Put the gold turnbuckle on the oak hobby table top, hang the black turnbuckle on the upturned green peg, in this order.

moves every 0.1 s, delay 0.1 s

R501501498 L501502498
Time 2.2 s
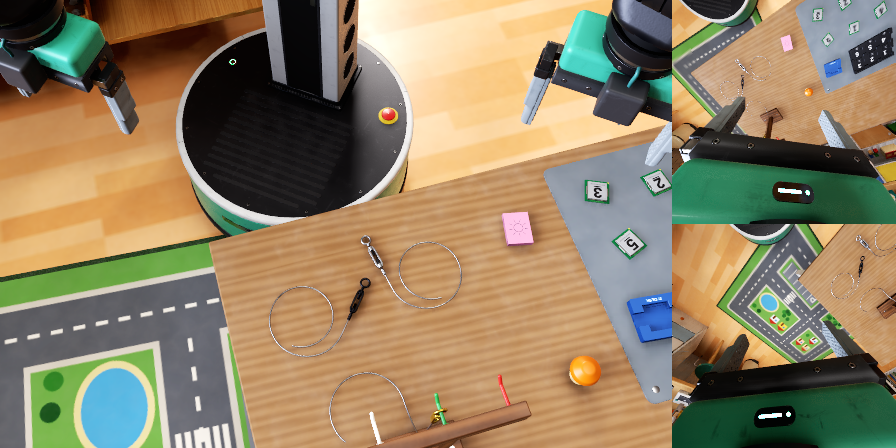C565 R435656357500600500592500460110e366617416 L561647342499600500592500461110e614615414

hold
L504506497500502499500
L508512496499504498500
L513519495499507496500e505510503
L517525493498509494500e505512503
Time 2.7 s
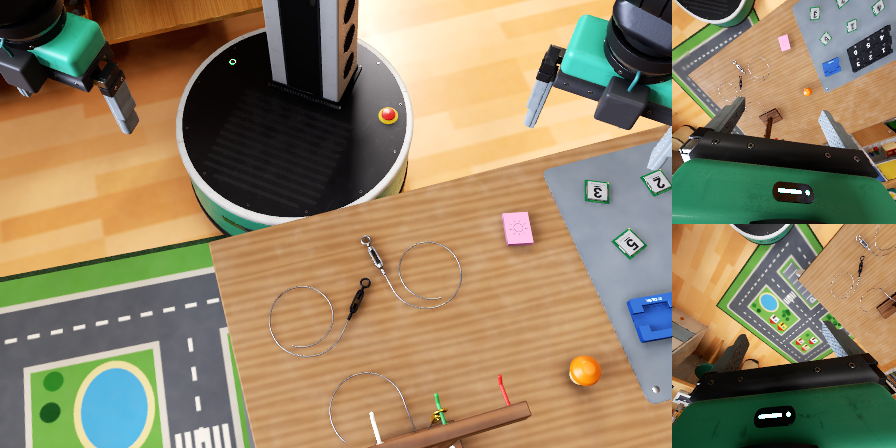C565 R435656356500600500592500460110e366617416 L563650341501600499590498457110e615619414

L520531491498513492500e506517502
R500501499 L520538490498516491500e507525500
L519542489498520489500e506528498
L516545487498524487500e505529497
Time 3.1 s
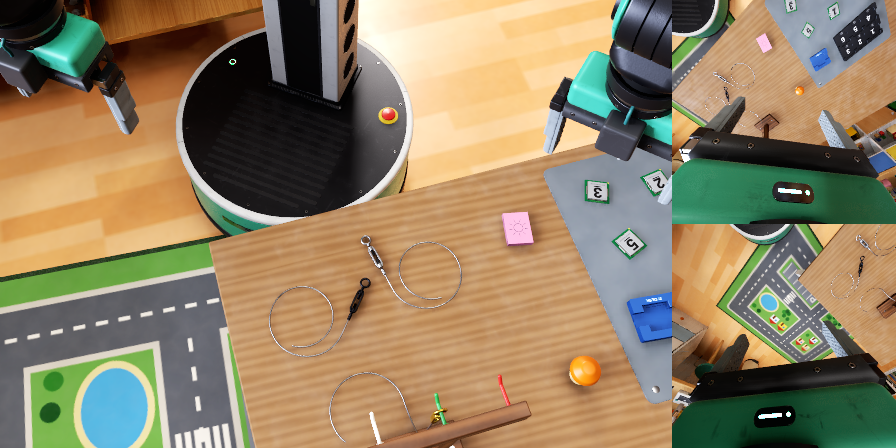C565 R435656357500600500592500460110e366617416 L571663338512599494579487441110e618629414

L511547486499527485500e503531494
L504547484499530484500e500534489
L496545482500534482500e498534486
L487541480499537481500e495532482
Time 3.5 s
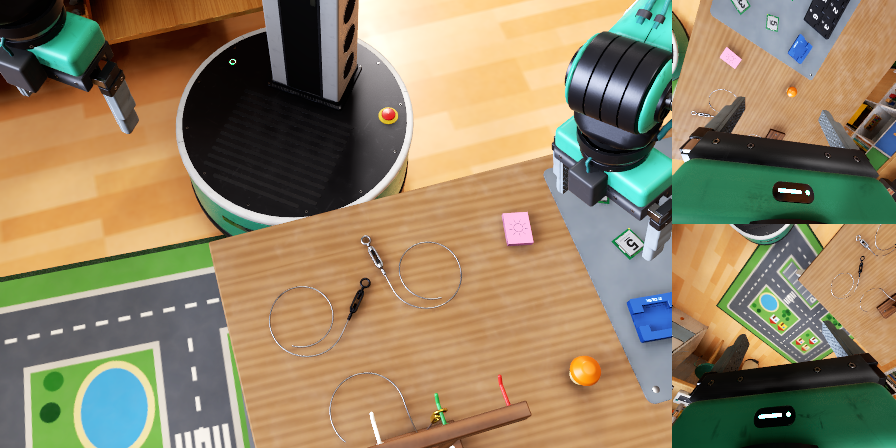C565 R435656357500600500592500460110e366617416 L575682332529594484545472415110e618643409

Re497500502 L478537479499538480500e492532481
L470530478498539479500e489530478
L461521476497541477500e485526474
L455516479497540476500e482524473
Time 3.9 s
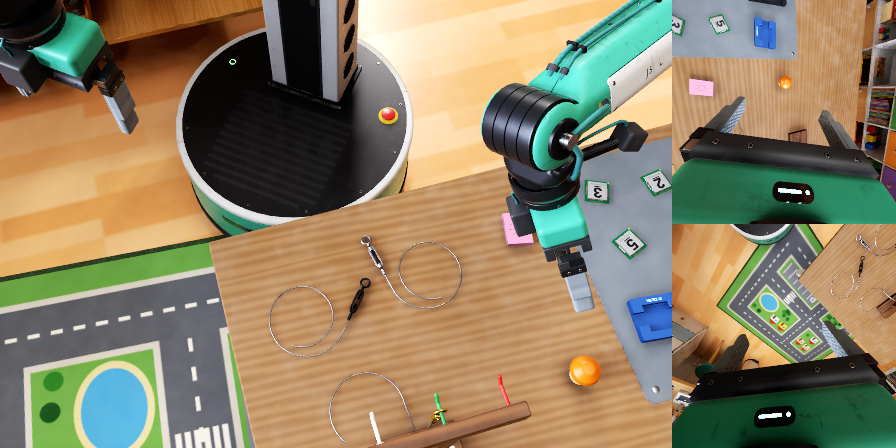C565 R435656357500600500592500460110e366617416 L565695324541583462484465408110e614655401

L451507481496538476500e481518473
L448502484495535477500e480515473
L449497487493532478500e481509475
L451494490493529479500e482506477
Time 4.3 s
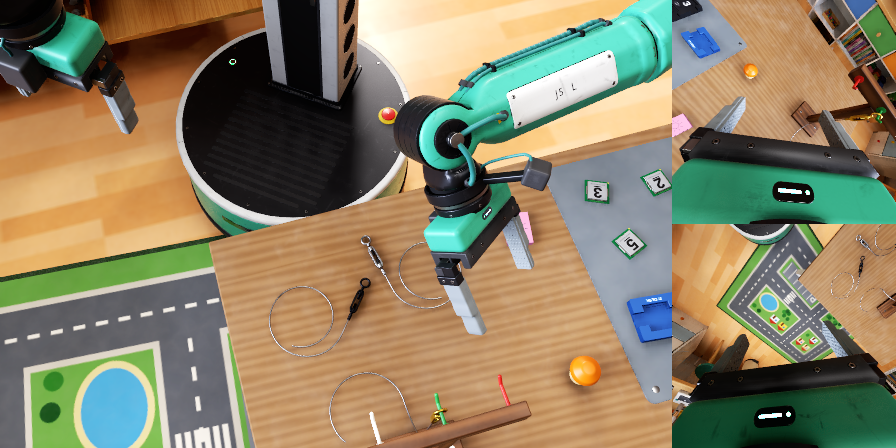C565 R435656357500600500592500460110e366617416 L544697317539566435430475433110e606662390

L455491493493526480500e482504479
L460491496493522483500e484502482
L467492498494517486500e487501485
L475493499495513490500e488499488
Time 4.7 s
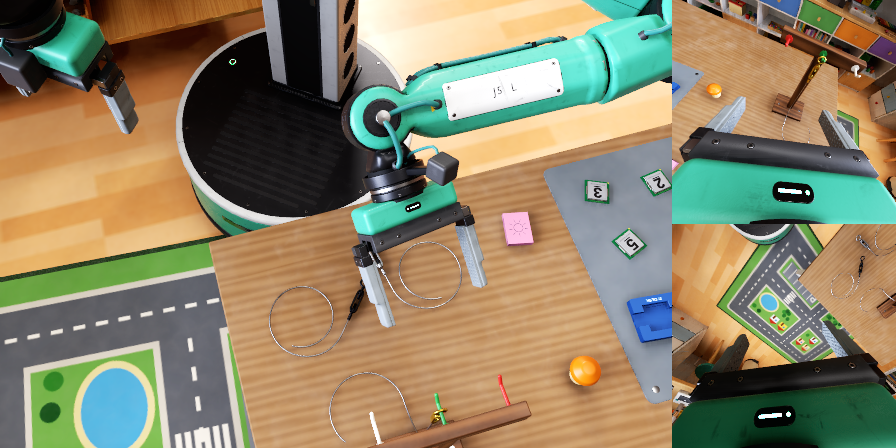C565 R435656357500600500592500460110e366617416 L525693315529548417407493464110e599662382

L484496500496508493500
L492498500498504497500
hold
hold
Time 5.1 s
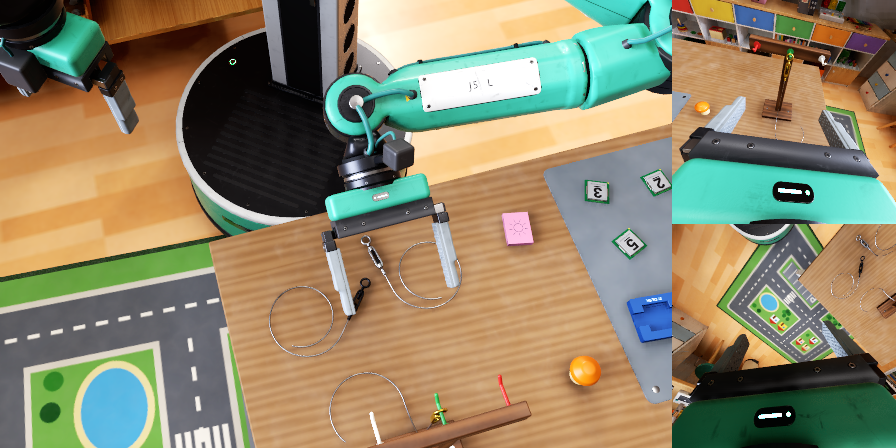C565 R435656357500600500592500460110e366617416 L519690315524542413404500473110e597662381

L501502498500500500500
L501502498
L502503495499500499460
L504504487495500498460
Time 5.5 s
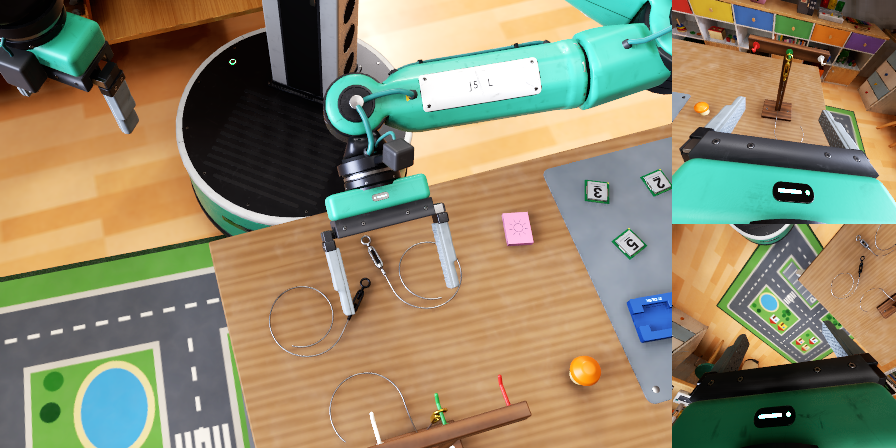C565 R435656357500600500592500460110e366617416 L520691314524541412404500473098e597662381

L507507478490500497460
L509509469486500496460
L511510463483500496474
L512510461482501495500
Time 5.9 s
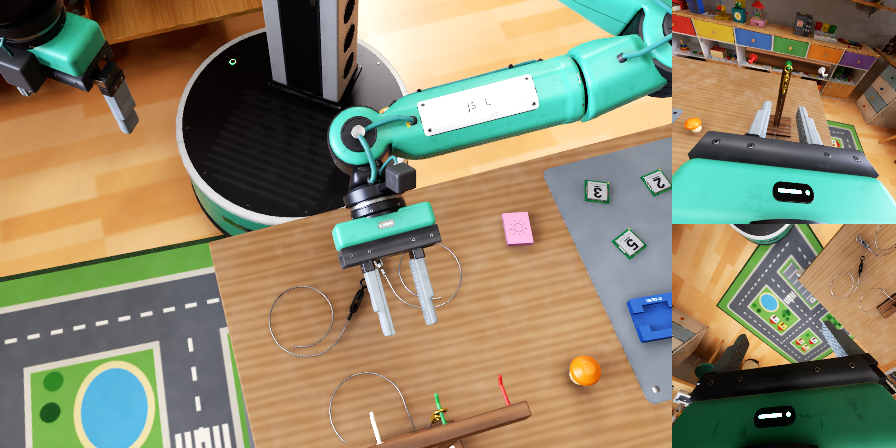C565 R435656357500600500592500460110e366617416 L523693303526523406404500473032e596665380

L511510462483501495500
L510509465485501496500
L509506470489500498500
L507504477494500499500
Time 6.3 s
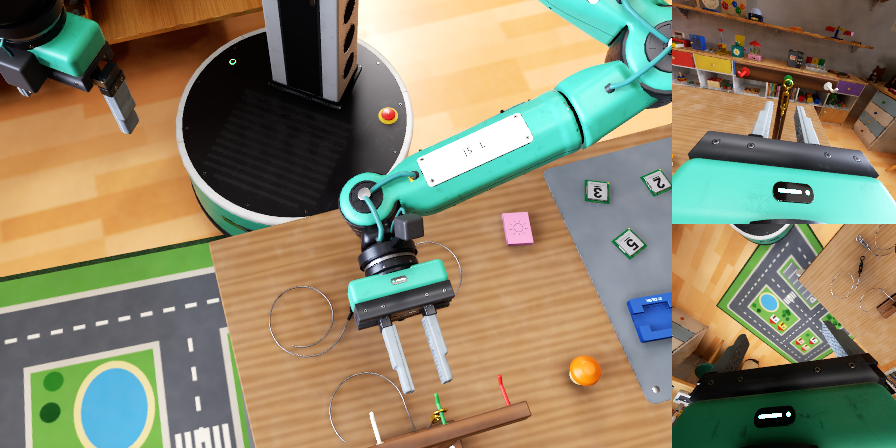C565 R435656357500600500592500460110e366617416 L527696289527502404404500473032e594670379

L505502483
L504502486
L503502489
L502502493
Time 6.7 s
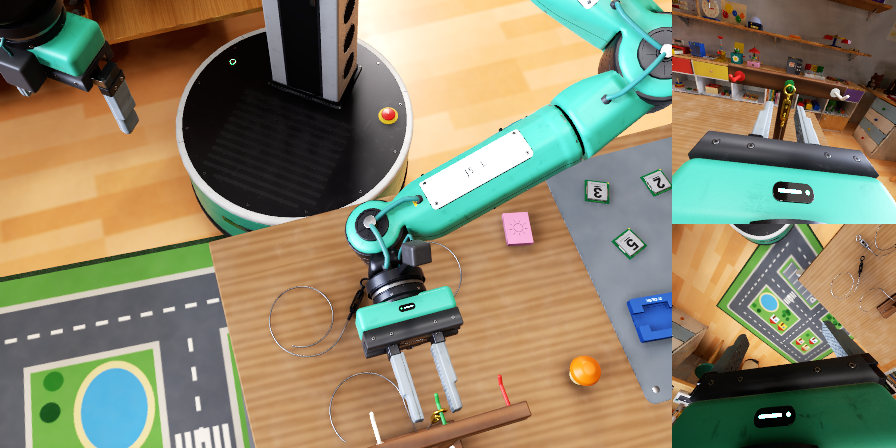C565 R435656357500600500592500460110e366617416 L529696283527500404404500473032e592670378

hold
hold
L500502499500500500468
hold
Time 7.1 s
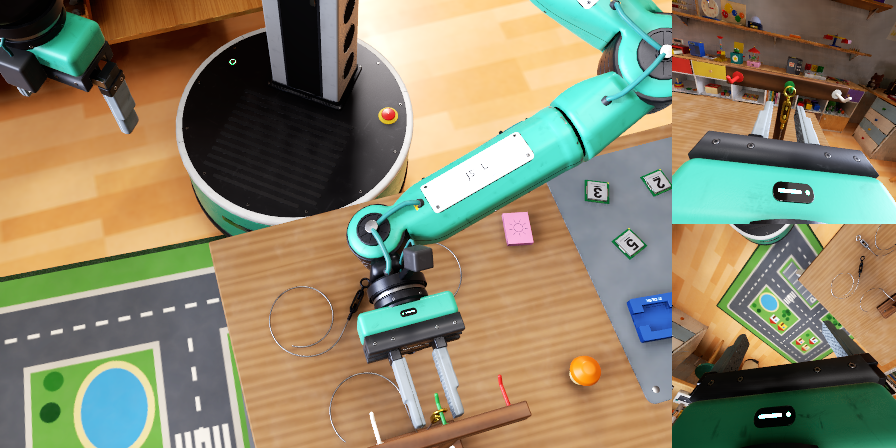C565 R435656357500600500592500460110e366617416 L529696283527500404404500473022e592670378

hold
L501502499
L501501500
L500500503
L499498505
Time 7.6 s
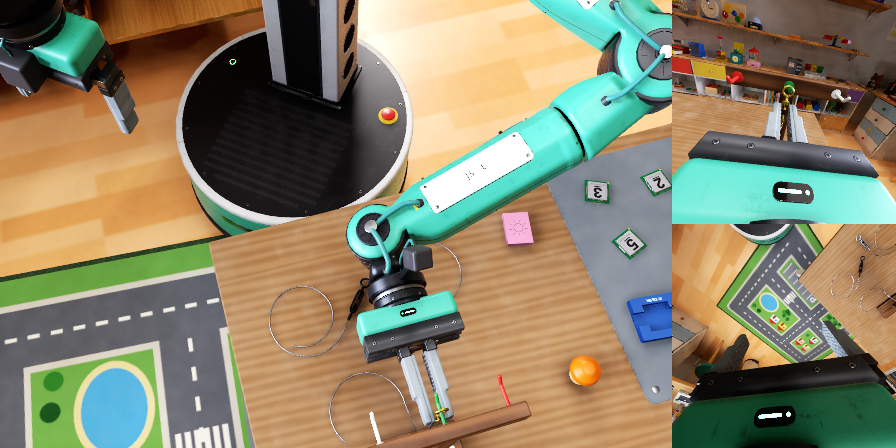C565 R435656357500600500592500460110e366617416 L529696283527500404404500473010e593670378

L498497506
L498496506
L498496506
L499496508503499501500
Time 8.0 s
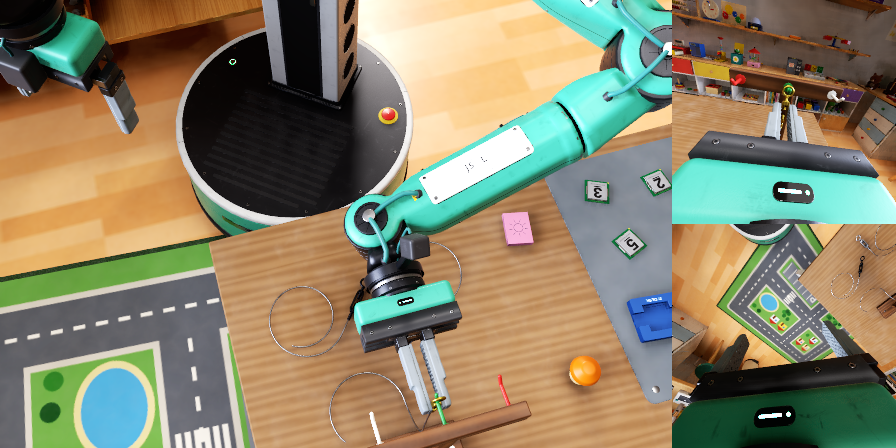C565 R435656357500600500592500460110e366617416 L528694286526500404404500474010e593669378

L498496512508497502500
L496496516512496504500e499491497
L496499518515495506500
L500503518517493507500
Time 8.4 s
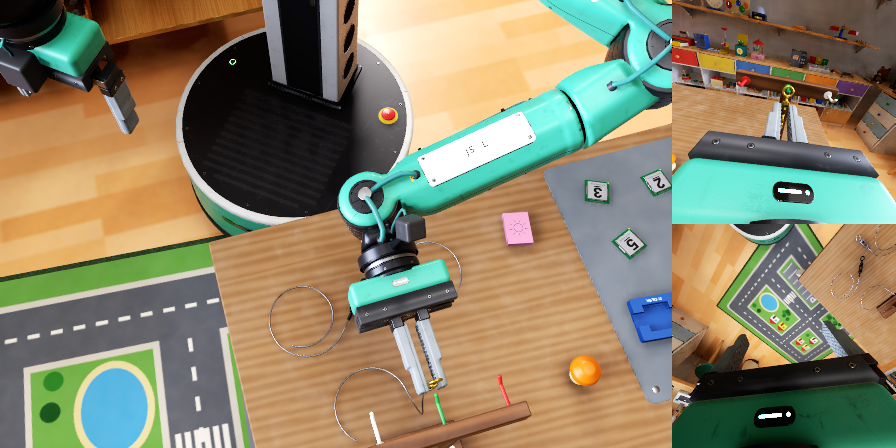C565 R435656357500600500592500460110e366617416 L526692292530512405405499470010e594666378

L505508516517492508500
L510512514516491508500
L514515512515490509500
L517516511514489509500
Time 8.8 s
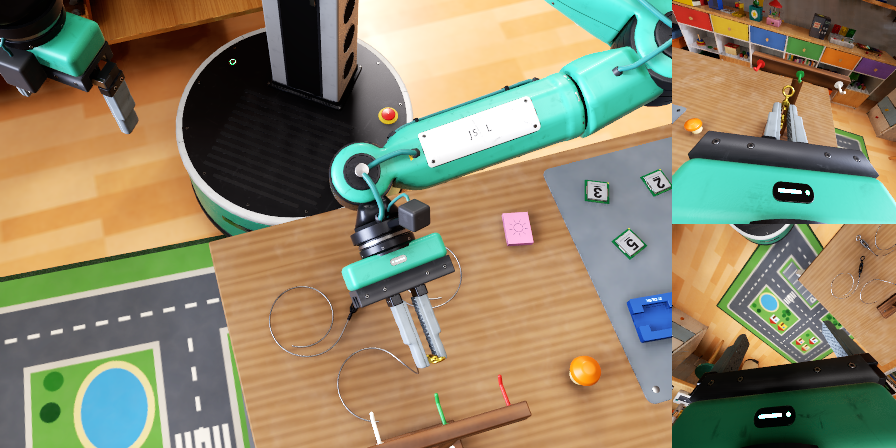C565 R435656357500600500592500460110e366617416 L529695299538537415409497459010e595665379

L518517510514489509500
L517518510514489510500
L517518511514489510500
L517518511514489510500
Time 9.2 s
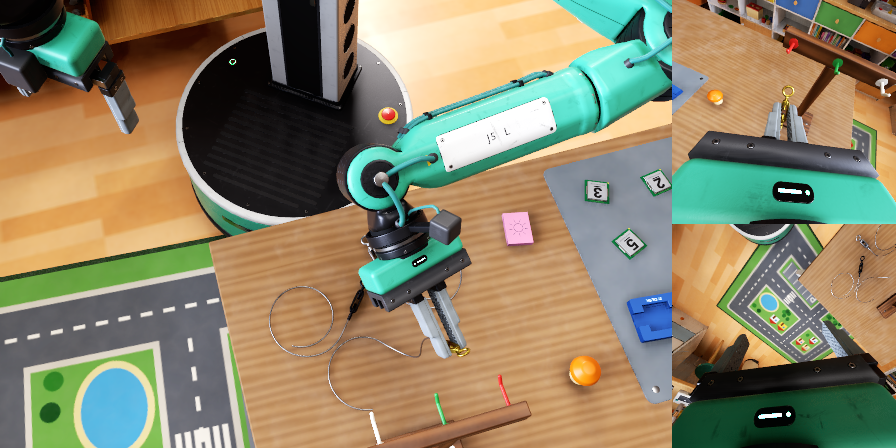C565 R435656357500600500592500460110e366617416 L535701304543558431417495444010e597664380

L517518511514489510500
L517519510513489511500
L517520510513489511500
L518521509512489512500
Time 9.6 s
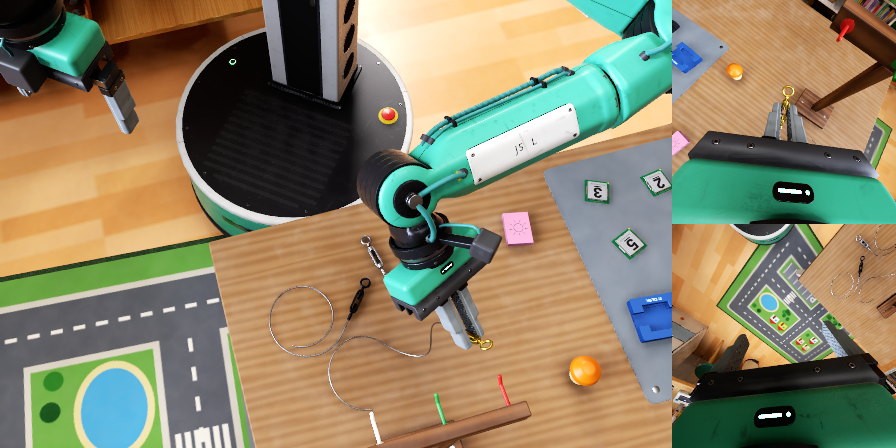C565 R435656357500600500592500460110e366617416 L542708309542576451428495431010e600663383

L519522509512489512500
L518523508511489512500
L518524508510489512500
L519524506509488513500
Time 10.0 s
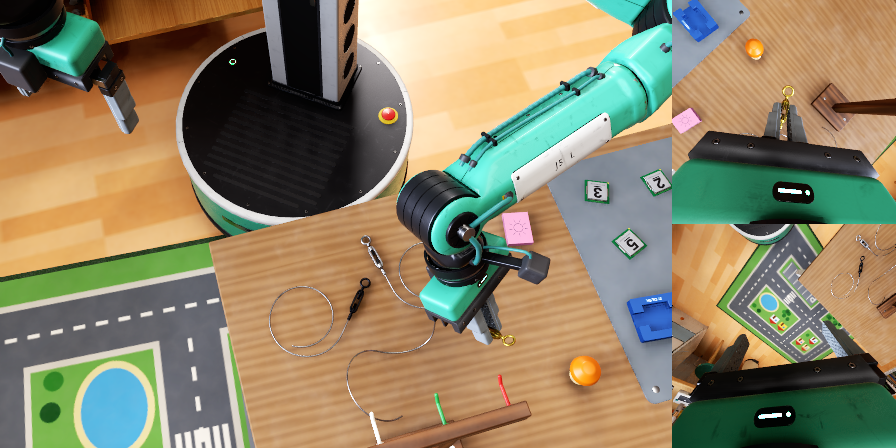C565 R435656357500600500592500460110e366617416 L550717313534589471440496420010e604662387

L519525505509488514500
L519526504508488514500
L519527504508488513500
L520526504507487513500
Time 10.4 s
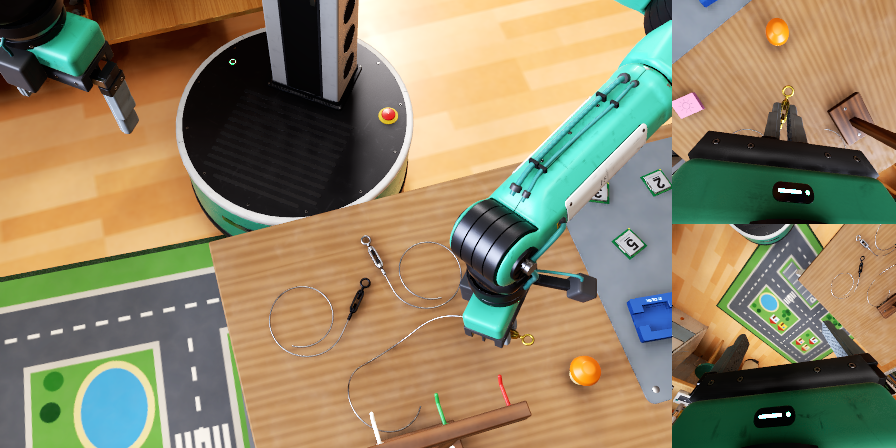C565 R435656357500600500592500460110e366617416 L557727316520597487456497410010e607661392

L519526504507487514500
L517523503506489512500
L512517501505492509500
L507511500503495505500
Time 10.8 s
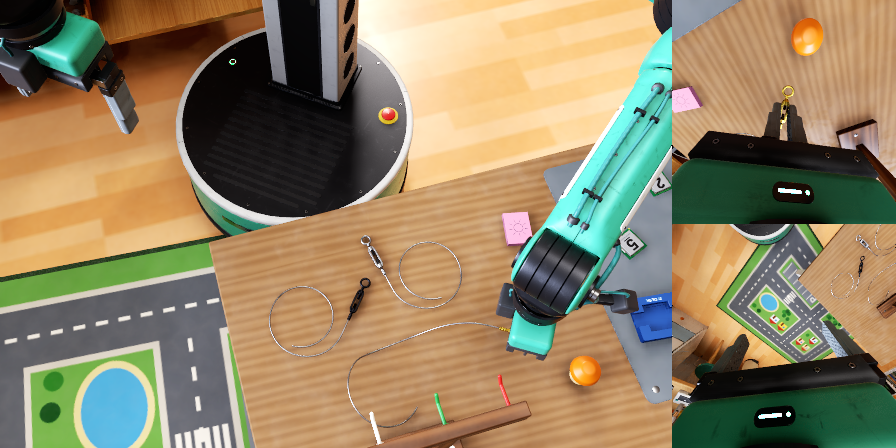C565 R435656357500600500592500460110e366617416 L564736317503600498472499404010e609661395

L504505500
hold
hold
hold
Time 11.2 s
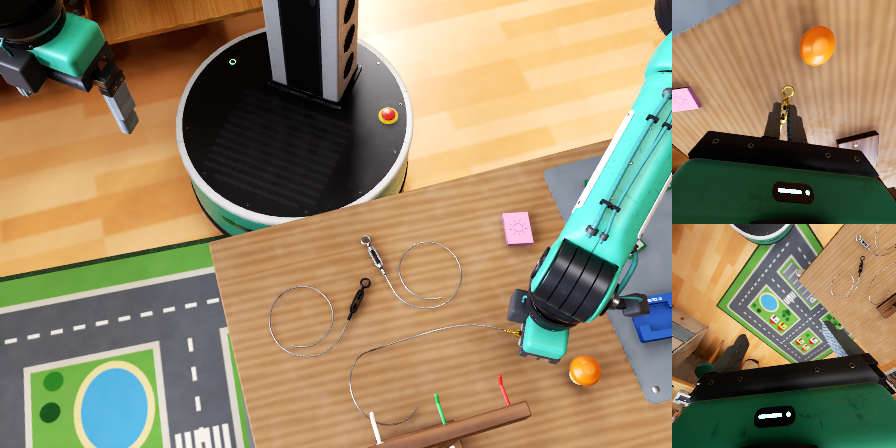C565 R435656357500600500592500460110e366617416 L566738318501600500475500403010e610661395

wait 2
L500504498
hold
L501503498
hold
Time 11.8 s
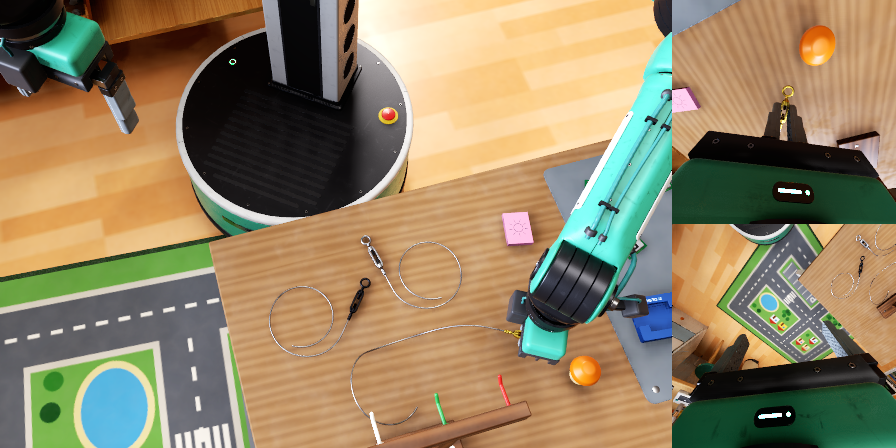C565 R435656357500600500592500460110e366617416 L566738317501600500475500403010e609661395

hold
hold
L500509499
L500515499
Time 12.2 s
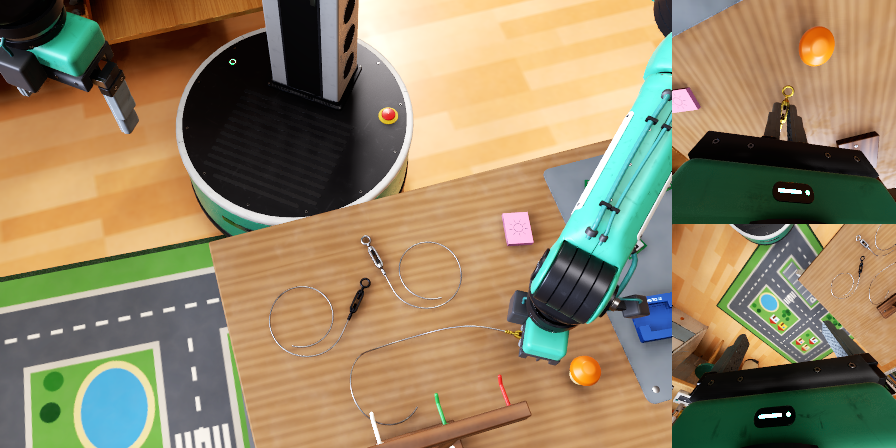C565 R435656357500600500592500460110e366617416 L566739317501600500475500403010e609661395

L500519499
L501517499
L501514499
L501510499500500501522
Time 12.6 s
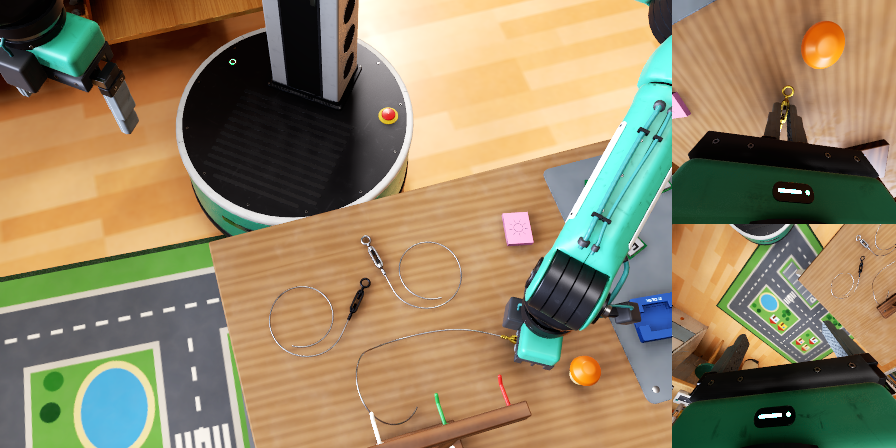C565 R435656357500600500592500460110e366617416 L566746317500600500475500403010e608663394

L500506499
L500504499500500500500
hold
L501500499
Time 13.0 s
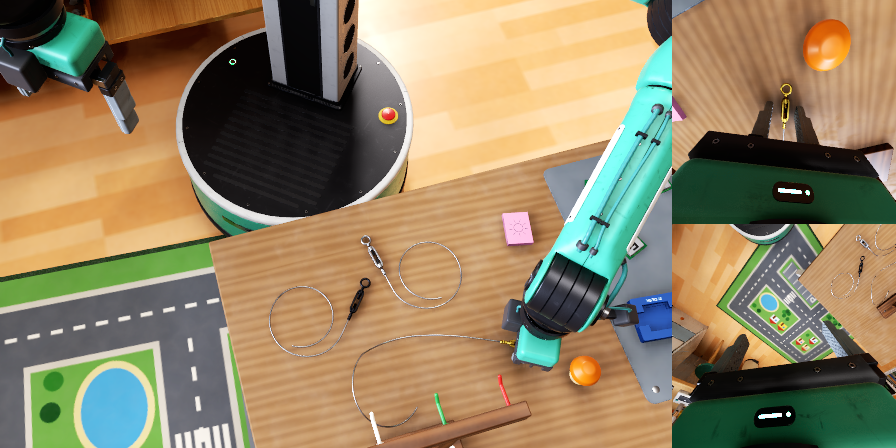C565 R435656357500600500592500460110e366617416 L566747317500600500475500403032e608664394

L501491499
L499480500
L492473504500495500500
L484472510500490500500
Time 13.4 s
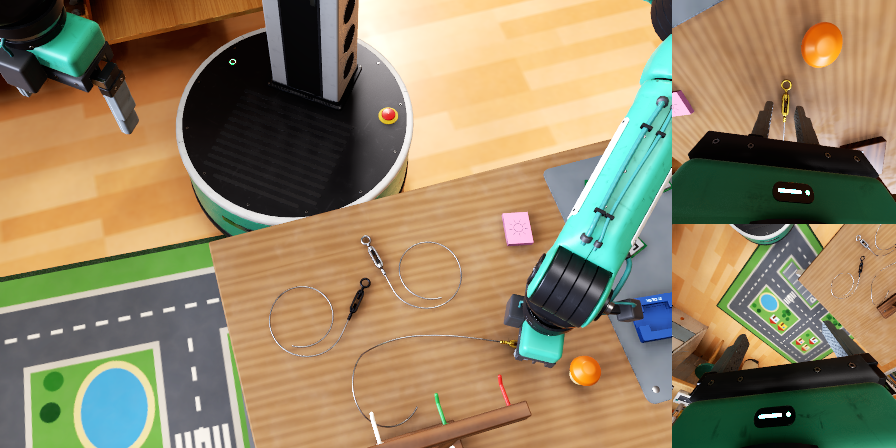C565 R435656357500600500592500460110e366617416 L564739318500600499477500403032e609661395

L477482515501486500500
L473493518501483500500
L470500519500481501500e500496499
L470501519500481501500
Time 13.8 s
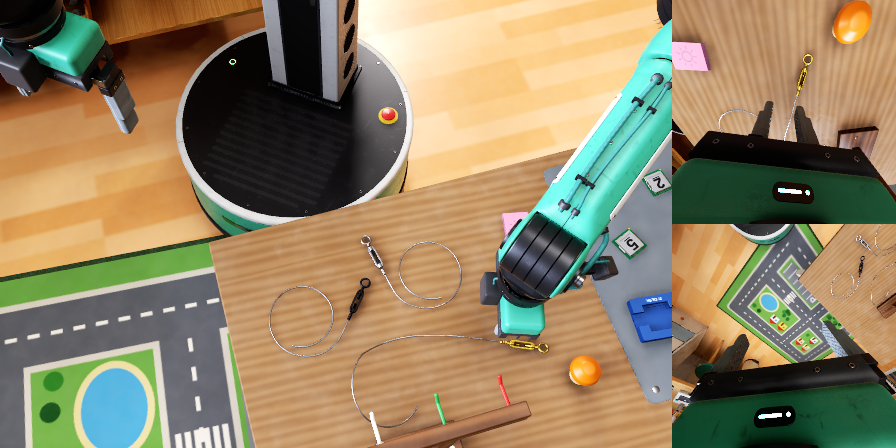C565 R435656357500600500592500460110e366617416 L554734326500600500500500400032e610659396

L471501519500481500500
L471502518501482500500
L471502514501481501500
L472503512500481501500
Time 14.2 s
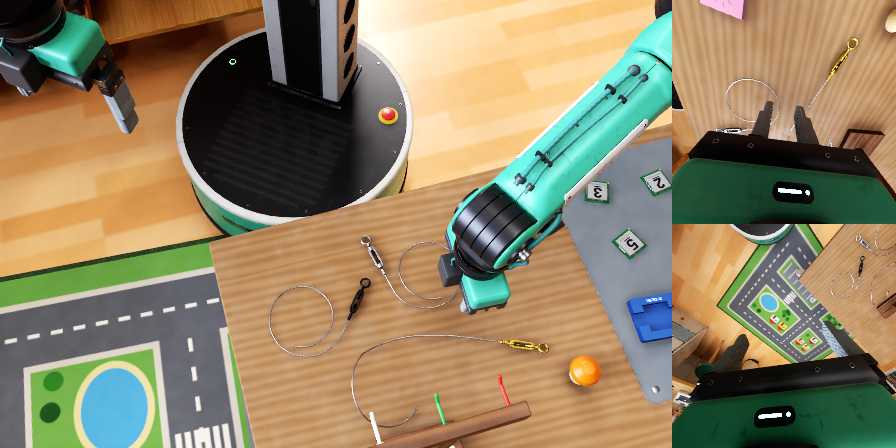C565 R435656357500600500592500460110e366617416 L541734333500600500527500404032e609661394

L473503510500481500500
L474503507500482500500
L474504503501482500500
L475505501501481500500
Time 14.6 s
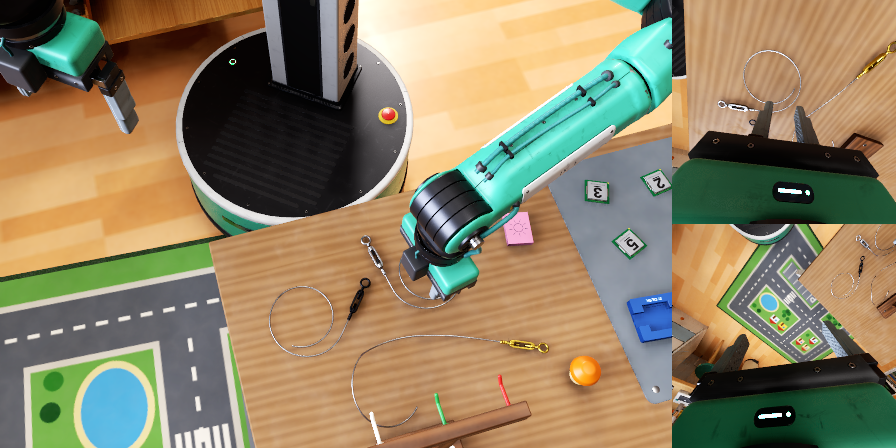C565 R435656357500600500592500460110e366617416 L530735337500600500552500414032e605665390

L476505498500481500500
L477505496500482501500
L477506495500482501500
L478507493500481500500
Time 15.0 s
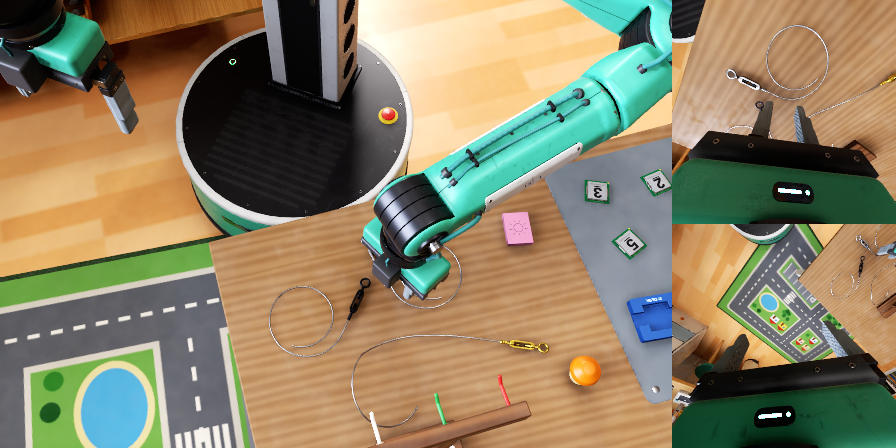C565 R435656357500600500592500460110e366617416 L520736336500600500573500432032e599670384

L478507493500481500500
L478506493500482500500
L481505494500485500500
L486504494500489500500
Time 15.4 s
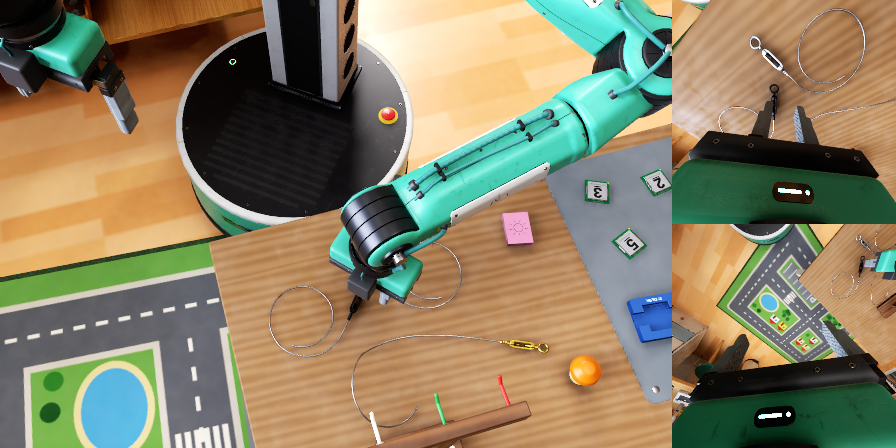C565 R435656357500600500592500460110e366617416 L511738334500600500588500452032e592676379

L493503496500494500500
hold
hold
hold
hold
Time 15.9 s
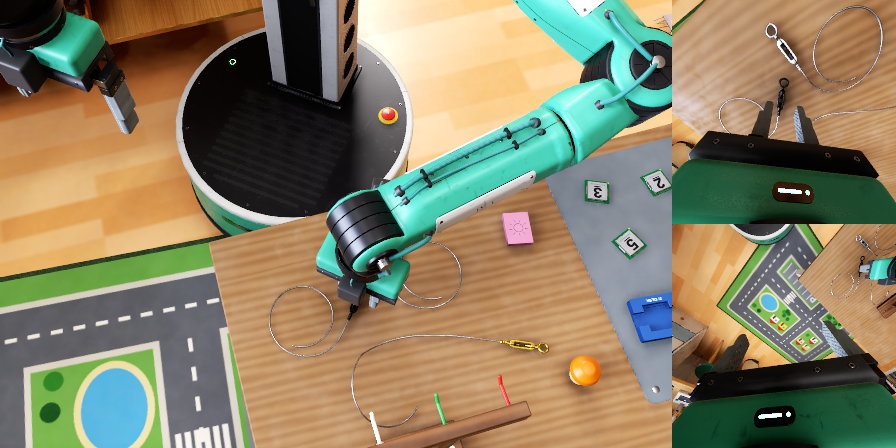C565 R435656357500600500592500460110e366617416 L509739333500600500590500457032e590677378

L498508501500498500500
L496515502500497500500e497502498
L497517501
L499515499
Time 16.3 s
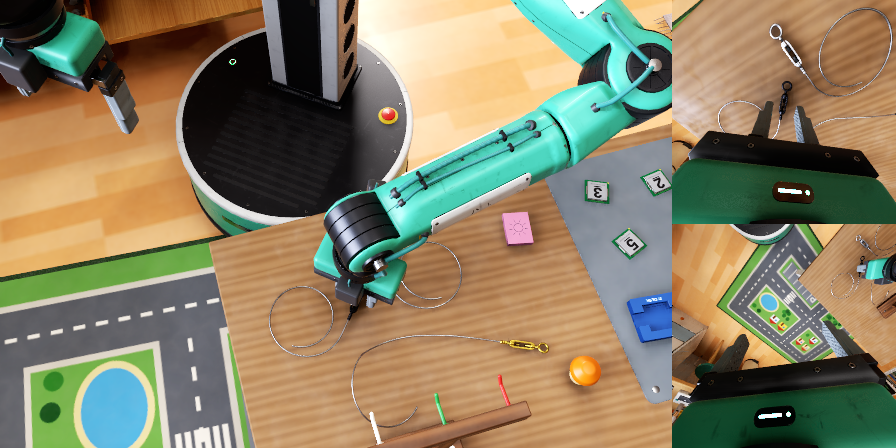C565 R435656357500600500592500460110e366617416 L508743334500600500591499459032e589678378

L500513499
L500511500
L500507500
hold
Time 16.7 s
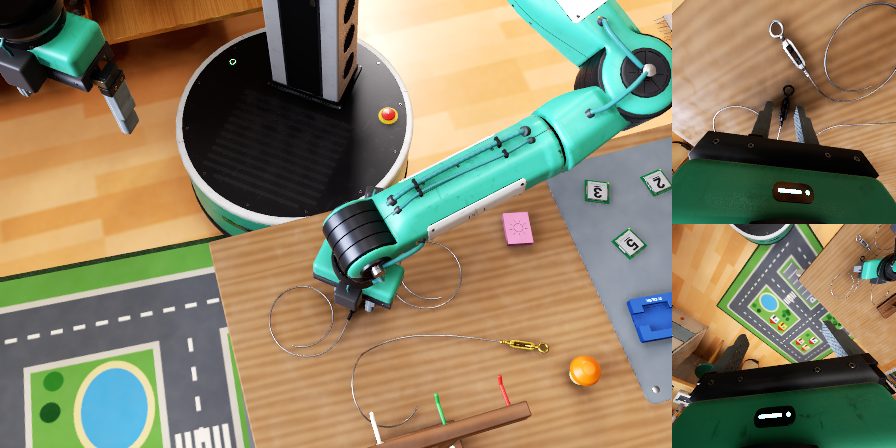C565 R435656357500600500592500460110e366617416 L508747334500600500591500459032e589679378

hold
L500501499500500501468
hold
L501502499
hold
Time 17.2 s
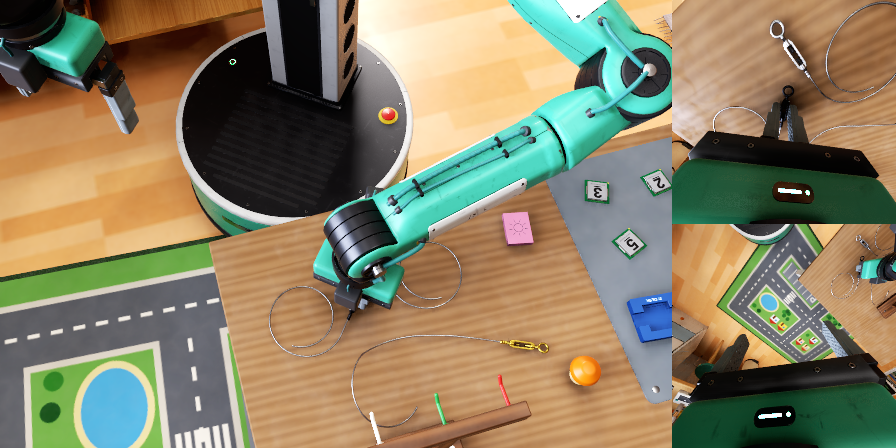C565 R435656357500600500592500460110e366617416 L508747334500600500591500459010e589679378

hold
hold
L501491499500501499500
L501481499501503499500
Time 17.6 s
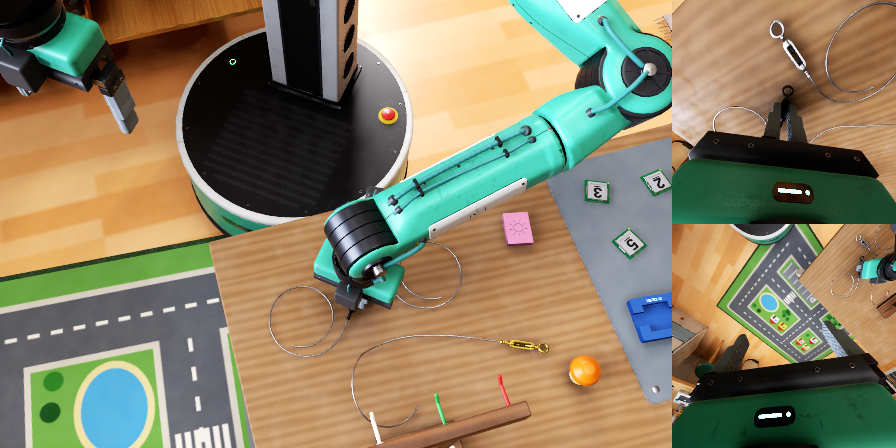C565 R435656357500600500592500460110e366617416 L508745334500600500591500459010e589679378

L501479498501509498500
L502485499501515496500
L503491499502518495500
L503494499502519495500
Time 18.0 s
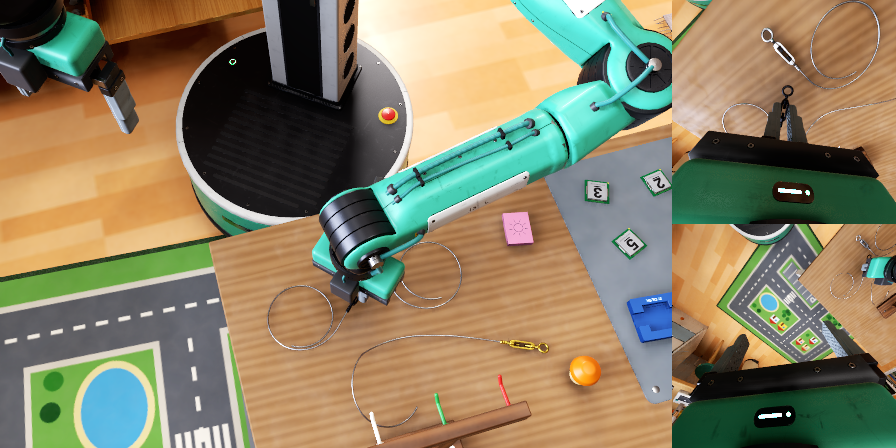C565 R435656357500600500592500460110e366617416 L509738334505600501582496443010e588676376

L503496499502519496500
L503496499501519496500
L503496498501519495500
L502496498501519495500
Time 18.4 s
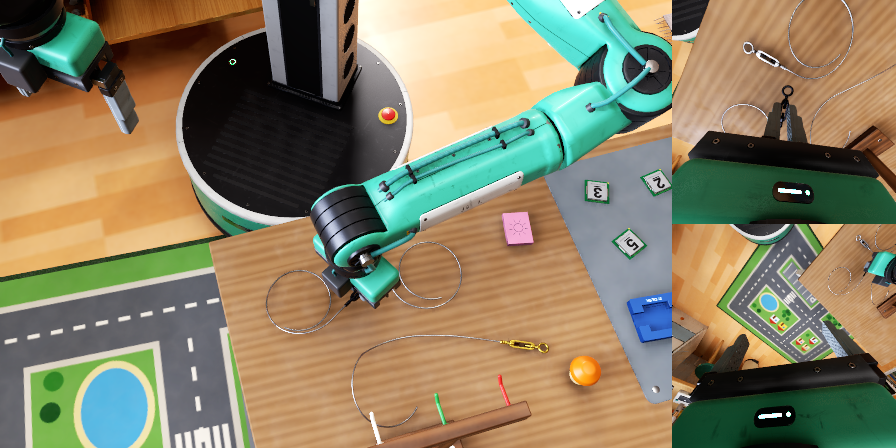C565 R435656357500600500592500460110e366617416 L510736334511599500563493422010e587675375

L502496499502519495500
L503496499502519495500
L503496499502519496500
L502496499502519496500
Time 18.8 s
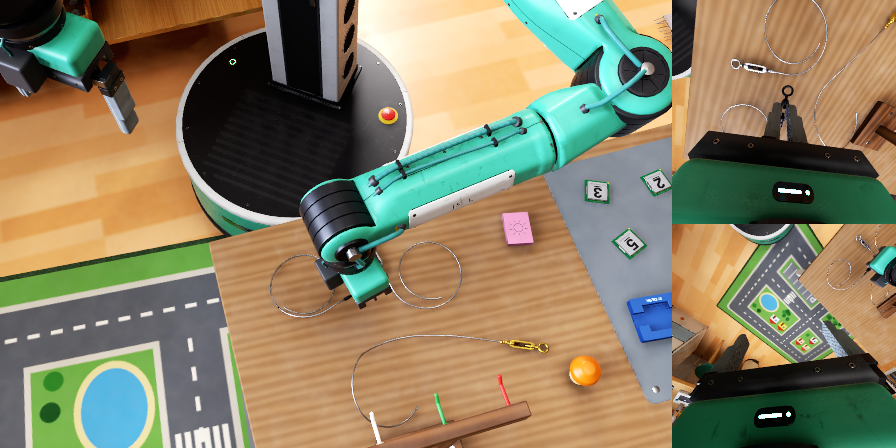C565 R435656357500600500592500460110e366617416 L511733334518598499539492408010e585674373

L502496498501519495500
L502496498501519495500e497492495
L503497498502519496500e497493496
L503496498502519496500
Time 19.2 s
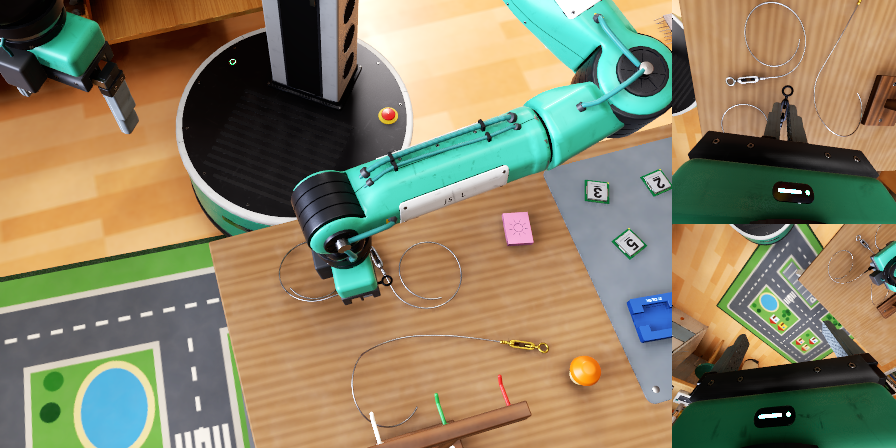C565 R435656357500600500592500460110e366617416 L511731334523597495511492401010e585672372

L503496498501518495500
L502495497501518495500
L503494496500519495500
L503493495500519494500
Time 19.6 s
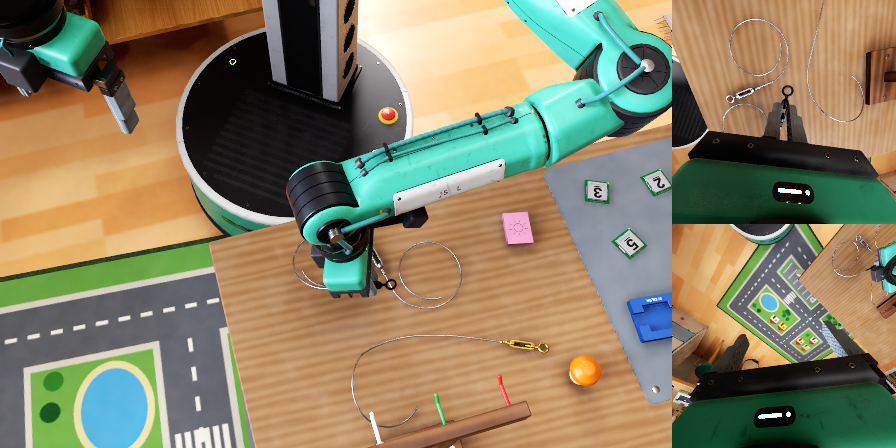C565 R435656357500600500592500460110e366617416 L512728333528595489484493402010e584670371

L504492494499518493500
L504491492498518493500
L505489490497518492500
L505488489496517492500
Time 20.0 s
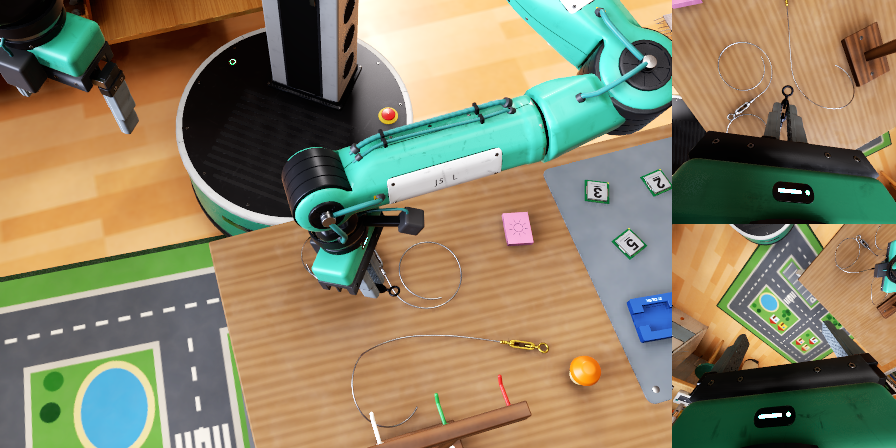C565 R435656357500600500592500460110e366617416 L514724330533592478458494409010e584668371

L505486488495516491500
L506485486494516491500
L507483484493516491500
L507482483492515491500
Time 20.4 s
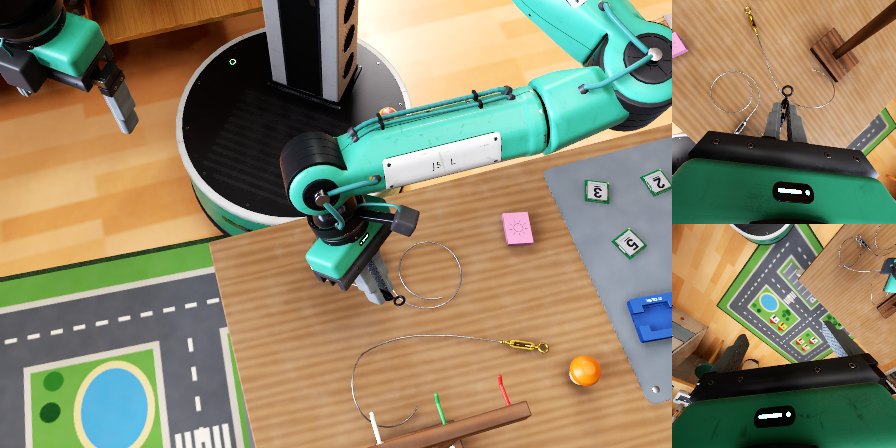C565 R435656357500600500592500460110e366617416 L516717325538584462437493422010e585665371

L507481481491514490500
L506481480490513490500
L506480479489513490500
L507479479488513490500
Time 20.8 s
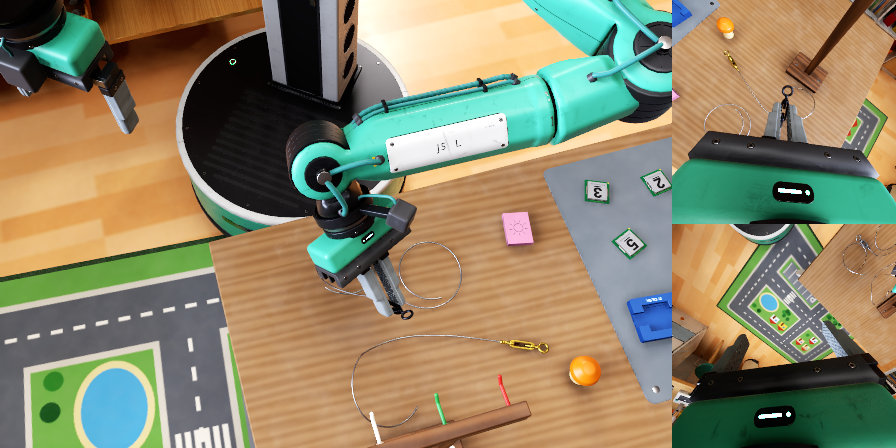C565 R435656357500600500592500460110e366617416 L519708317540572443423493437010e587661371

L507479480488512491500e506488503
L507478479488512491500e507488504
L506478479487512490500
L506479479487512490500
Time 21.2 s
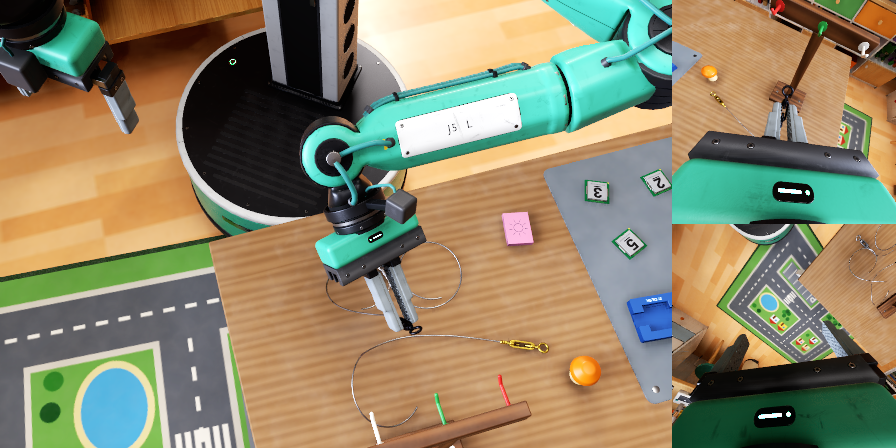C565 R435656357500600500592500460110e366617416 L521699309537555425412495453010e590657373

L506479478487512491500
L507482476487511491500
L508488475487509492500
L508495473486508494500
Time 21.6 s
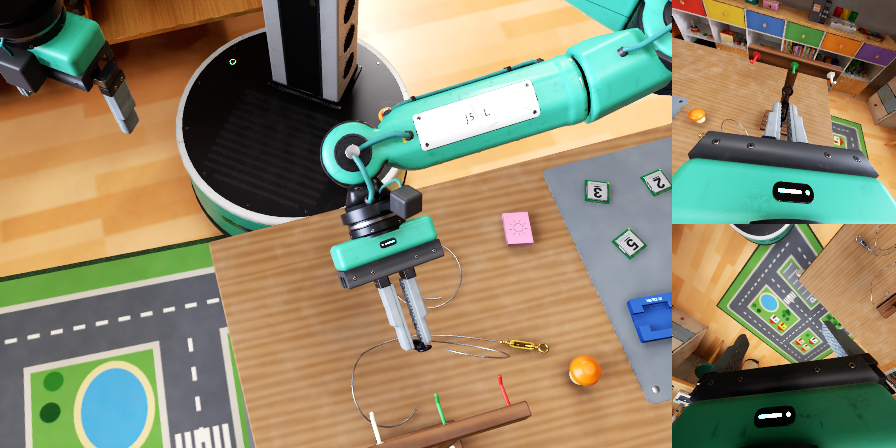C565 R435656357500600500592500460110e366617416 L524691300531535412406499467010e594656377

L507500475488506495500
L506503480490504497500
L503502488494502498500
hold
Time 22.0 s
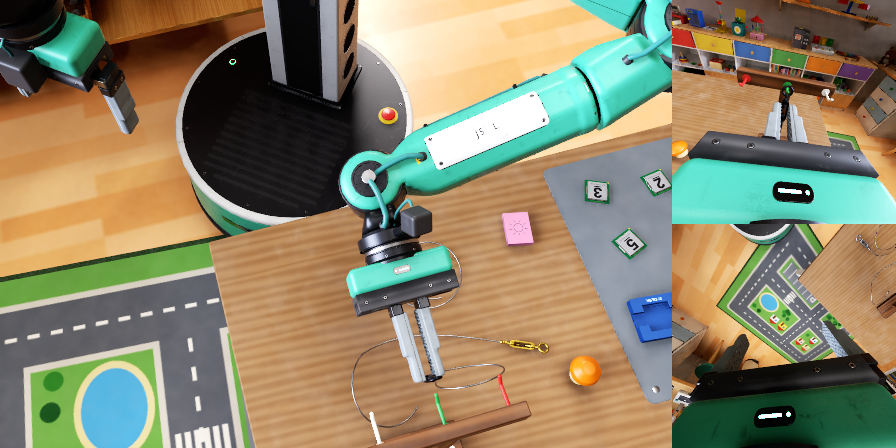C565 R435656357500600500592500460110e366617416 L526690292526521406404500473010e595657378

hold
hold
hold
hold
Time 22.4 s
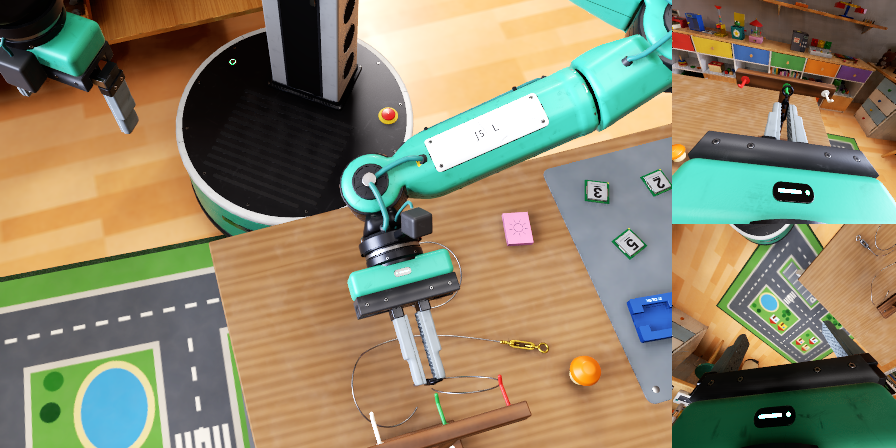C565 R435656357500600500592500460110e366617416 L526690292526520406404500473010e595658378

L501502499
hold
hold
hold
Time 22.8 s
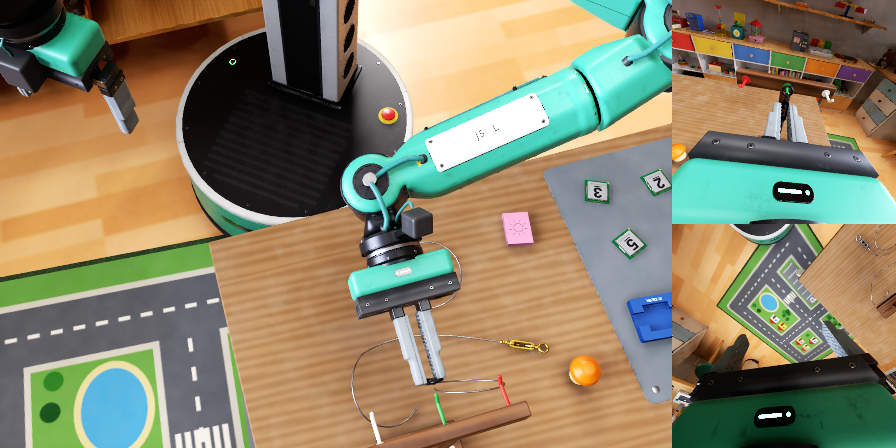C565 R435656357500600500592500460110e366617416 L526690292526520406404500473010e595658378

hold
hold
hold
hold
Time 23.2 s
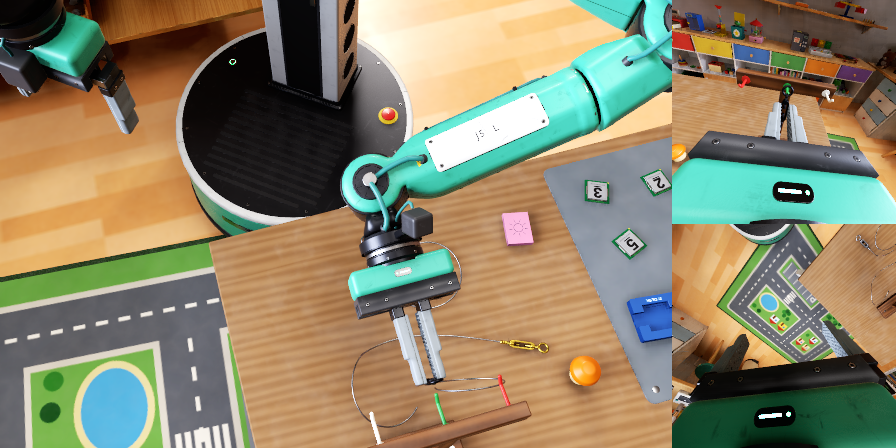C565 R435656357500600500592500460110e366617416 L526690292526520406404500473010e595658378

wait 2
L500505496
L501507493
L501508492
L502507492
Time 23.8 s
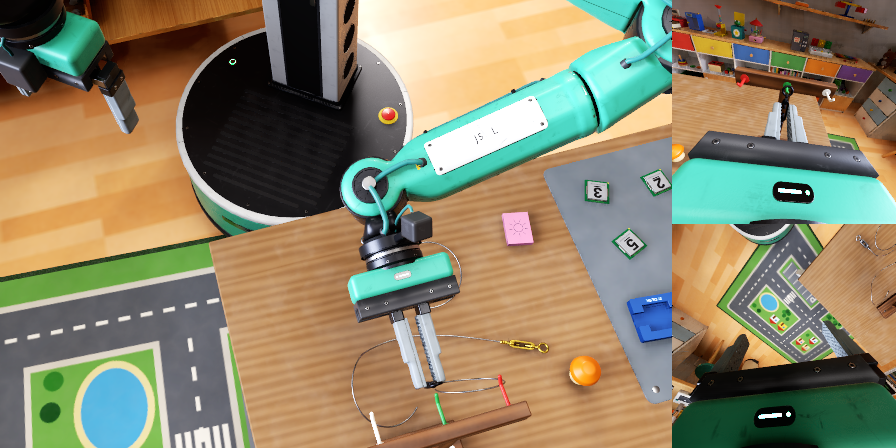C565 R435656357500600500592500460110e366617416 L526692291526520406404500473010e594658377

L502507493
L502507493
L502507493
L503506492
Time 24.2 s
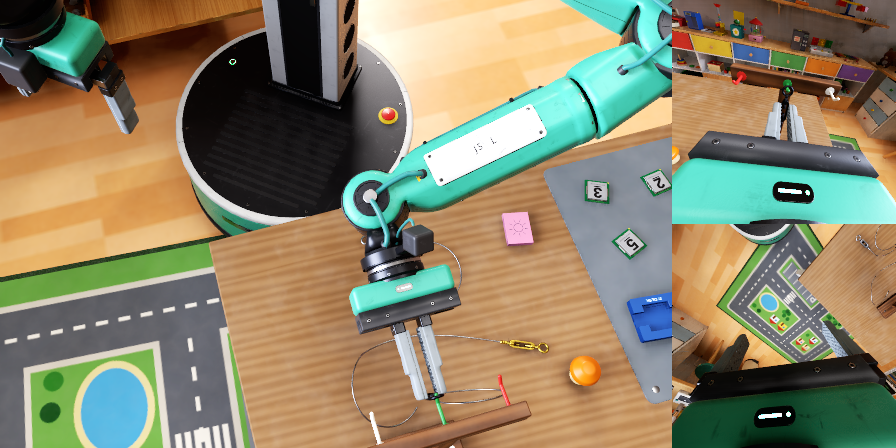C565 R435656357500600500592500460110e366617416 L527694288526520406404500473010e594659377

L503505492
L502505492501500500526
hold
hold
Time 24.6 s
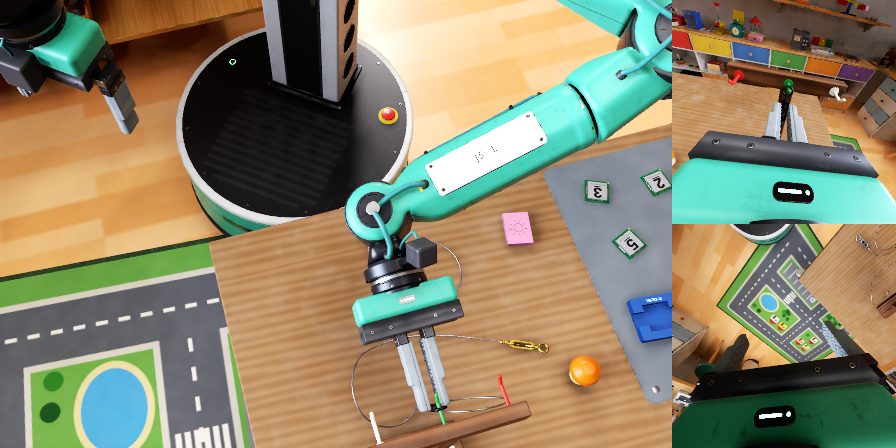C565 R435656357500600500592500460110e366617416 L528696285527521406404501473022e593659376

hold
L500502500
L499502507
L496501516
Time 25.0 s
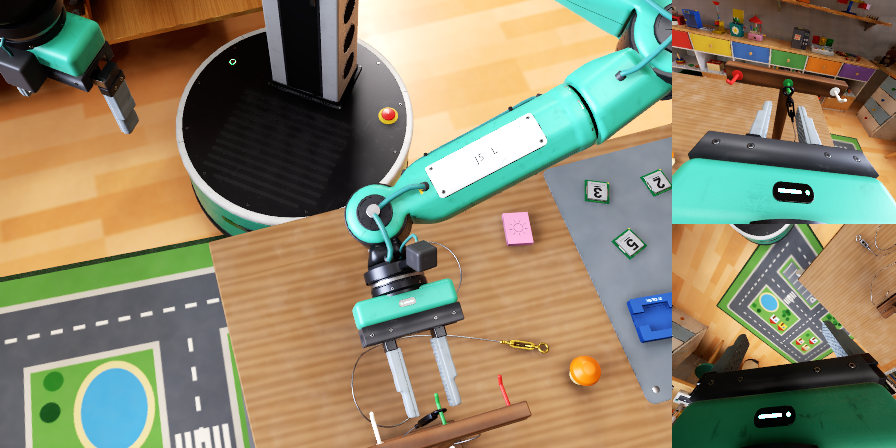C565 R435656357500600500592500460110e366617416 L527696286526521406404501473036e593659376

L493499526
L491496533
L490494537500500501500
L490493538e502496501
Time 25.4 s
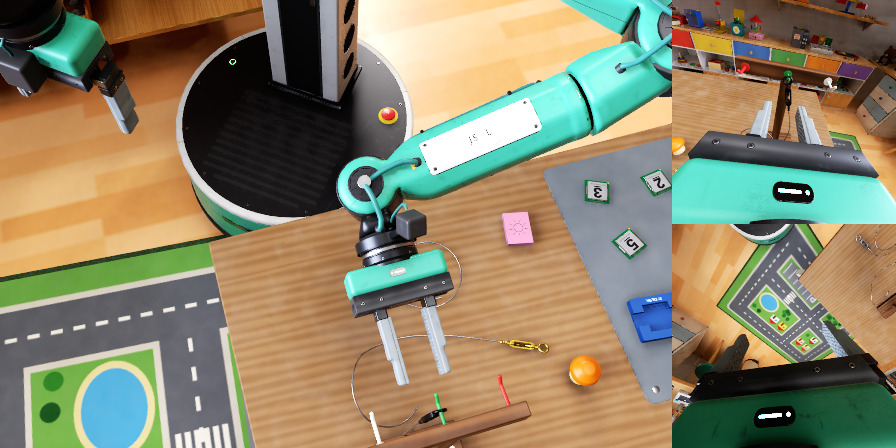C565 R435656357500600500592500460110e366617416 L524694298526521406404500473036e595659378

L491493534
L493494526
L495498516
L497500509
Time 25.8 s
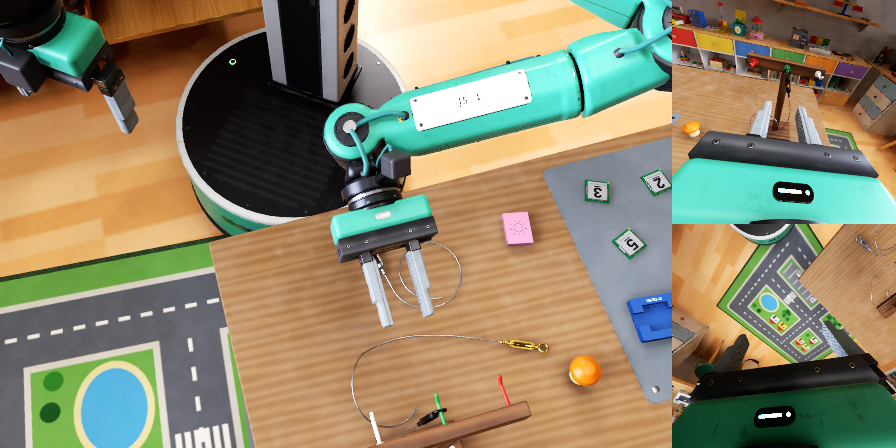C565 R435656357500600500592500460110e366617416 L521691311526521406404500473036e596659378

hold
L500501500
hold
hold
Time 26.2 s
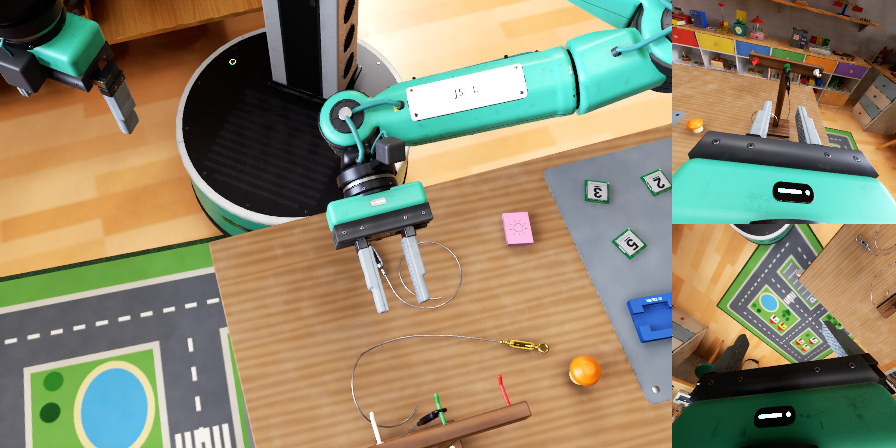C565 R435656357500600500592500460110e366617416 L520691313526521406404500473036e595659378

hold
hold
hold
hold
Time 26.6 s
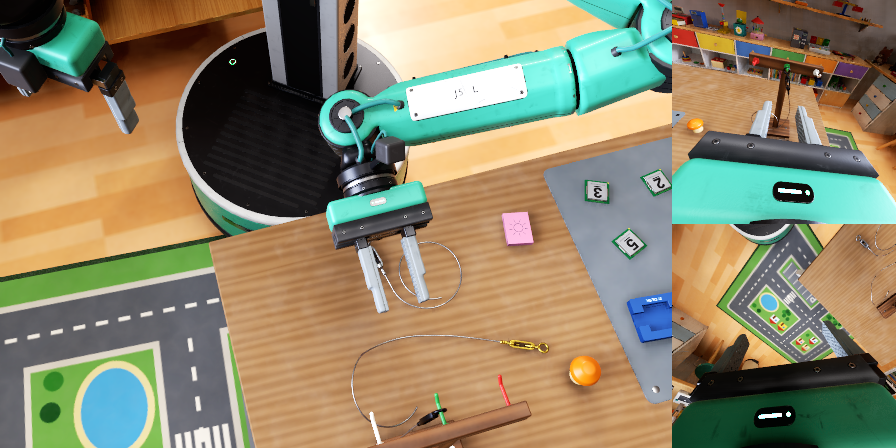C565 R435656357500600500592500460110e366617416 L520691313526521406404500473036e595659378

hold
hold
hold
hold
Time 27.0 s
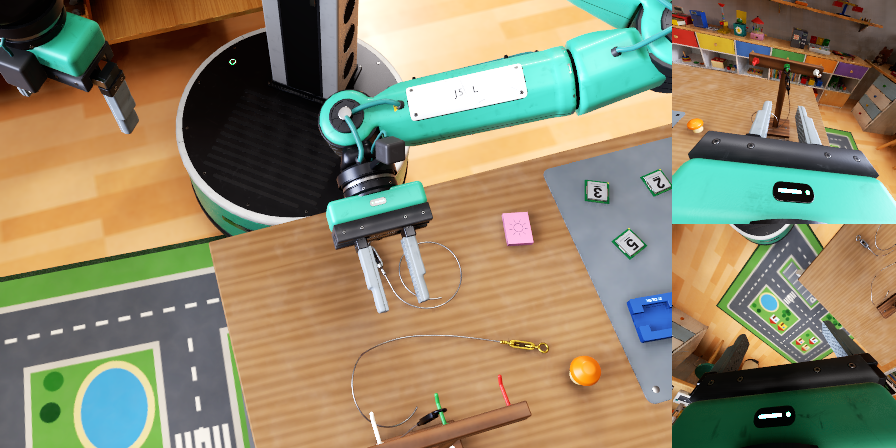C565 R435656357500600500592500460110e366617416 L520691313526521406404500473036e595659378

done
